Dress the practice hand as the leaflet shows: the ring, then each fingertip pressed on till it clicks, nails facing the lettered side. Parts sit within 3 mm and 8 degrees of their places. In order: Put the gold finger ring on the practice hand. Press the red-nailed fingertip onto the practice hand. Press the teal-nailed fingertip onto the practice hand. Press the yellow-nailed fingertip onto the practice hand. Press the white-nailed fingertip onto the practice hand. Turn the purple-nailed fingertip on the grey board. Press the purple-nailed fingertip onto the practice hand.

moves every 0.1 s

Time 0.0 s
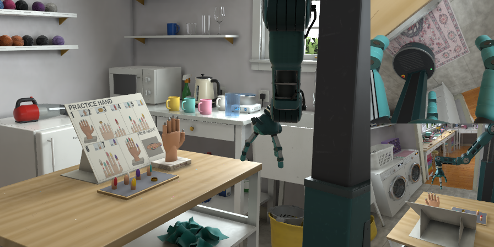C510 R577601645500600502600500490148t500416653i573542653m427542653e579545579

R500501500
B505500500
B518500500
B534500499
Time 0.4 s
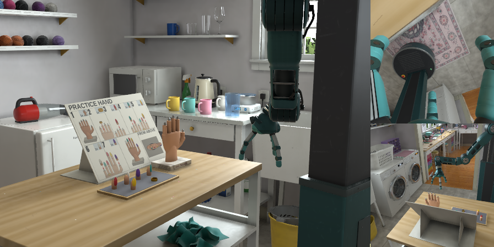C510 R575600648499600502600501490148t500416653i573542653m427542653e577545581

B545500499
B547500499
B541500500
B527500500
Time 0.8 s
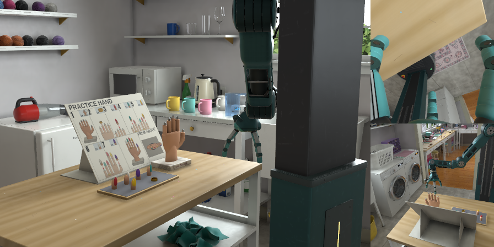C510 R561602664501600501599500490148t500416653i573542653m427542653e564545595

hold
hold
hold
hold
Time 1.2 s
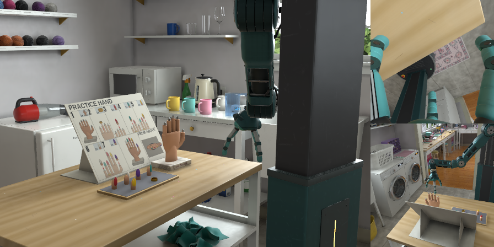C510 R562600663500600502599500490148t500416653i573542653m427542653e563545597

hold
hold
hold
hold
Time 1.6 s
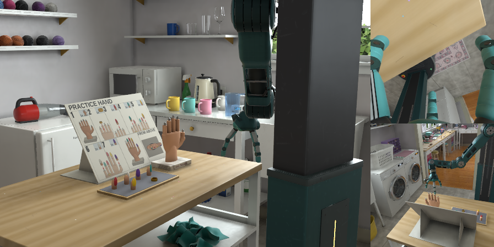C510 R561601664500600501599500490148t500416653i573542653m427542653e562545597

hold
hold
hold
hold
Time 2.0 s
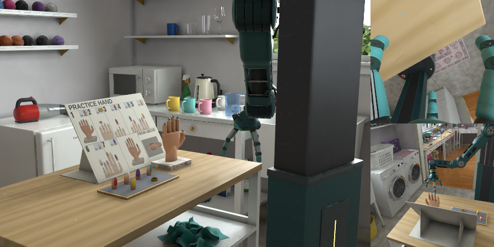C510 R561601664500600502599500490148t500416653i573542653m427542653e563545597

hold
hold
hold
hold
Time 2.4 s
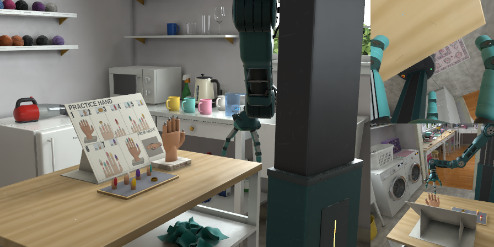C510 R561601664500600502599500490148t500416653i573542653m427542653e563545597

hold
R488498495500498500500t500501500i499500500m501500500
R476495488500496500500t500507500i494497500m506497500
R466494482500495500500t500512500i490494500m510494500
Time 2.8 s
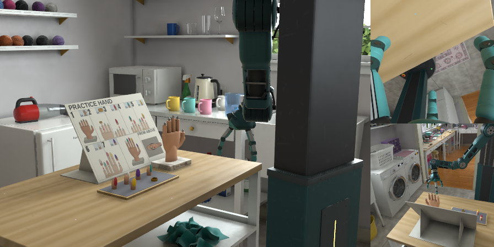C510 R555599660500600502600500494143t500420653i569540653m431540653e560548594

R459495479500494500500t500511500i490494500m510494500
R454497478499493500500t500508500i491495500m509495500
R453498477499493500500t500506500i491495500m509495500
R452499477499493500500t500505500i491495500m509495500
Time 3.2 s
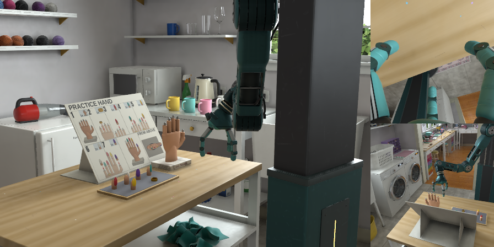C510 R535597650501600501600499504116t500432653i557533653m443533653e551553587

R452499476499493501500t500505500i491495500m509495500
R452499476500493501500t500507500i491495500m509495500
R452500476500493500500t500508500i490494500m510494500
R452501476499493500500t500508500i490494500m510494500
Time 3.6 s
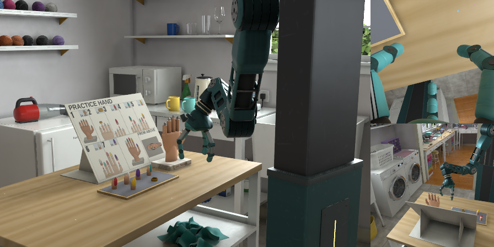C510 R514596640501600501599499515094t500440653i546526653m454526653e544557580

R452502476499493501500t500508499i490494498m510494498
R452502477499493501500t500508500i490494493m510494493
R453503477500493501500t500508500i490494489m510494489
R458504479500494501500t500510500i490494486m510494486
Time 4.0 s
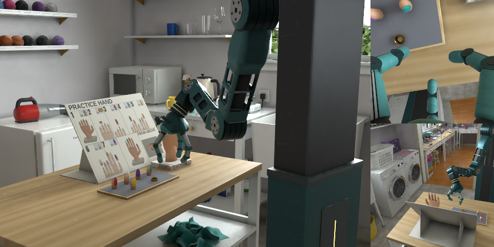C510 R493597629500600501597500525066t500450653i532519644m468519644e536558576

R464505482500496501500t500512493i496498493m504498493
R472507487t500512489i497498494m503498494
R480509490499499500500t500511486
R490507495t500508495i496498497m504498497
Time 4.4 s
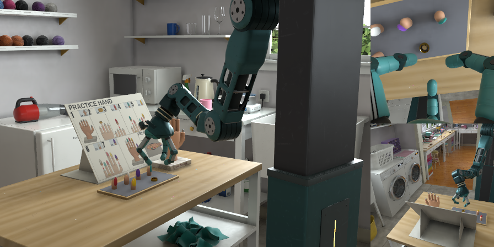C510 R482600624501600500596499528049t500466640i528516636m472516636e532558574

Rt500506501i491495495m509495495
Rt500498502i501500500m499500500
Rt500499495
Rt500499495
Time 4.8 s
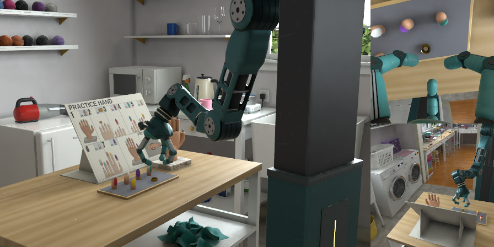C510 R482600624500600500596500528046t500467639i526515636m474515636e532558574

hold
Rt500500499
R500502500
hold
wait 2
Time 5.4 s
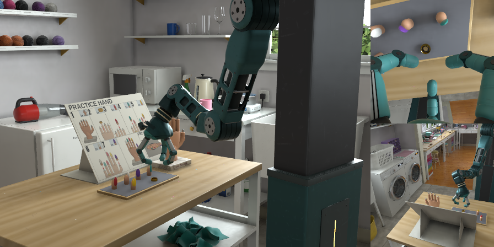C510 R482600624500600500596500528048t500467637i528516636m472516636e532558574

R498509500
R496517500
R495522499501500501500
R496523499
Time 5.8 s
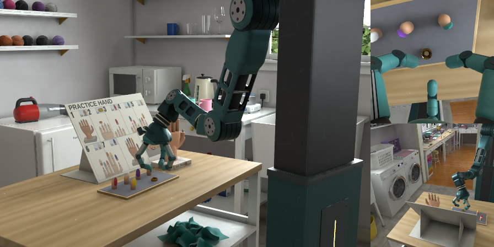C510 R481606624500600500596500528048t500467637i528516636m472516636e532558573

R497521499
R498518500
R499515500
R500511500
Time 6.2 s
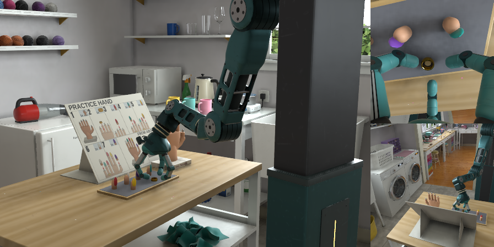C510 R480614624500600500596500528048t500467637i528516636m472516636e532558572

R500506500
hold
hold
Rt500503499i498499500m502499500
Rt500505499i496498500m504498500
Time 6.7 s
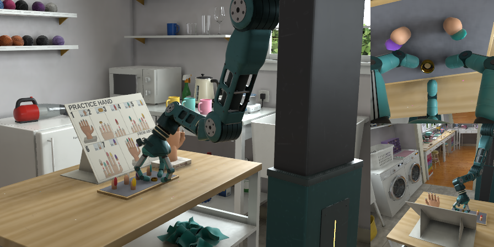C510 R480615624499600501596500528046t500469636i527516636m473516636e532558572

hold
Rt500504500i496498500m504498500
Rt500505500i496498500m504498500
Ri496498500m504498500
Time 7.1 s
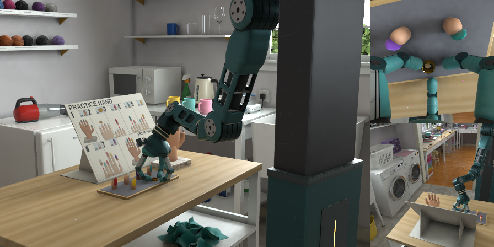C510 R480615624499600501596500528035t500475636i522513636m478513636e532558572

Ri496498500m504498500
Rt500503500i496498500m504498500
Ri496498500m504498500
Rt500498500i496498500m504498500
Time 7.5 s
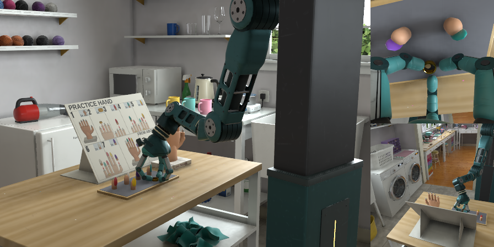C510 R480615623499600501596500528026t500477636i518510636m482510636e532558572

Rt500497500i496498500m504498500
Ri496498500m504498500
Ri496498500m504498500
Ri496498500m504498500
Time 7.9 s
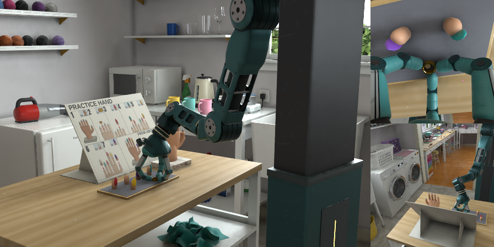C510 R480615624499600501596500528021t500474636i514508636m486508636e532558572

Ri496498500m504498500
Ri496498500m504498500
Ri496498500m504498500
Rt500504499i499499499m501499499
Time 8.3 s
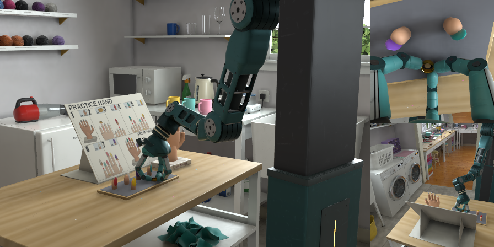C510 R480615624499600501596500528017t500473637i511506637m489506637e532558572

Rt500507498i497498497m503498497
Rt500509496i494496494m506496494
Ri493496494m507496494
hold
Rt500507497
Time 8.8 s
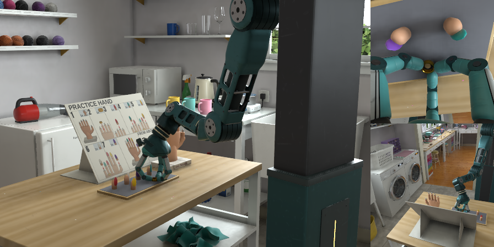C510 R480615624499600501596500528017t500475636i511506636m489506636e532558572

hold
hold
R500489501500503500500
R500475503500506500500
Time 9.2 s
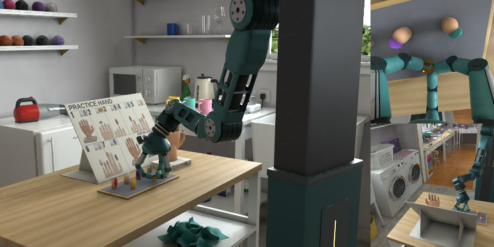C510 R480611624499600501597500525017t500475637i511506636m489506636e532558572

R502466508500511500500
R503462515500515500500
R504461521500517500500
R505462526499518500500
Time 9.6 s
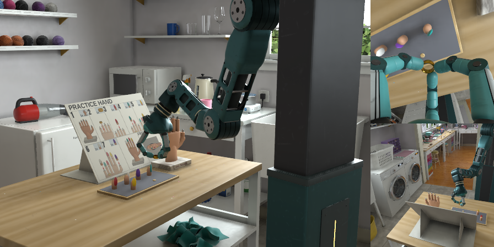C510 R481594631499600501600501503017t500475637i511506636m489506636e531557575

R506463528499518500500
R506464530500518500500
R506466531500518500500
R507467532500518499500
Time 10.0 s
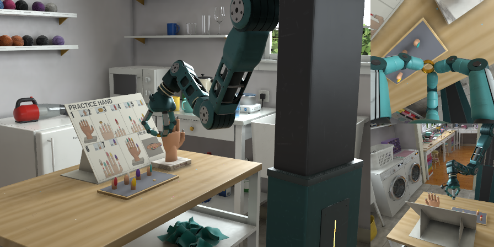C510 R484578644499600500597501475017t500475637i511506636m489506636e528551585

R507468534500518499500
R506470535500518500500
R507472537500518500500
R507474538501517500500
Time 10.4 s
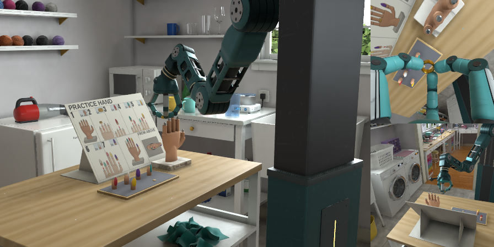C510 R487565660500600500587500450017t500475637i511506636m489506636e526542597

R507479536501515500500
R507487533501512500500
R505499525501507500500
R503508516
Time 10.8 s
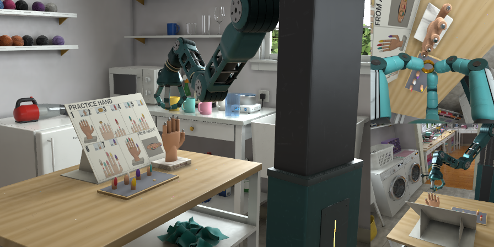C510 R489561673500600500578500438017t500475637i511506636m489506636e525534606

R501508508
R500504502
hold
hold
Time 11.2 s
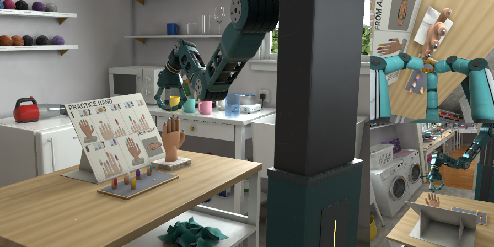C510 R490563674500600501578501438017t500475637i511506636m489506636e525533606

hold
R500508501500499499500
R501514502
R501514502
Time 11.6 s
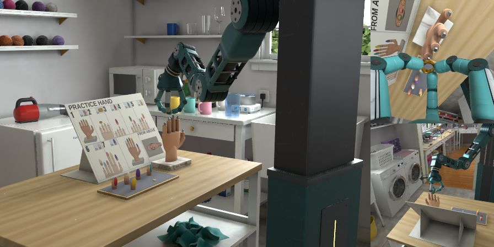C510 R490566674501600501579500439017t500475637i511506636m489506636e525534606

R500512502500500499500
R500512501i492497494m508497494
R500511500
R500510499i492497494m508497494
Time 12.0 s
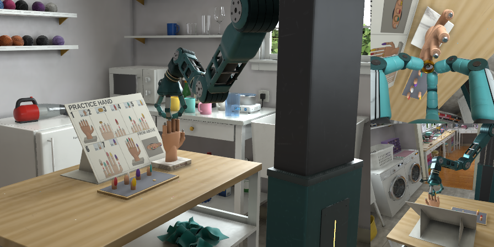C510 R490571675502600500579499439017t500475637i511506636m489506636e526535605

R500510500i492497494m508497494
R500511500i492497494m508497494
R500512500i492497494m508497494
R500514500i492497494m508497494
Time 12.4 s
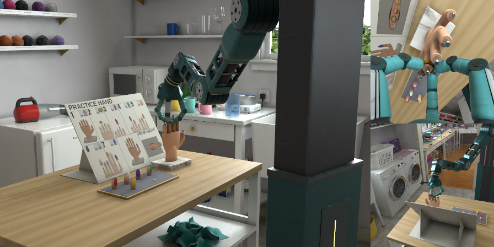C510 R490575675501600501579499439017t500475637i511506636m489506636e526536604

R500516500i492497494m508497494
R500517500i492497494m508497494
R500516500i492497494m508497494
R500513500i492497494m508497494
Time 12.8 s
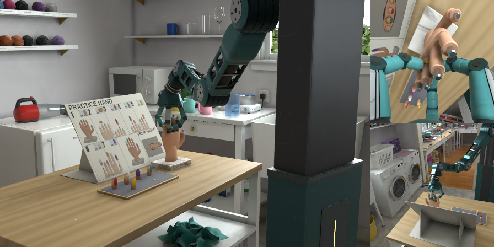C510 R490582675502600500579499439017t500475637i511506636m489506636e526537603

R500510500i492497494m508497494
R500507500i492497494m508497494
R500504500i492497494m508497494
Ri492497494m508497494
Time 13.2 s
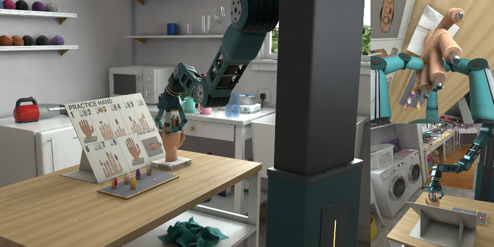C510 R490584675501600501579499439017t500475637i511506636m489506637e527538603

Ri492497494m508497494
Ri492497494m508497494
Ri492497494m508497494
Rt500506498i494498496m506498496
Rt500502499i498499498m502499498
Rt500499500i501500500m499500500
R500502500t500498500i501501500m499501500
Rt500498500i502501500m498501500
Rt500497500i503502500m497502500
Rt500495500i507504500m493504500
Rt500494500i511506500m489506500
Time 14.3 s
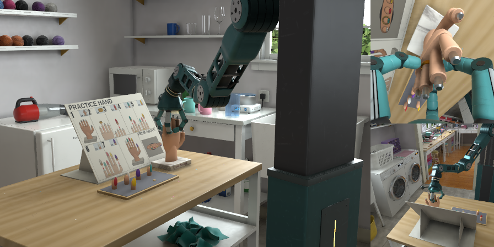C510 R490584675501600501579499439028t500470637i516509636m484509636e527538603

Rt500498500
Rt500501500
R499499500t500504500
R500489500t500504500
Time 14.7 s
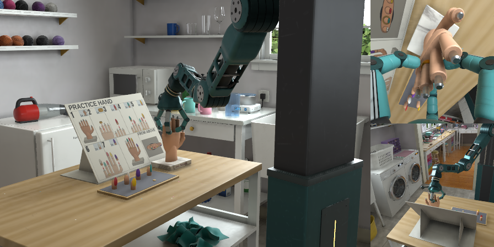C510 R490583674501600501579499439039t500471637i523513636m477514637e527538603

R500477500
R500469500
R500466500
R500469500
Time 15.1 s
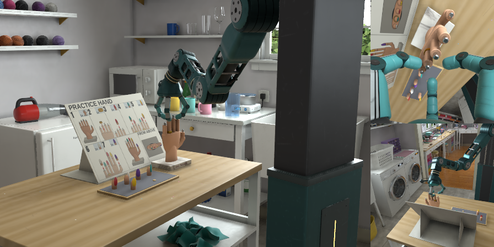C510 R490569675501600501579500439038t500473637i524514636m476514637e526535605

R500476500
R500487500
hold
hold
hold
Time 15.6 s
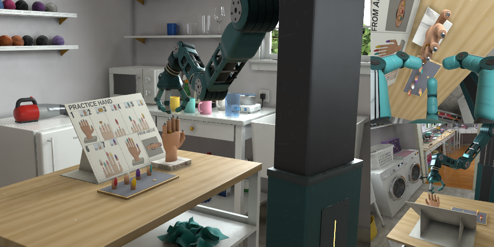C510 R490564674501600501579499439038t500473637i524514636m476514637e525533606

Rt500493506i506503506m494503506
Rt500476515i521512515m479512515
Rt500459516i534519516m467519516
Rt500454509i539522510m462522510
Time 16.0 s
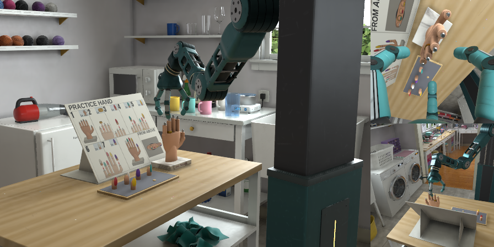C510 R490564674501600501579499439097t500441654i549528653m452528653e525533606

hold
Rt500482498i518510498m482511498
Rm491505498
Rt500497499
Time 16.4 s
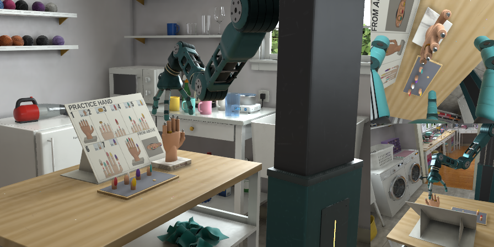C510 R490564675501600501579499439148t500416653i571541653m429541653e525533606

Rt500498500i502501500
Rt500499500
R499501499501499500500t500506500i497498500m503498500
R494501490503496500500t500513500i491495500m508496500
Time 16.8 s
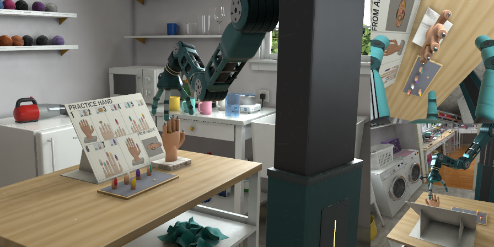C510 R490564674501600502580500440147t500419653i571541653m429541653e525533606

R488502479506493499500t500512500i490494500m511494500
R483505470509490498500t500509500i490494500m510494500
R481508465511488498500t500506500i490494500m510494500
R480510464511487498500t500505500i490494500m510494500
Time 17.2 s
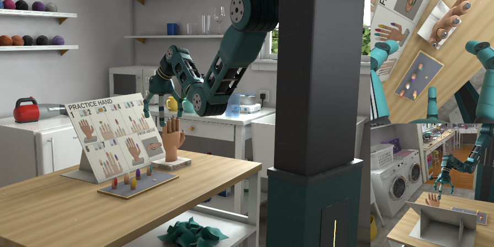C510 R483566663502599514587505451121t500430653i560534653m441534653e523543595

R480511465511487498500t500505500i490494500m510494500
R480513465511487498500t500506500i490494500m510494500
R480514464510488498500t500507500i490494500m510494500
R480514465510488498500t500508500i490494500m510494500
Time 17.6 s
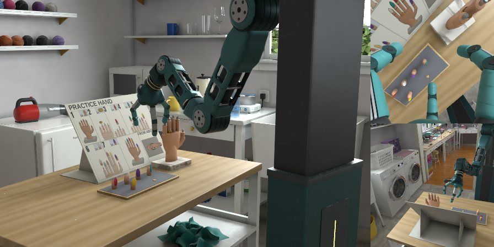C510 R473571646500594533596509473095t500439653i546526653m454526653e524553579

R480514465511487498500t500509500i490494500m510494500
R481514465511487498500t500509500i490494500m510494500
R481515465511487498500t500509500i489494500m510494500
R481516466511487498500t500509500i489494500m511494500
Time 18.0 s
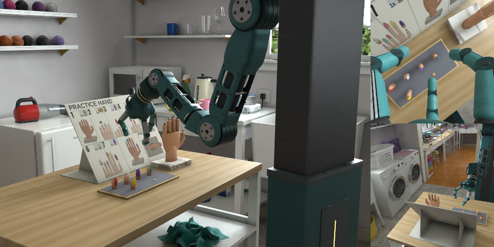C510 R465577631495587548599509494069t500450653i534520653m466520653e528559565

R482517466511487498500t500512500i489494500m511494500
R482518466511487498500t500512500i489494500m511494500
R481519467511487498500t500513500i489494500m510494500
R482521468511487498500t500513500i495497500m505497500
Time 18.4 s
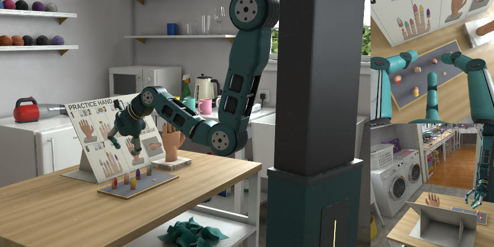C510 R457584617488578561599505514040t500465653i521512653m478512653e534563554

R483523469511488498500t500513500i496497500m504497500
R485523472509490499500t500504499i497498499m502499499
R487524476506492499500t500504498i493496497m508496497
R490523483503495500500t500503500i499500500m501499500
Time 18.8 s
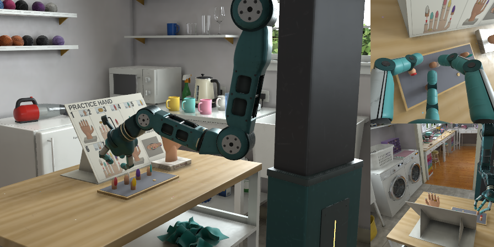C510 R450594606480571568596500528026t500474652i516509651m483510651e539564548

R494520490t500502500i498499500m501499500
R497511496t500505499i495497498m504498498
R499504499t500502500i502501500m498501500
Rt500501500i500500499m501500500
Rt500503499i498499499m503498499
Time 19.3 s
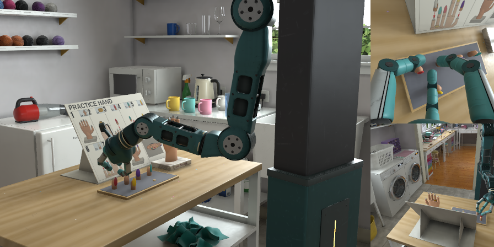C510 R449597604480570568596500528022t500478652i515509651m484509651e540564548

Rt500494500i497498500m503498500
Rm503498500
Rt500493501i497498500m503498500
Ri498499501m502499501
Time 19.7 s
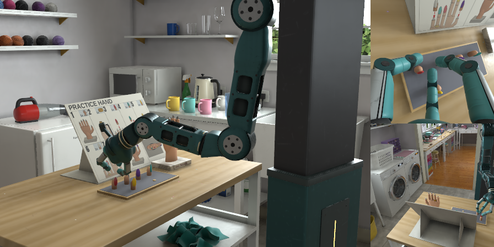C510 R449597604479571568596500528021t500472652i513507651m487507651e540564548

hold
Ri500500501m500500501
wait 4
R501510497
R501520494
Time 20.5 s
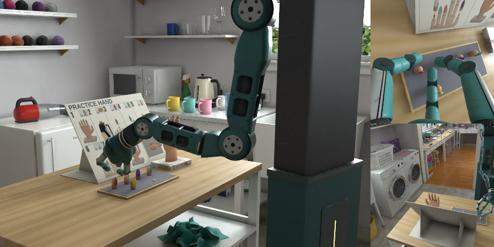C510 R449599604480571568596500528020t500471652i512507652m488507652e540564548

R501524493500499499500
R500523495
R500519497
R500514499
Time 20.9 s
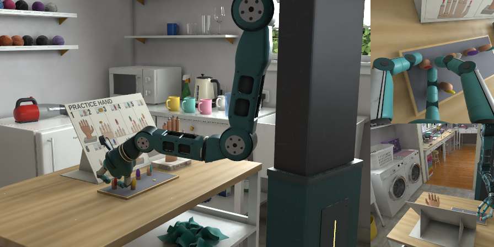C510 R449608601480571568596499529020t500471652i512507652m488507652e541564547

R500508500
hold
R500502500
hold
Rt500507501i495497500m505497500
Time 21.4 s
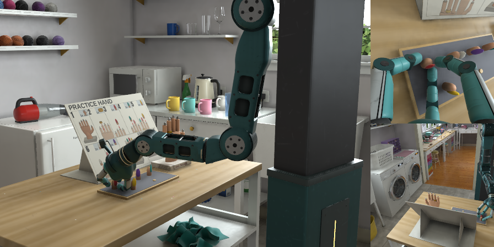C510 R449610601480571568596500529020t500471652i512507652m489507652e541564547

R500501500t500506502
Rt500507501i494497499m505497500
Rt500509500m507496498
Rt500511498i494497497m508495496
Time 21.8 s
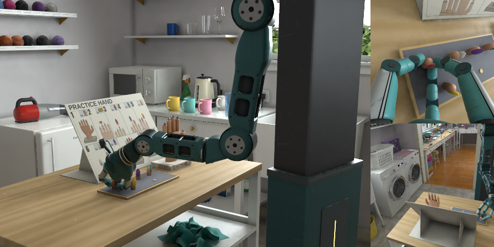C510 R449610601479571568596500529011t500477655i508505653m492505653e541564547

Rt500513497i492496496m510494494
Rt500517494i491495495
Rt500518492i490494494
Rt500519492
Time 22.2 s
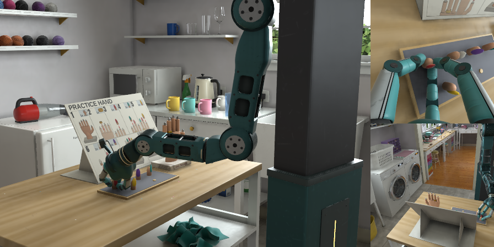C510 R449609601479571568596500529010t500478655i507504652m491505653e541564547

hold
hold
R502490503
R504478508
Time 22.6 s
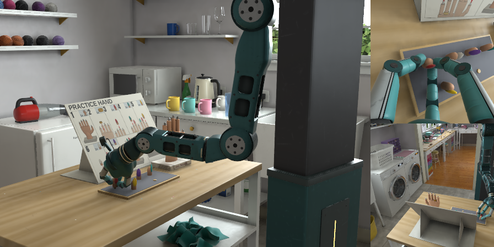C510 R450606602479571568596500529010t500478655i507504652m491505653e541564547

R509472518500501500500
R515472527
R518473534500501500500
R520473538501502500500
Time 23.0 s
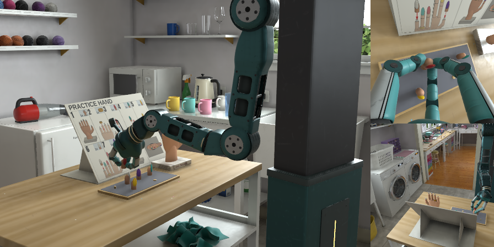C510 R456594614480571568596500528010t500478655i507504652m491505653e542564548

R520473539
R521475539500502500500
R521476540
R521476541500502500500
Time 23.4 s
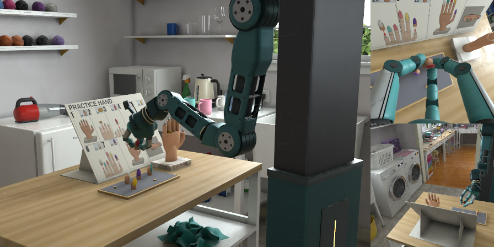C510 R466582632481571568597500526010t500478655i507504652m491505653e539564553

R521476541
R522478540500502499500
R522478541
R522479541
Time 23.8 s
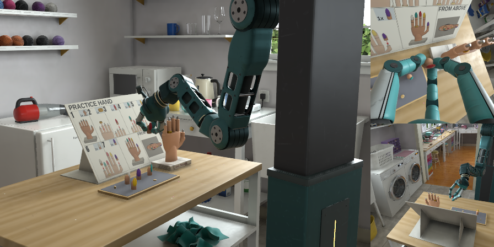C510 R475572650483571568597500524010t500478655i507504652m491505653e536561564

R522479541501502500500
R522480541
R522480541500502500500
R522481541
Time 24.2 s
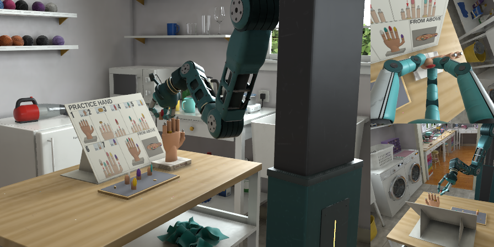C510 R485563668484570569598500522010t500478655i507504652m491505653e534557577

R520484537500502499500
R517488532
R514494525
R510498519
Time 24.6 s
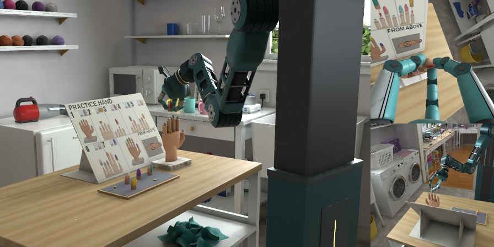C510 R492558681486571569598499521010t500478655i507504652m491505653e535551589

R506501510
R501501503
R500501500
hold
R500501499500499501500
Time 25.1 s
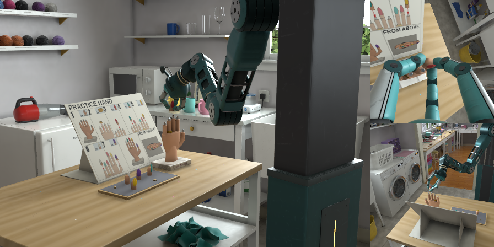C510 R493558682486571569598499521010t500478655i507504652m491505653e535550591

R503504497498496502500
R506507494497494502500
R505508495498495501500
R502508497
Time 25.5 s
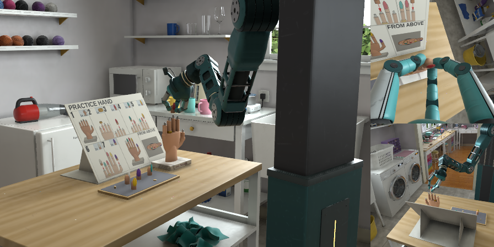C510 R494560681480572566596502526010t500478655i507504652m491505653e537550590

R500509499
R500510500
R500510500
R500510500
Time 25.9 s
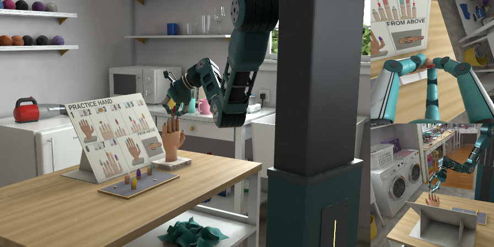C510 R494563680479572566596502527010t500478655i507504652m491505653e538551589

R499512500
R499514500
R499515500
R499516500t500516494i497498499
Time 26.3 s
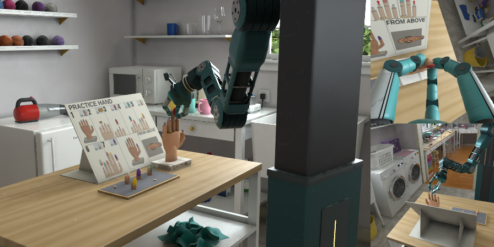C510 R494565680479571567596503527010t500478655i507504652m491505653e538552588

R499513500i496498498
Ri495497497
R499510500i493496495m506497497
R499507500i492495495
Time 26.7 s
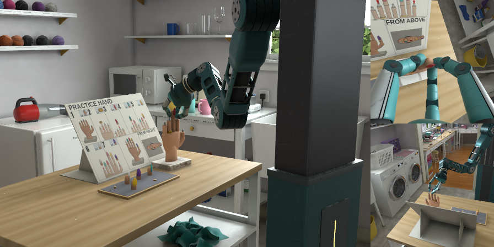C510 R494565680479571568596503527010t500478655i508504652m492505653e538552588

R499505500i491495494
R499503500
R499502500
hold
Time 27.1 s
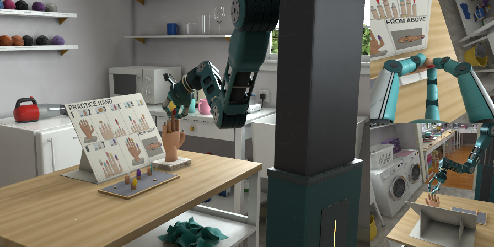C510 R494565680479572566596503527010t500478655i507504652m491505653e538552588

hold
Rt500494498i505503500m497502500
Rm496503500
Rm495503500
Rt500492499i505503500
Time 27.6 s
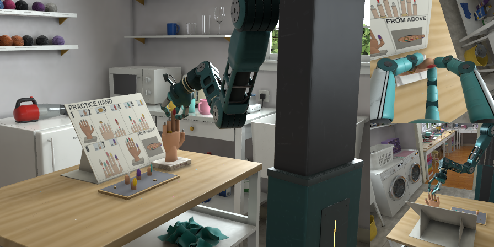C510 R494566680479572566596502527019t500473653i511506651m488507653e538552588

Rt500493500i502501500m499500500
Rt500497500i500500501m501499500
Rt500501500
Rt500503500
hold
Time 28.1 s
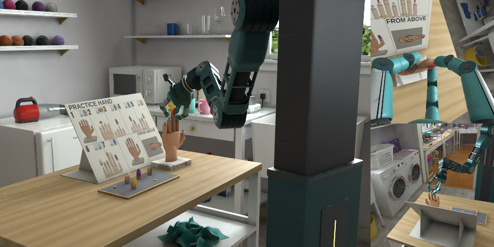C510 R494566680480572566596502527023t500470653i512507652m488507653e538552588

hold
Rt500501499
hold
R500499500
R500488500
R500477498500501500500
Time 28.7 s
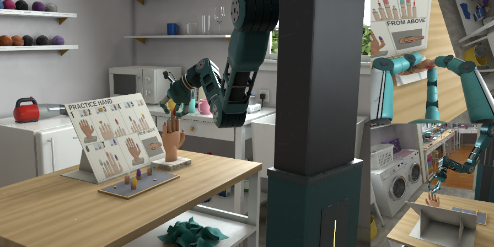C510 R494562680480572566596502527022t500471652i512507652m487507653e538551589

R496475491500503500500
R490481482500505500500
R484501471500508499500
R480521463500510499500
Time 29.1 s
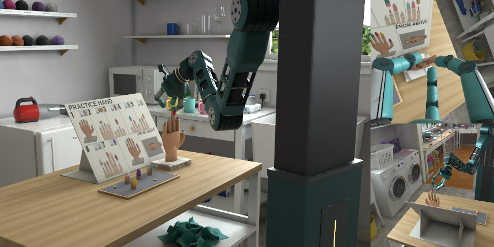C510 R490558671486572568598502518022t500471652i512507652m488507653e535553586

R479532461501511500500
R480535463501511500500
R481538465501510499500
R482539467501510499500
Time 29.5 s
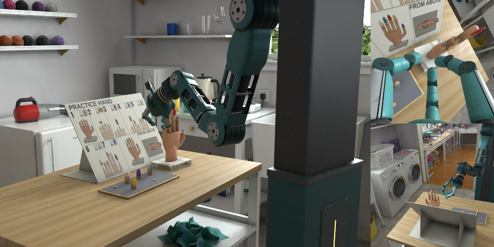C510 R481573655498572570600500502022t500471652i512507652m488507653e534560568

R483541469501510500500
R484541471501510500500
R486539475500509500500
R489536481500508500500
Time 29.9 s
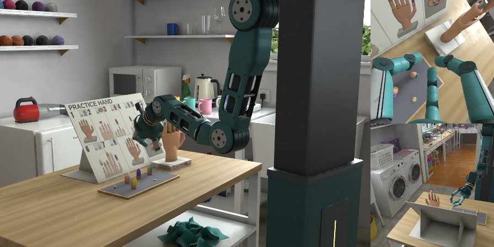C510 R476588644508571570599500489022t500471652i512507652m488507653e535563558

R494531488
R497524494
R499513498
R499505499
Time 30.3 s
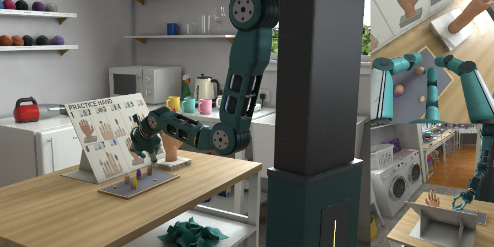C510 R474597641511571570599500485022t500471652i512507652m488507653e536563556

R500502499500500500500
hold
hold
R500510497500499500500
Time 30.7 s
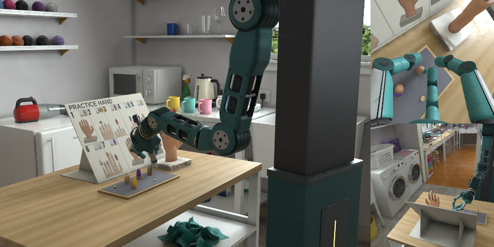C510 R474598640510571570599500485022t500471652i512507652m488507653e536563555

R501519494
R501523494500499500500
R501522496
R500518499500499500500
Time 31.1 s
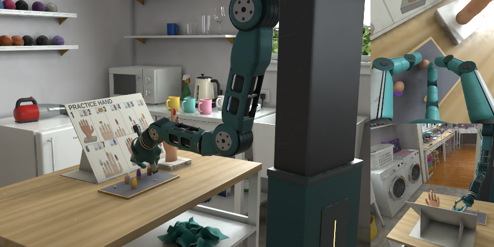C510 R474607638510571570599500486022t500471652i512507652m488507653e537563554

R500514500
R500508500
hold
hold
Rt500507501i494497499m506496498
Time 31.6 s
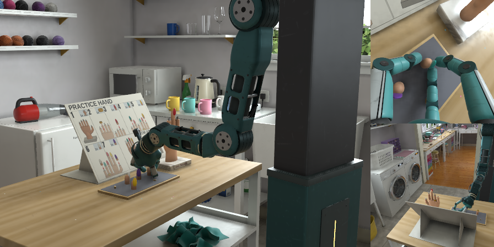C510 R474609638509571570599500487021t500471652i512507652m488507653e537563554

Rt500506502
Rt500507501i494497499
Rt500509500i493496498m505497499
Rt500510499i493496497m506497499
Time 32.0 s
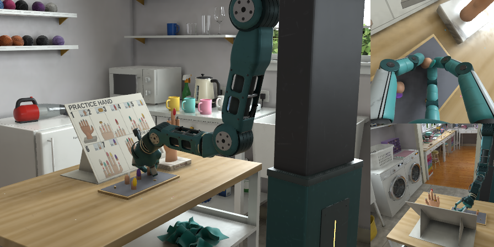C510 R474609638509571570599500487013t500476655i509505653m492505652e537563554

Rt500512498i491495496
Rt500516494i490494494m508495496
Rt500519492m510494494
Rm509495494
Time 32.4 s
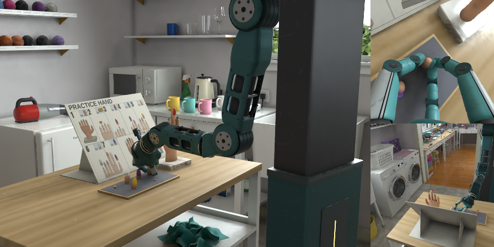C510 R474609638509571570599500487011t500477656i509505653m492505653e538563554

hold
hold
R500490501500502500500
R501477503500504500500
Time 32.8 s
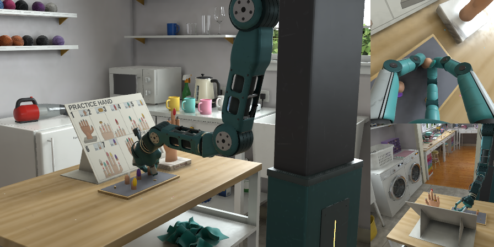C510 R474608638510571570599500486011t500477655i508505653m492505653e537563554

R501466508500508500500
R503461513500512500500
R505458518500514500500
R506458524500514500500
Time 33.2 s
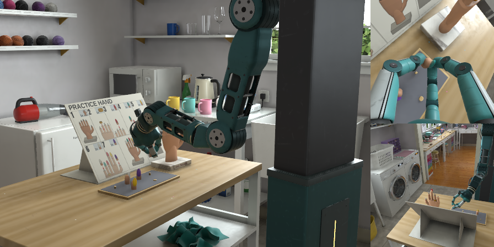C510 R476591643520571567596501471011t500477655i508505653m492505653e532562558

R508460528500514500500
R509461530500515499500
R509463532500515499500
R509466532500514500500
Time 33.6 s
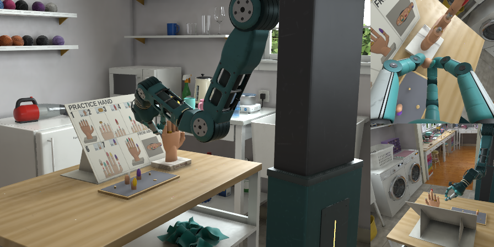C510 R480573656535571561587500451011t500477655i508505653m492505653e521556570

R509470530501512500500
R508475526501510500500
R507481521500506500500
R505486516
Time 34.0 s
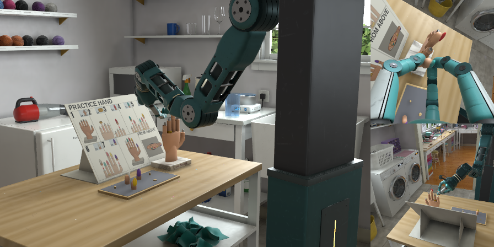C510 R484562667543571556579500438011t500477655i508505653m492505653e515549581

R503493509
hold
hold
hold
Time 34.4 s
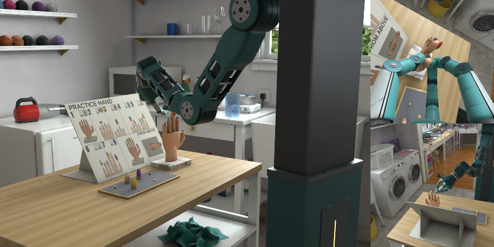C510 R485560670543571556579500438011t500477655i508505653m492505653e514547582

hold
R507502505502496503500
R514504510504493505500
R514506509503495504500
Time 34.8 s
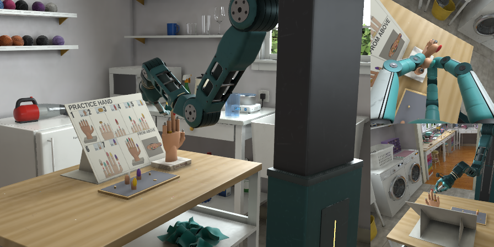C510 R487561672538571560582505443011t500477655i508505653m492505653e518550581

R509508505502497503500
R503510503
R500511501
R499510500
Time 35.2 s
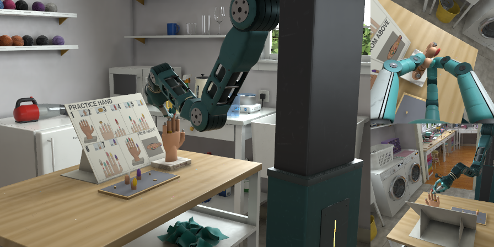C510 R490564673534571562583508445011t500477655i508505653m492505653e522552580

R500509500
R500512500m506497496
R500514500m506497497
R499515500
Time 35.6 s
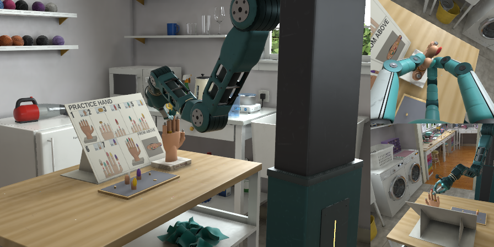C510 R490566674534570563583509445011t500477655i508505653m492505652e522552579

R499516500
hold
Rm504498498
R499509500
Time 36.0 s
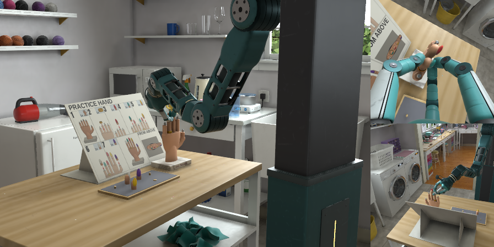C510 R490567673534570563583510445011t500477655i508505653m492505652e522553579

R499507500
R499504500
R500502500
hold
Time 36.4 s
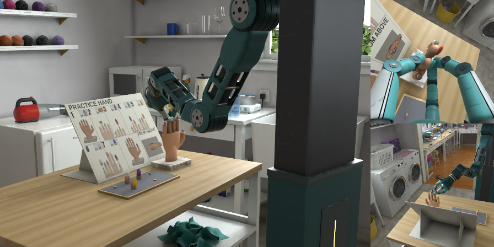C510 R490567674534570562583509445011t500477655i508505653m491505653e522553579

hold
Rt500499498i504503500m496503500
Rt500494498
Ri505503500m495503500
Rt500494498i505503500
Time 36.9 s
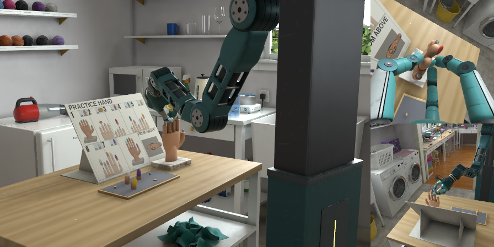C510 R490567674534571562583508445020t500473654i512507653m488507652e522552579

Rt500493500i501501500m499500500
Rt500497500i499500500
Rt500501500m501499500
hold
hold
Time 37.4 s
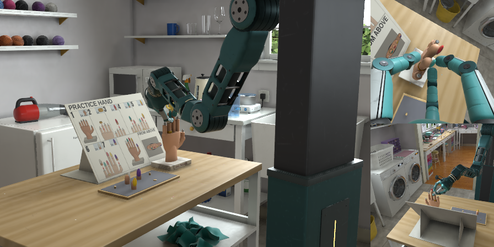C510 R490567673534571562583508445024t500469653i513507653m487507652e522552579

Rt500501500
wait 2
R500488500
R499476498499500500500
R495476489497499501500
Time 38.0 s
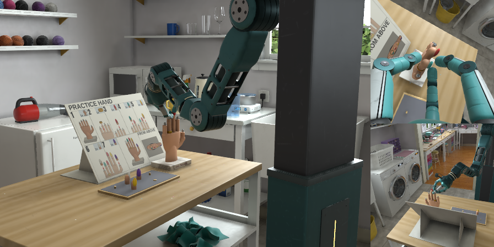C510 R489562673534571562583508445022t500470653i513507653m488507652e521551581

R491484478494498502500
R488498466490496504500
R485511457487495505500
R483519454486495505500
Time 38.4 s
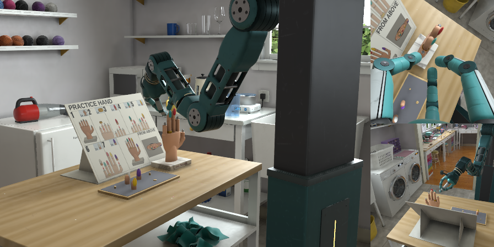C510 R484560659527580553586505449022t500470653i513507653m488507652e520552578

R483520454486495505500
R484521455485495504500
R483522455485495505500
R483524456486495505500
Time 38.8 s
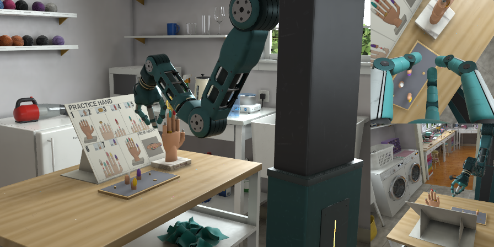C510 R476568639517591537589502455022t500470653i513507653m488507652e521555572

R484524456486494505500
R484525457486494505500
R484526458486495505500
R484528459485495505500
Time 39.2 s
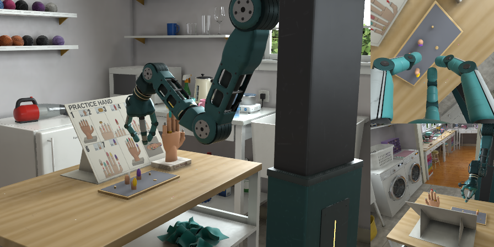C510 R469579619508598518593500463022t500470653i513507653m488507652e524558566

R485529461486495505500
R488530466489496505500
R490528473492497504500
R493525481495498502500
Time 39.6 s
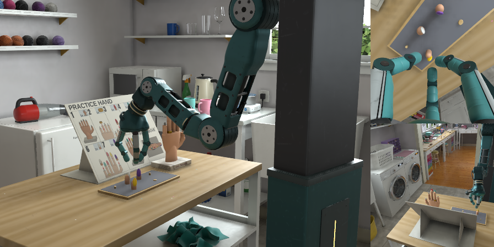C510 R464591604501600502595500469022t500470653i513507653m488507652e528561560

R496522489
R498513496
hold
hold
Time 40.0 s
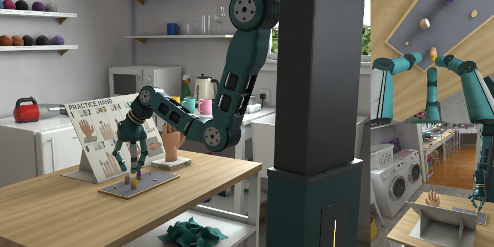C510 R462597601500600500595500469022t500470653i513507653m488507652e530561558

Rt500508500i506503500m494504500
R500503500
R501512500
R501521500
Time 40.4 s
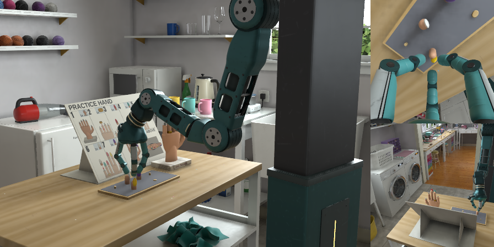C510 R463600600500600500595500469025t500478653i518510653m482510652e530561558

R501526500500501501500
R500526500
R500521500
R500515500
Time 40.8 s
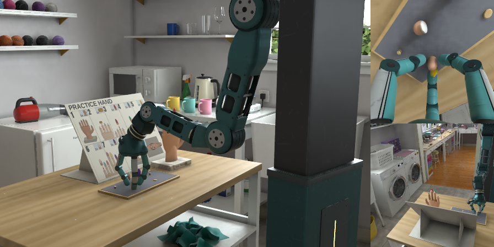C510 R463609601500600500595500468026t500478653i518511653m482511652e532562557

R500509500
hold
hold
Rt500504500i497498500m502499500
Rt500506500i495497500m504498500
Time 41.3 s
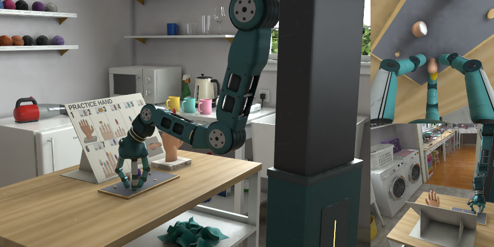C510 R463611601499600500595501468025t500479653i518510653m482510652e533562556

Rt500506500
Rt500506500i495497500m504497500
Rt500506500i495497500m504497500
Rt500501500i499499500m505497500
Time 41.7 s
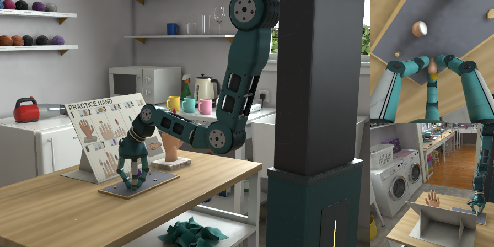C510 R463611601499600500595501468015t500485653i513508653m485508653e533562556

Rt500506497i493496496m507496497
Rt500515492i482490488m517490489
Rt500522487i474485481m525486482
Rt500517490i479488486m520489486
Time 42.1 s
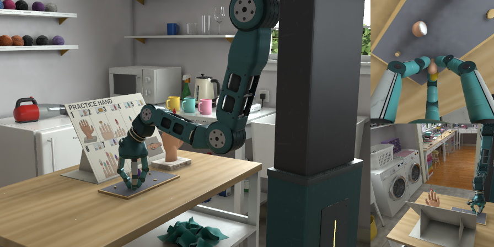C510 R463611601499600500595501468011t500487653i512507652m488507652e533562556

R500499500m519489487
R501487501500499500500t500516491
R502474505
R505466514500498500500
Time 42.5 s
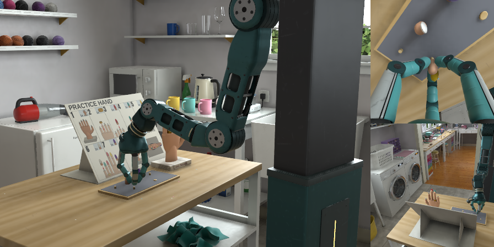C510 R463605601499600500595501469011t500488652i512507652m487507652e532562557

R509463523500496500500
R512462531500496499500t500517491i478487485m521488486
R514463535500496499500t500519489i476486483m523487484
R515464538500496500500t500521487i473484480m526485481
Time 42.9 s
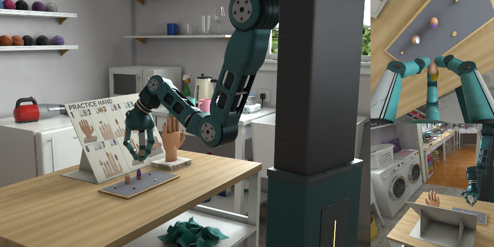C510 R468588614499600501597501475010t500488652i512507652m488507652e528559566

R515466539500496500500t500516491i479488486m519489487
R516468540500496499500t500515492
R516469540500496499500
R516469541500496500500
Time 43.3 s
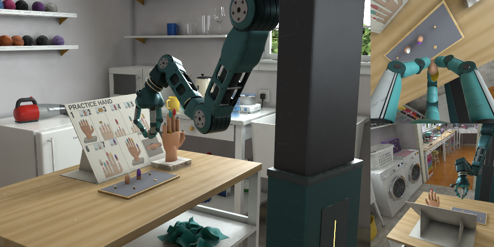C510 R475573631499600501598501481011t500488652i512507652m487507652e524552581

R516470542500496500500
R517471542500496499500
R517471543500496499500
R517471543500496500500
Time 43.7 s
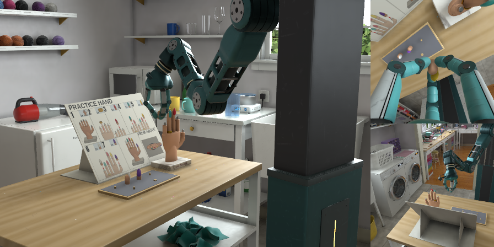C510 R482560650500600500599500487011t500488652i512507652m487507652e523541598

R517472543500496500500
R517473544500496500500
R517474544500496500500
R517476543501496500500
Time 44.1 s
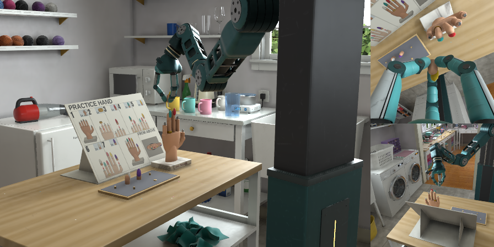C510 R490548669500600499600500493011t500488652i512507652m487507652e526524614

R516479540501497500500t500517491i478487485m521489486
R514486535t500519489i475486482m524487484
R511492528t500521488i473484480m526486482
R506497516t500522487i472484479m527485480
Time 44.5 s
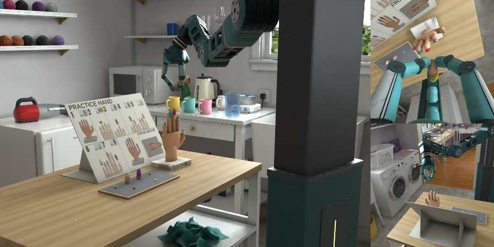C510 R496541684500600500600500496010t500488652i512507652m488507652e529506623

Rm527485480
R500502500t500519489i475485482m524487483
Rt500515492i480488487m520490488
Rm520490488
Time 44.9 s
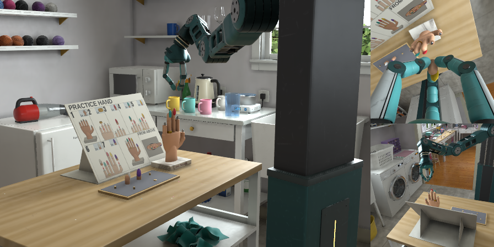C510 R496540685500600500600500496010t500488652i512507652m487507652e529504624

R500506500m520490488e500503500
R500514500m520490488e500511500
R500522500e500518500
R499526500e500521500
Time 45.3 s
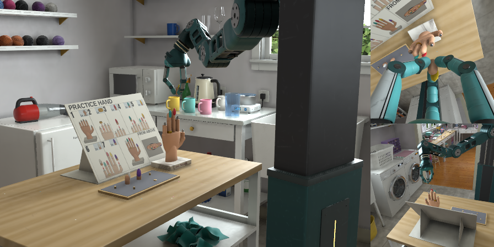C510 R496546685500600500600500496011t500488652i512507652m487507652e529509624

R499525500m520490488e500520500
R500520500m520490488e500518501
R500520500i479488486m520490487e500518501
R500520499m520490487e500518501
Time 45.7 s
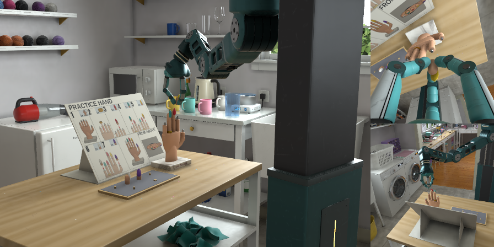C510 R496554686500600500600500496011t500488652i512507652m487507652e529518624

R500516499m520490488e500516501
R500508500m520490488e500509502
Rm520490488
Rm520490488
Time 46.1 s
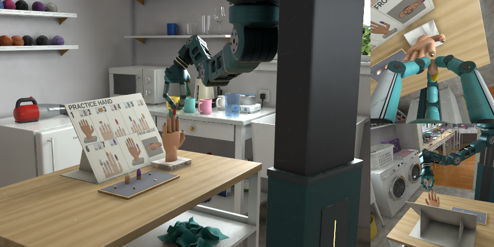C510 R496559686500600500600500496010t500488652i512507652m487507652e529523624

R500501499500499500500m520490487
R500502500m520490487
R500503500m520490487
R499507500501501500500m520490487
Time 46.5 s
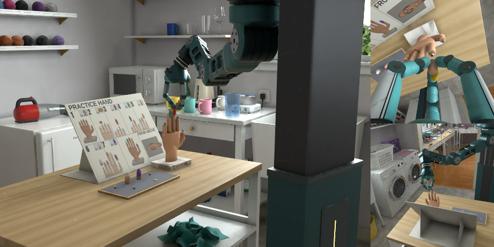C510 R496559685500600500600500497010t500488652i512507652m487507652e529523624

R498513500m520490487
R498515500501500500500m520490488
R499512501m520490488
R500511500m520490487
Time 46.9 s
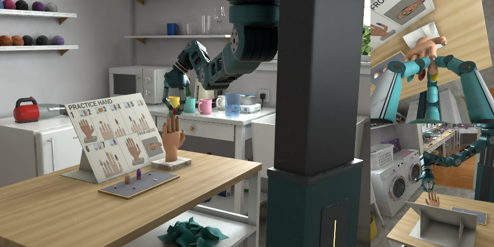C510 R496564686500600502600500496010t500488652i512507652m487507652e529526623

R500511500m520490487
R500510500m520490487
R500510500t500516491i478487485m521490486
R500512500t500518489i475486482m524488484
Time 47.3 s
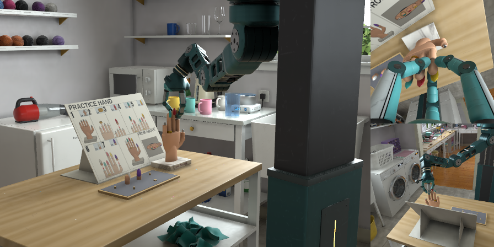C510 R496567686500600502600500496010t500488652i512507652m488507651e529528622

R500515500t500520488i473484480m526487482
R500516500t500521488i472484479m527486481
R500517500m527486481
R500515500499500500500m527486481
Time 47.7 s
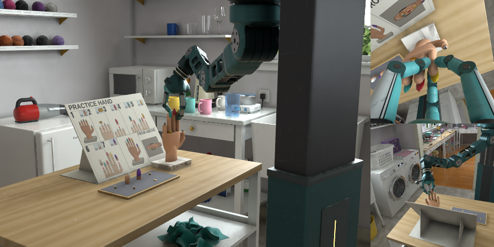C510 R496569686499600503600501496010t500488651i512507652m488507651e529528622

R500514500t500522487
R500511500
R500508500
R500505500
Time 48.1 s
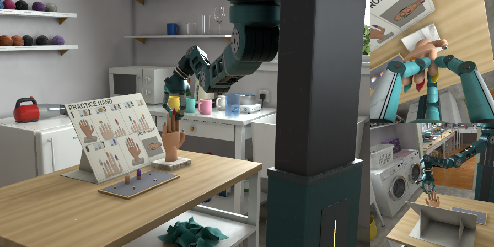C510 R496569686499600503600501496010t500488651i512507652m488507651e529529622

R500502499
R500502499
hold
R500502499
hold
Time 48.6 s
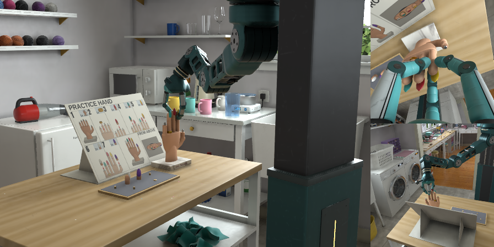C510 R496569686499600502600501496010t500488652i512507652m488507651e529529622

Rt500518490i477487485m522487486
Rt500507496i491495495m509495495
Rt500499500i501500500m499500500
Rt500499500
R500502500t500499500i501501500m499501500
Rt500498500i501501500m498501500
Rt500495500i504502500m496502500
Rt500493500i504503500m495503500
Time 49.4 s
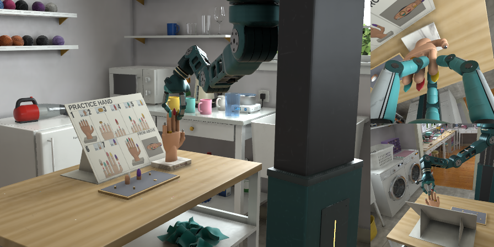C510 R496569686499600502600501496018t500484652i515509652m485509652e529529622

R500501500t500495500m497502501
hold
R500499500
R500489500
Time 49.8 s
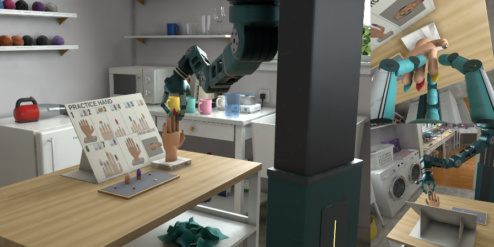C510 R496569686499600502600501496026t500479652i519511652m481511652e529529622

R499477500
R498468495502498501500
R494465489505496501500
R487478477508494502500
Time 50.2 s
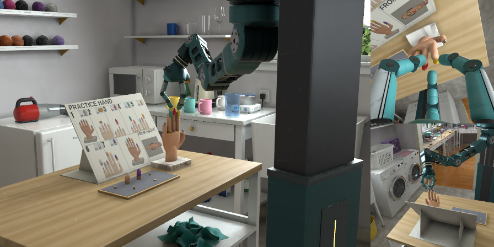C510 R494556684498600506600502499026t500479652i519511653m481511653e528527622

R480493465510492503500
R477507458511490503500
R476515456511489503500
R475521456511489503500
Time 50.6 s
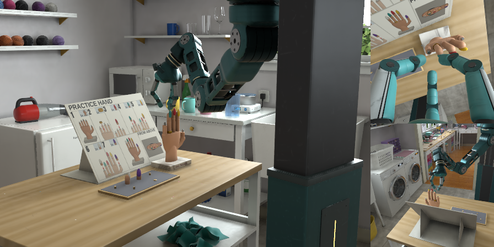C510 R485556668491597522599506514026t500479652i519511653m481511653e525546611

R476523457512489503500
R477524459512489504500
R477526459512489504500
R478527460512490504500
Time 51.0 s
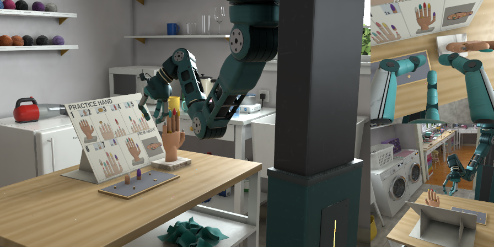C510 R475566650481591538595507531026t500479652i519511653m481511653e523563593

R478529461512490503500
R479530462511489503500
R480531463512489504500
R480532464512489504500
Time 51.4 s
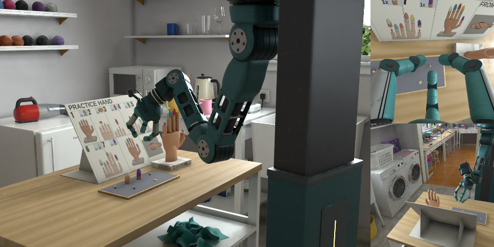C510 R465578633470581550588504546026t500479652i519511653m481511653e528576573

R481533465512490504500
R483533470510491503500
R487531476507493502500
R491528483504496502500
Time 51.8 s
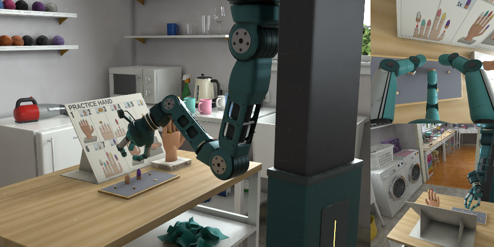C510 R457591620460572557582500558026t500479652i519511653m481511653e537582557

R494524490
R497516495
hold
hold
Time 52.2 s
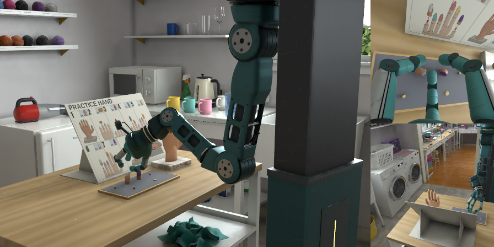C510 R456598617458571557581500559026t500479652i519511653m481511653e539582553

hold
Rt500492500i493496500m506496500
hold
hold
hold
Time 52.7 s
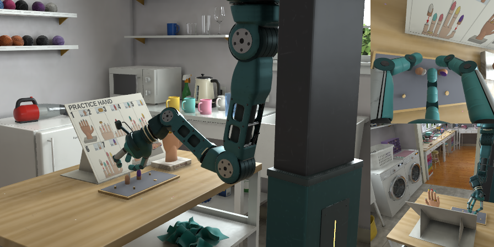C510 R456598617458571557581500559023t500471652i513507653m487508653e539582553

hold
hold
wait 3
R503510497
R505519494
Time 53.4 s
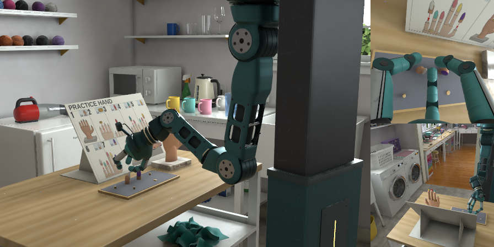C510 R457600616458571557581500559021t500471652i512507652m488507652e540583553

R506523494500499500500
R504522496
R502518498
R501514499
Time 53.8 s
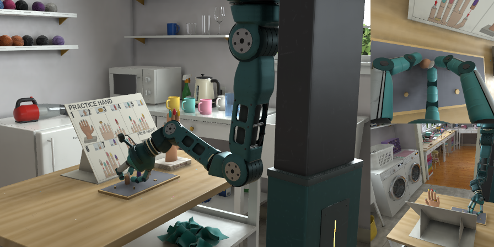C510 R458608615458571557580500560021t500471652i512507652m488507652e544583549

R500508500
hold
hold
Rt500508501i494497499m506497499
Rt500506502
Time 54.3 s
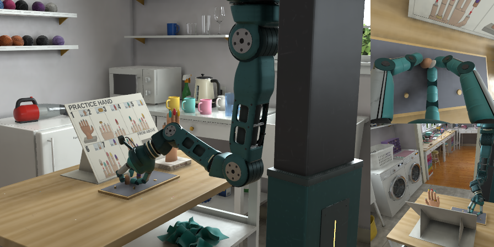C510 R458609615458571557580500559016t500474653i510506652m490506652e544583549

Rt500507501m506497499
Rt500508500i493496498m505497499
Rt500510499i492495496m507496497
Rt500511498i491495495m508495496
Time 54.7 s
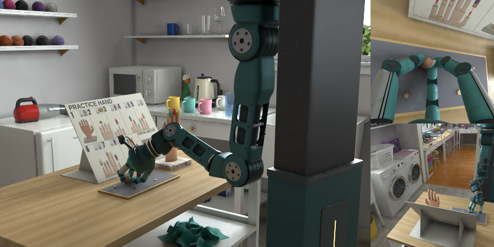C510 R458609615458571557580500560012t500476656i509505653m492505653e544583549

Rt500515495i490494494m509495495
Rt500518492m510494494
Rt500519492
hold
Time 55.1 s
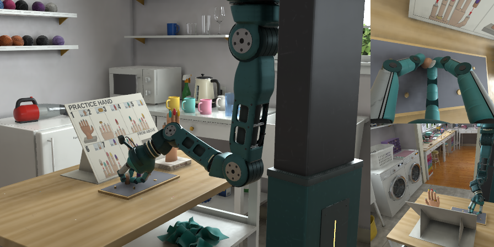C510 R458609615458571557580500560011t500477655i509505653m492504653e544583549

hold
R500489501500504500500
R500476503500508500500
R502469507500513500500m509495495
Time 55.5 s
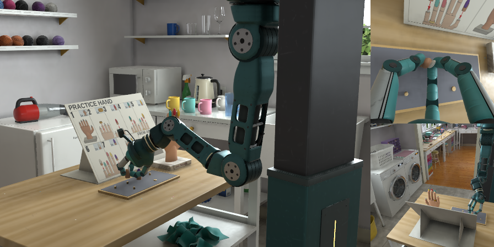C510 R458602616462571560585500553011t500477655i508505653m492505653e543583550

R504469511500517500500
R505470514500519500500
R506472517500519500500
R508474520500518500500
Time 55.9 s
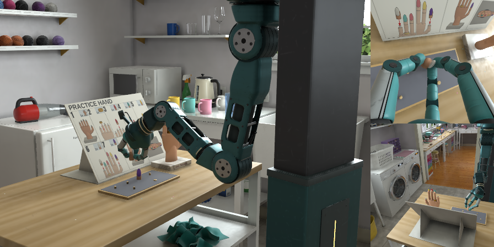C510 R462589623480571568596500528011t500477655i508505653m492505653e537582554

R509475521500518500500
R509476522500519499500
R508477522501519499500
R509478523501518500500
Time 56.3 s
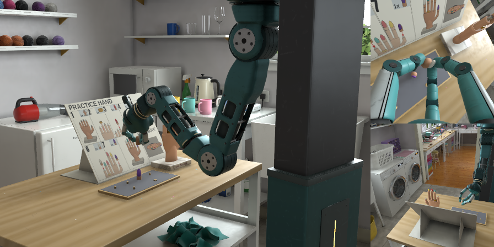C510 R466579631498571571600500503011t500477655i508505653m492505653e527579560

R510479524500518500500
R510479526500519500500
R510480526500519500500
R510481526500518500500
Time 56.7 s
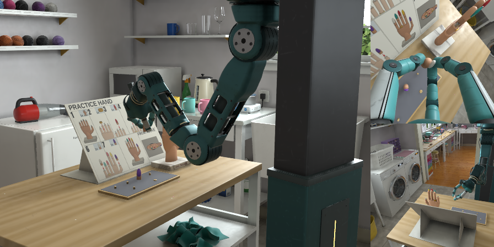C510 R471569644519571568596500472011t500477655i508505653m492505653e517574568

R511482527500518500500
R512483528500518499500
R512485529501518499500
R512489530501517500500
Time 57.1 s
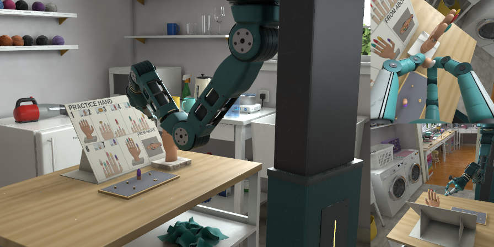C510 R477562656538571560585500447011t500477655i508505653m492505653e509565578

R512494529500515500500
R510503523500509500500
R506510515
R503509507
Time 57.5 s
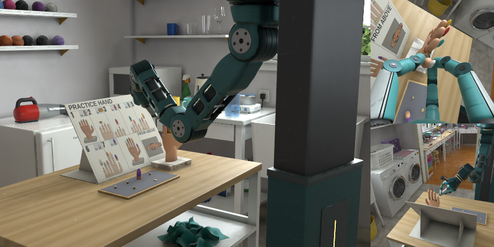C510 R481563665544571555578499438011t500477655i508505653m492505653e507561584

hold
R500502499
hold
hold
hold
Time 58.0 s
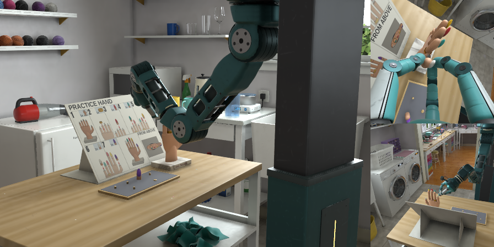C510 R481563665544571555578500438011t500477655i508505653m492505653e508561584

R505502504501496502500
R511503507503492504500
R513503508503492504500
R511504507503493504500
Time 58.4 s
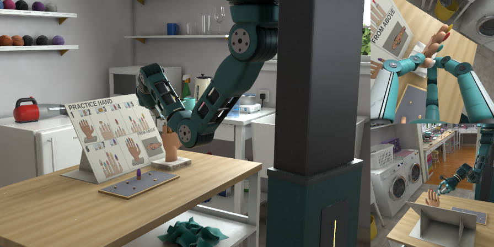C510 R484564667536571561583505445011t500477655i508505653m492505653e513565584

R507506505502495502500
R503508503
R501509501500500500500
R500510501
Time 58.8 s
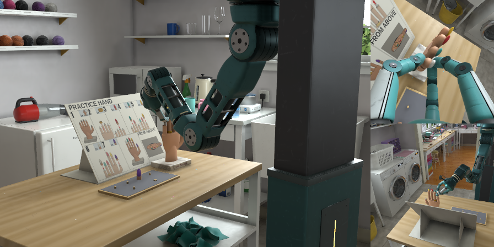C510 R486566669532570564586507449011t500477655i508505653m492505653e517567582

R500510500
R500510500
R500513501
R500514501
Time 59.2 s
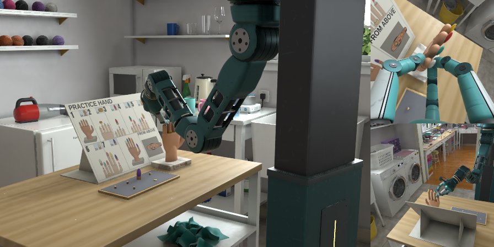C510 R486569669532570564585509449011t500477655i509505653m492504652e518568581

R500515501
R500516501
hold
Rt500516494m505497498
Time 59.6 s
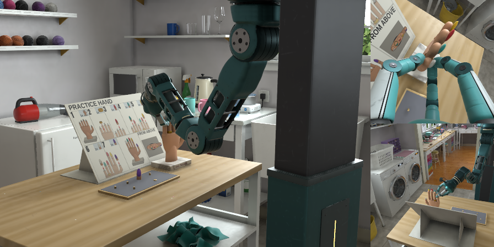C510 R486570669531569565586509449011t500477655i508505653m493504652e519569580

R500510501i492496496
R500507501i494496497
R500505501i494497497
R500503501i495497497m505497497
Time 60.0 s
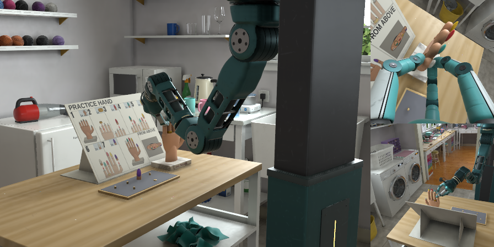C510 R486570669531570564586509449011t500477655i509505653m492504653e518569581

Rm504497498
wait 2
Rt500494498i503502500m495503500
Ri504502500
Ri505503500
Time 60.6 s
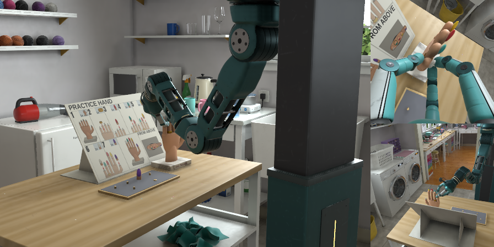C510 R486570669532570564586508449015t500475654i510506653m491505652e518569581

Rt500491499
Rt500495500i501500500
Rt500499500i499499500m501500500
Rt500503500
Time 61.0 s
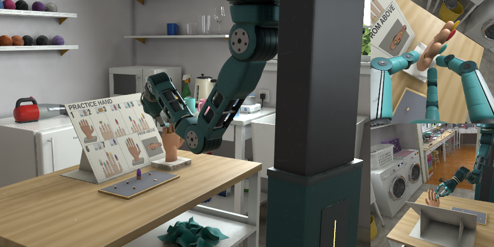C510 R486571669532570563585508449025t500467653i513508653m487507653e518569581

hold
hold
Rt500501500
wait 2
R500488500
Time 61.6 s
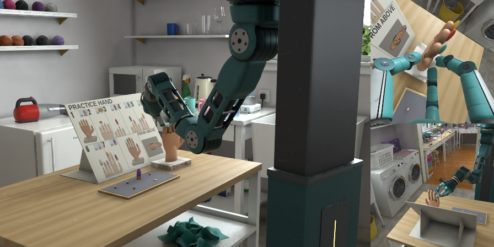C510 R486571669532570563585508449022t500470653i512507653m488507653e518569581

R499476498
R495477490500498500500
R490486480499495499500
R485503468499493498500
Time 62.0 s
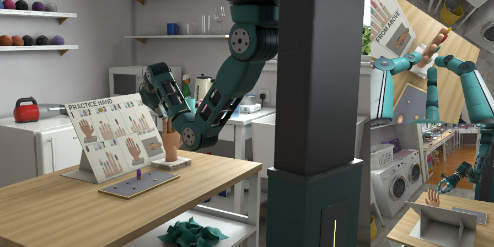C510 R484562665530571564587507452022t500470653i512507653m488507653e515567582

R481518460499491498500
R480526458500490498500
R480528459500491498500
R481530461499491498500
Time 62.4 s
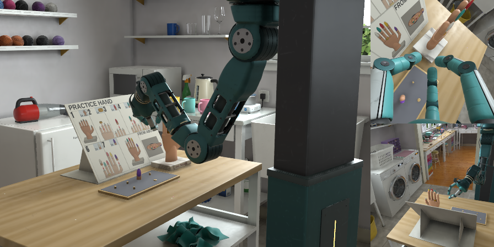C510 R475571647523570568593504464022t500470653i512507653m488507653e518574569

R481531462499490499500
R482533463499490499500
R483535465499491498500
R486534471499492498500
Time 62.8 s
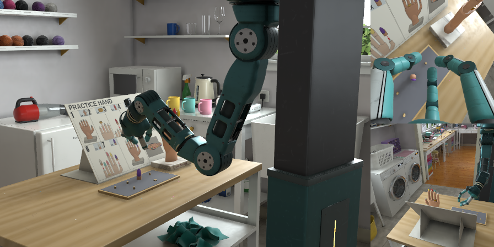C510 R467585631515570570598501478022t500470653i512507653m488507653e525579558

R489532477499493499500
R493528486499495500500
R496523493
R498513497
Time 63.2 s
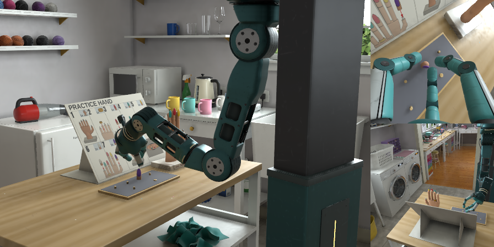C510 R463596624510571570599500485022t500470653i512507653m488507653e530581554

R500505499
hold
R500501500
R500502501
R503510503
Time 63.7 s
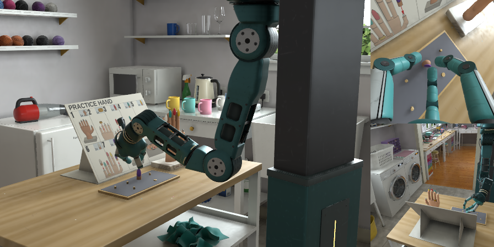C510 R463598623510571570599500485022t500470653i512507653m488507653e531581553

R506518505
R506523505
R504523504
R502519502
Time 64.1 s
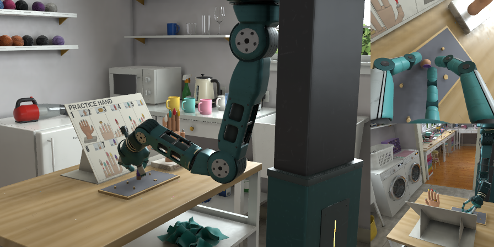C510 R466606625510571570599500485022t500470653i512507653m488507653e534582553

R501514501
R500508500
R500504500
hold
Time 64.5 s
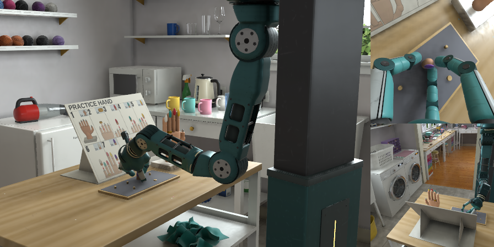C510 R466610626510571570599500485022t500470653i512507653m488507653e535582552

hold
Rt500509500i494496499m506496499
Rt500506502
Rt500506501
Rt500508500i496498498m507496497
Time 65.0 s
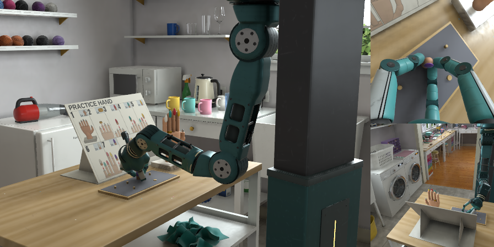C510 R466609626510571570599500485012t500476655i508505653m491505653e535582552

Rt500509500i495497497m509495495
Ri493496496m510494494
Rt500512497i492495495
Rt500517493i491495494
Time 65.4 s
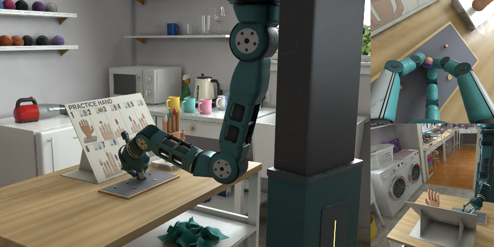C510 R466609626510571570599501485010t500477657i507504652m492505653e535582552

Rt500519492i490494494
hold
hold
R501502501500493499500t500517493
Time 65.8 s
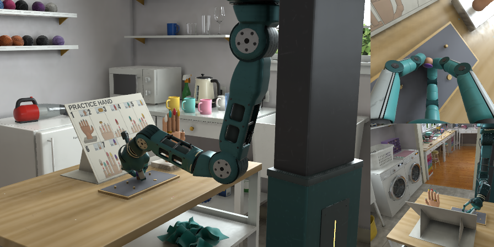C510 R466609626510571570599501485009t500478656i506504652m492505653e535582552

R502502502500485499500t500518492
R503502502500482500500
R503502502500481500500t500519492
R502502502500481500500t500519491
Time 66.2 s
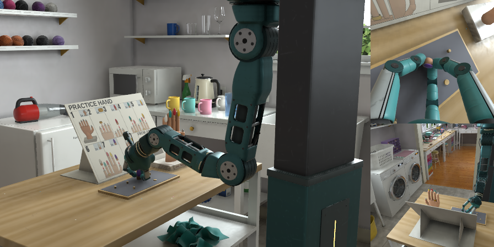C510 R466609626493571570599500510009t500478656i506504652m492505653e541583550

R502502502500481499500
R502502502500482499500
R501502503500482500500
R501502503500481500500
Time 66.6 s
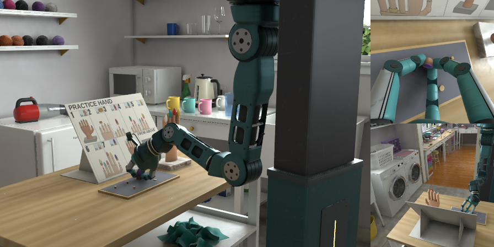C510 R466609627474571566593500537009t500478655i506504652m492505653e544583550

R501502502500482500500
R500502502500489500500
hold
hold
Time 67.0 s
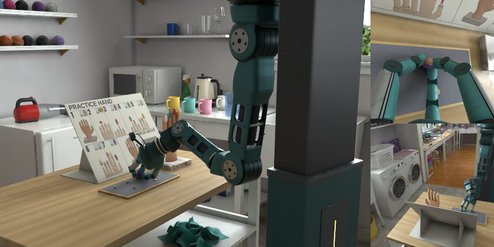C510 R466609627463571560585500552009t500478655i506504652m492505653e544583551

Rt500500498i505503500m496503500
Rt500494498
Rm495503500
Rt500494498i505503500m495503500
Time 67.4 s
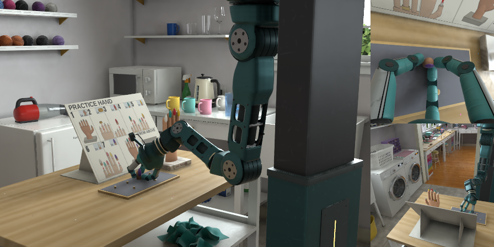C510 R466610627463571560585500552018t500474654i511506652m489507652e543583552

Rt500490500i502501500m498501500
Rt500493501m498501501
R500501500i499499500m501500501
Rm503498501
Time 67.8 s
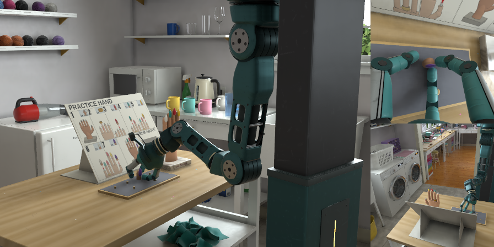C510 R466609627463571560585500552026t500465654i512507652m487507652e543583552

Rm505497500
Rt500501500m502499500
Rt500503500i500500501m499500500
Rm497502500
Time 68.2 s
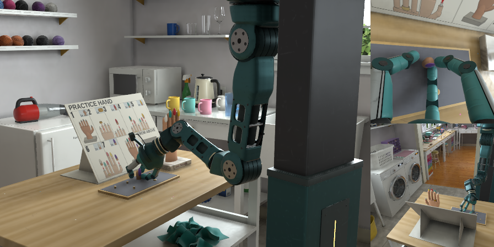C510 R466609627463571560585500552023t500466654i512507652m490506653e543583552

Rt500502499m497502499
Rt500502499m499501499
R500499500t500502499
R500488500
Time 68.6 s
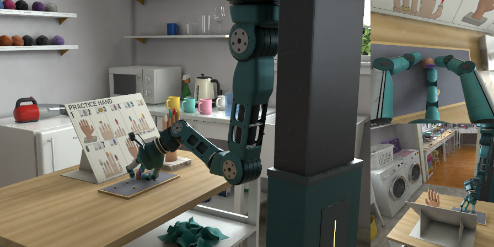C510 R466609627463571560585500552022t500469653i512507652m488507652e543583552

R500476500
R500472500498504500500
R500474500494507500500
R499481500491510500500t500501499
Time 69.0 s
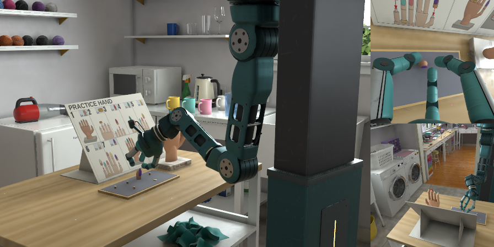C510 R466598627466573559588502548022t500470653i512507652m488507652e541582555

R498486501489513499500
R499488501488514499500
R499488501488515500500
R499488502488515500500
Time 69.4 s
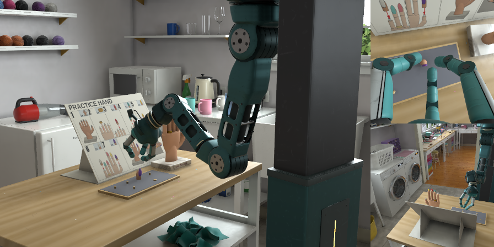C510 R466593627477582553595507531021t500471652i512507652m488507652e534580561

R499488502488514500500
R499488502488514500500
R499490502488514499500
R499496503488514499500
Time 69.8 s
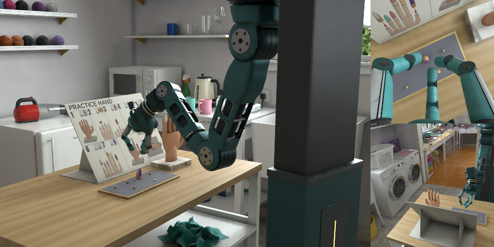C510 R466587628487590541599511508021t500471652i512507652m488507652e527577568

R500503504488514500500
R500508504488514500500
R500511503489514500500
R500513502489514499500
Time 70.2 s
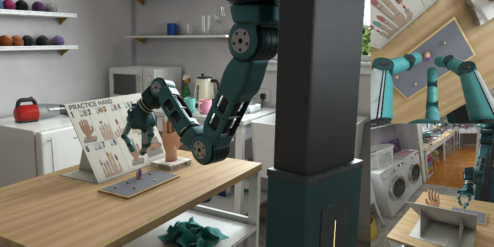C510 R466589629496597524598509482021t500471652i512507652m488507652e523574573

R499513502488514499500
R499513502488514500500
R500514502489514500500
R500515501491511500500
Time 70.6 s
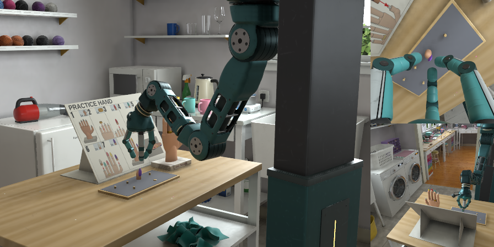C510 R466595629500600506592503460021t500471652i512507652m488507652e521572576

R500514501494508500500
R500510500497504500500
R500504500
hold
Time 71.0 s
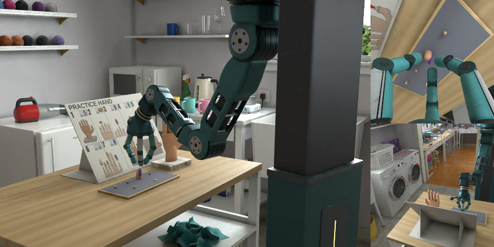C510 R466599629500600500589500454021t500471652i512507652m488507652e521572577

hold
Rt500504500i507504500m494504500
R500503500500499500500
R497510498500495500500t500504500
R494518496500492500500t500504500
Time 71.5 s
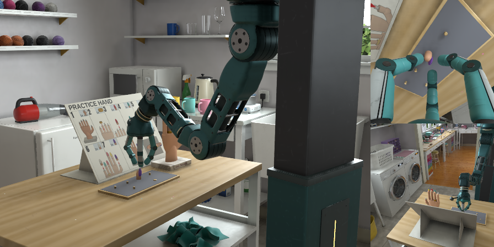C510 R466599629500600500589500455027t500474652i517510652m483510652e521572576

R494522496500492500500t500499500i500500499m500500501
R496523498500494500500t500502499i495497498m505497498
R498519499t500501500i500500501m500500501
R499514499t500502500i498499500m503498499
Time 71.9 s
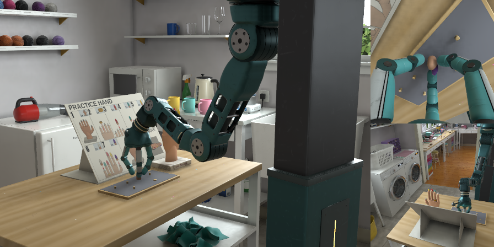C510 R464609627500600500593500465023t500477652i516509651m484509652e522573575

R500507500t500506498i493496497m507496497
Rt500502500i502501500m498501500
R500501500t500500501
Ri505503502m494503502
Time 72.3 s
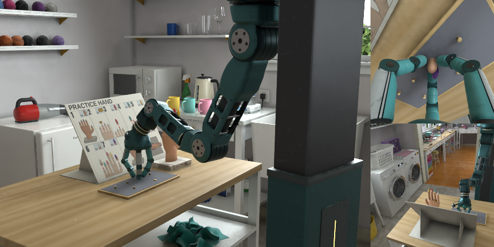C510 R464611627500600500593500464019t500480651i515509651m485508651e522573574

Rm497502501
Rt500503500i497498500m503498500
Rt500505500i495497500
Rt500505500
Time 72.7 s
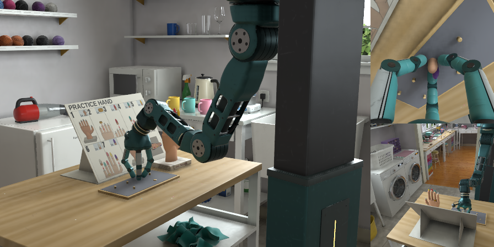C510 R464611627500600500593500464021t500481652i516509653m484509652e522573574

Rt500505500i496497500m504498500
Rt500505500i495497500m504498500
Rt500505500i498499500m504498500
Rt500505497i492495495m507496496
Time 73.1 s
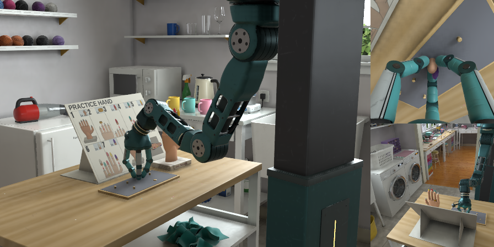C510 R464610627500600500593500464014t500485653i513508654m486508653e522573574

Rt500514492i481489487m518490488
Rt500521487i472484479m527485480
Rt500522487i472484479m527485480
R501498501t500521487
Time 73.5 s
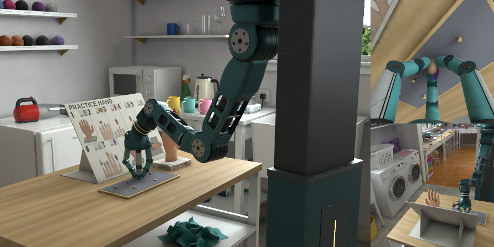C510 R464611627500600500593500464010t500487651i512507652m488507651e522573574

R502487503
R504475508t500520488
R509468515
R513465521500500500500
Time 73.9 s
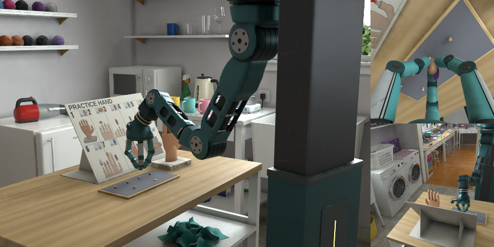C510 R466601631500600500593500464010t500487651i512507652m488507651e521571578

R516462525
R517461527
R518462528
R518462528500501500500
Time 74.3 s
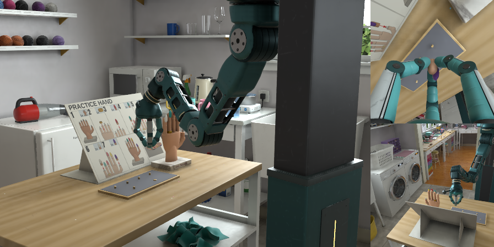C510 R472586641500600501593501464010t500487651i512507652m488507651e520564590

R518463529
R519464530
R520465531
R520466531
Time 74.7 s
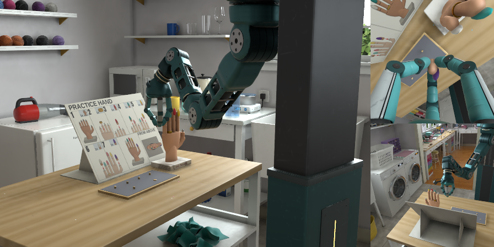C510 R480569654499600501593501464010t500487651i512507652m488507651e520553603

R521467533500501499500
R522470535
R523474537
R525481538
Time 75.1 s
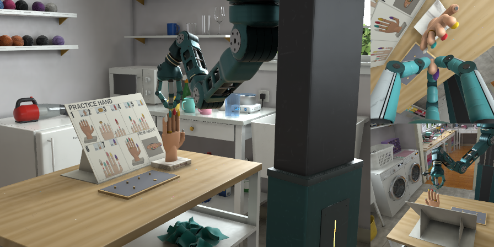C510 R491554671500600500593500463010t500487651i512507652m488507651e524539615

R526494540
R524510538
R518528530501501501500
R512540520
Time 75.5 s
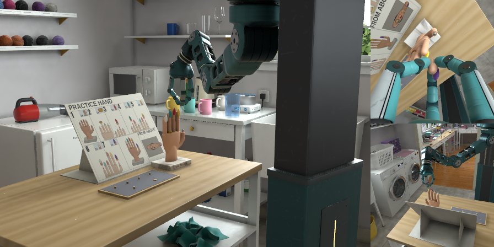C510 R501557686500600500593500462010t500487651i512507652m488507651e531529622

R506543511
R503538505
R501532502
R500523501
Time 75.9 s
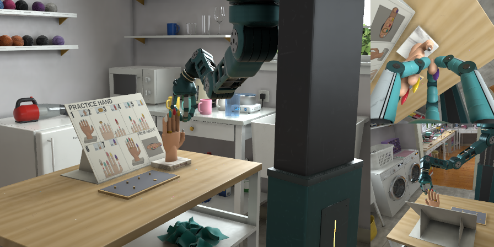C510 R503572689500600500593500462010t500487651i512507652m488507651e533534620

R500512500
hold
hold
hold
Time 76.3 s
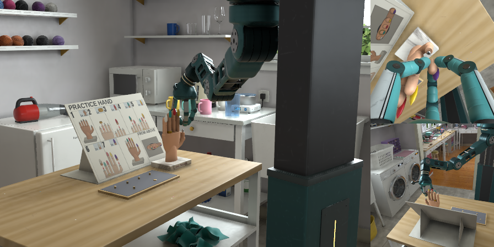C510 R503576690500600501593501462010t500487651i512507652m488507651e533535620

R495503504499503498500
R492506508498505497500i472485479m527486480
R494507507
R497509504i472485479m527486480
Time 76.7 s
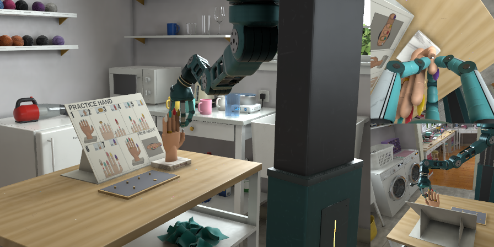C510 R501578692502600499591497458010t500487651i512507652m488507651e531530622

R499509501i472485479m527486480
R500509500i472485479m527486480
R500510500i472485479m527486480
R500510500i472485479m527486480
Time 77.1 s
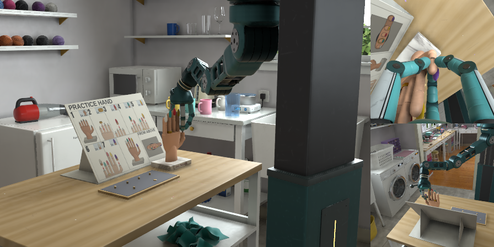C510 R501581692502600499591498458010t500487651i512507652m488507651e531530621

R500512500i472485479m527486480
R500515500i472486480m527486481
R500517500i472486480m527486481
R500517500t500519489i472486480m527486481
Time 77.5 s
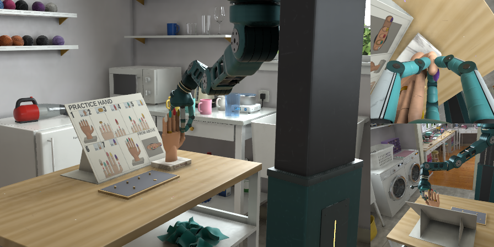C510 R501583692502600500591498458010t500488651i512507651m488507651e531530621

R500514500i472486480m527486481
Ri472486480m527486481
R500511500t500520488
R500507500
R500504500
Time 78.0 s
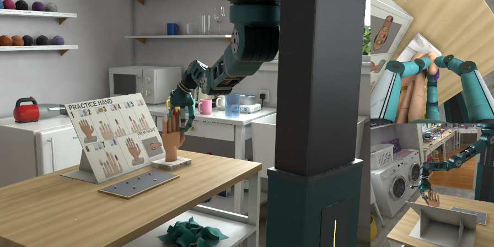C510 R501583692502600500591498458010t500488651i512507651m488507651e531531621

R500501500
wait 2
Rt500515492i479488486m520488487
Rt500505497i492496496m507496496
Rt500499500i501500500m499500500
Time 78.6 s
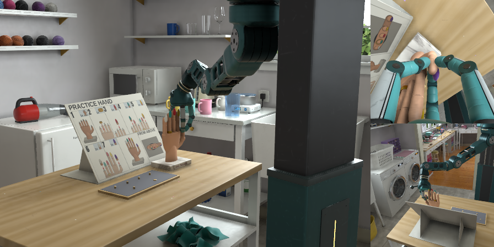C510 R501583692502600499591498458011t500487651i512507652m488507651e531531621

Rt500499500
Rt500499500i501501500m499501500
Rt500498500i501501500m499501500
Rt500497500i503502500m497502500
R500501500t500497499i503502499
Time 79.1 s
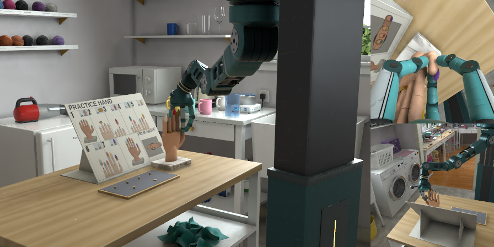C510 R501583692502600499591498458018t500483651i515509652m484509652e531531621

Rt500498500m498501500
Rt500498500i502501500m499501500
R499499500t500498501
R499489500t500498501i501501501m499501501
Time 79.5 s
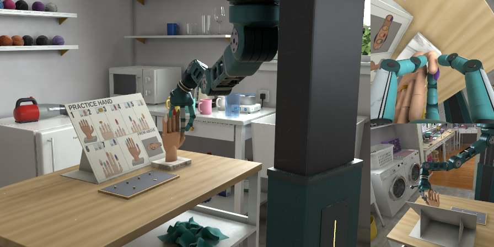C510 R501582692502600499591498458023t500481652i517510652m483510652e531531621

R500479500t500498501
R500474500
R500475500
R500485500
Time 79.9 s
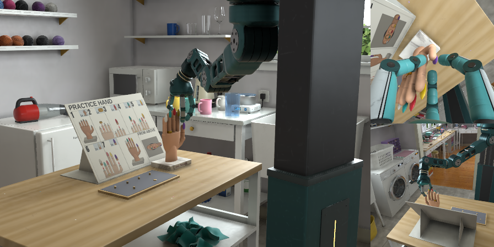C510 R501572692502600499591498458025t500479652i518510652m482510653e530528622

R500496500
hold
hold
R507494496506501502500t500497500i503501500m498501500
R515487492512501504500t500491500i507504500m493504500
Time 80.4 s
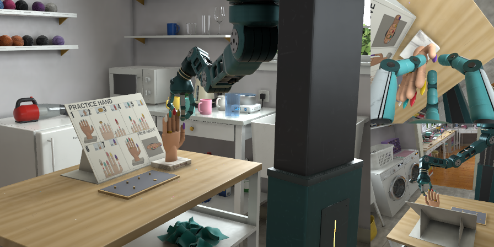C510 R501569692501600503591500458026t500479652i518511652m482511653e531531621

R521486487514500504500t500486500i512507500m488507500
R523486486515500504500t500484500i515508500m485509500
R524487485515500505500
R525489485515500505500
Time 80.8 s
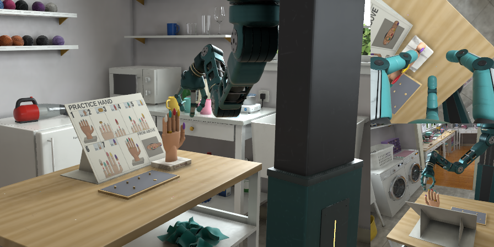C510 R511563687494597525590516459059t500462652i532519652m468519653e538549612

R525490486515500505500
R525491486515499505500
R526491485516499505500
R526493485516500505500
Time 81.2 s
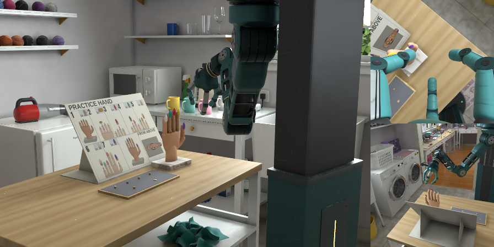C510 R522558681486587547588532466064t500460652i535520652m465520653e547561602

R526495485515500505500
R527497486515500505500
R526502486515500505500
R524507486515500504500
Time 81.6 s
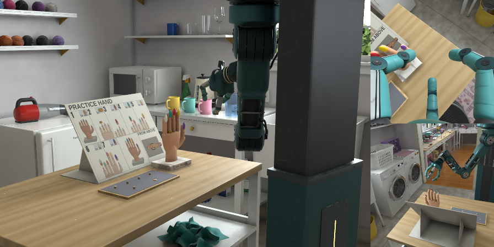C510 R532555676481574564585545474064t500460652i535520652m465520653e554571588

R518512490510500503500
R510516495
R504513499
hold
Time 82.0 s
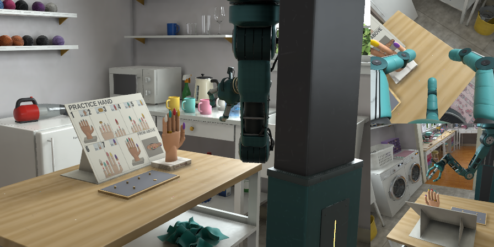C510 R538560673478565572584551479064t500460652i535520652m465520653e556576579

hold
hold
hold
hold
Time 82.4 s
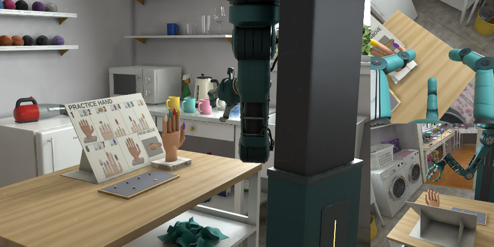C510 R538560673478566572584551479064t500460652i535520652m465520653e556576579

hold
hold
hold
hold
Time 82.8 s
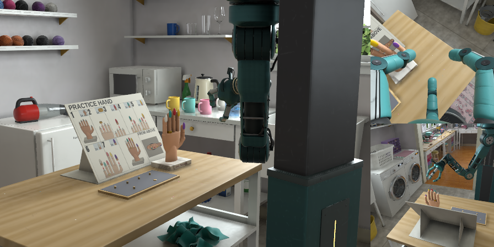C510 R538560673478566572584551479064t500460652i535520652m465520653e556576579

hold
hold
hold
hold
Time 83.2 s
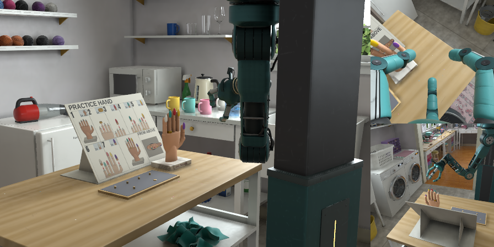C510 R538560673478566572584551479064t500460652i535520652m465520653e556576579

done
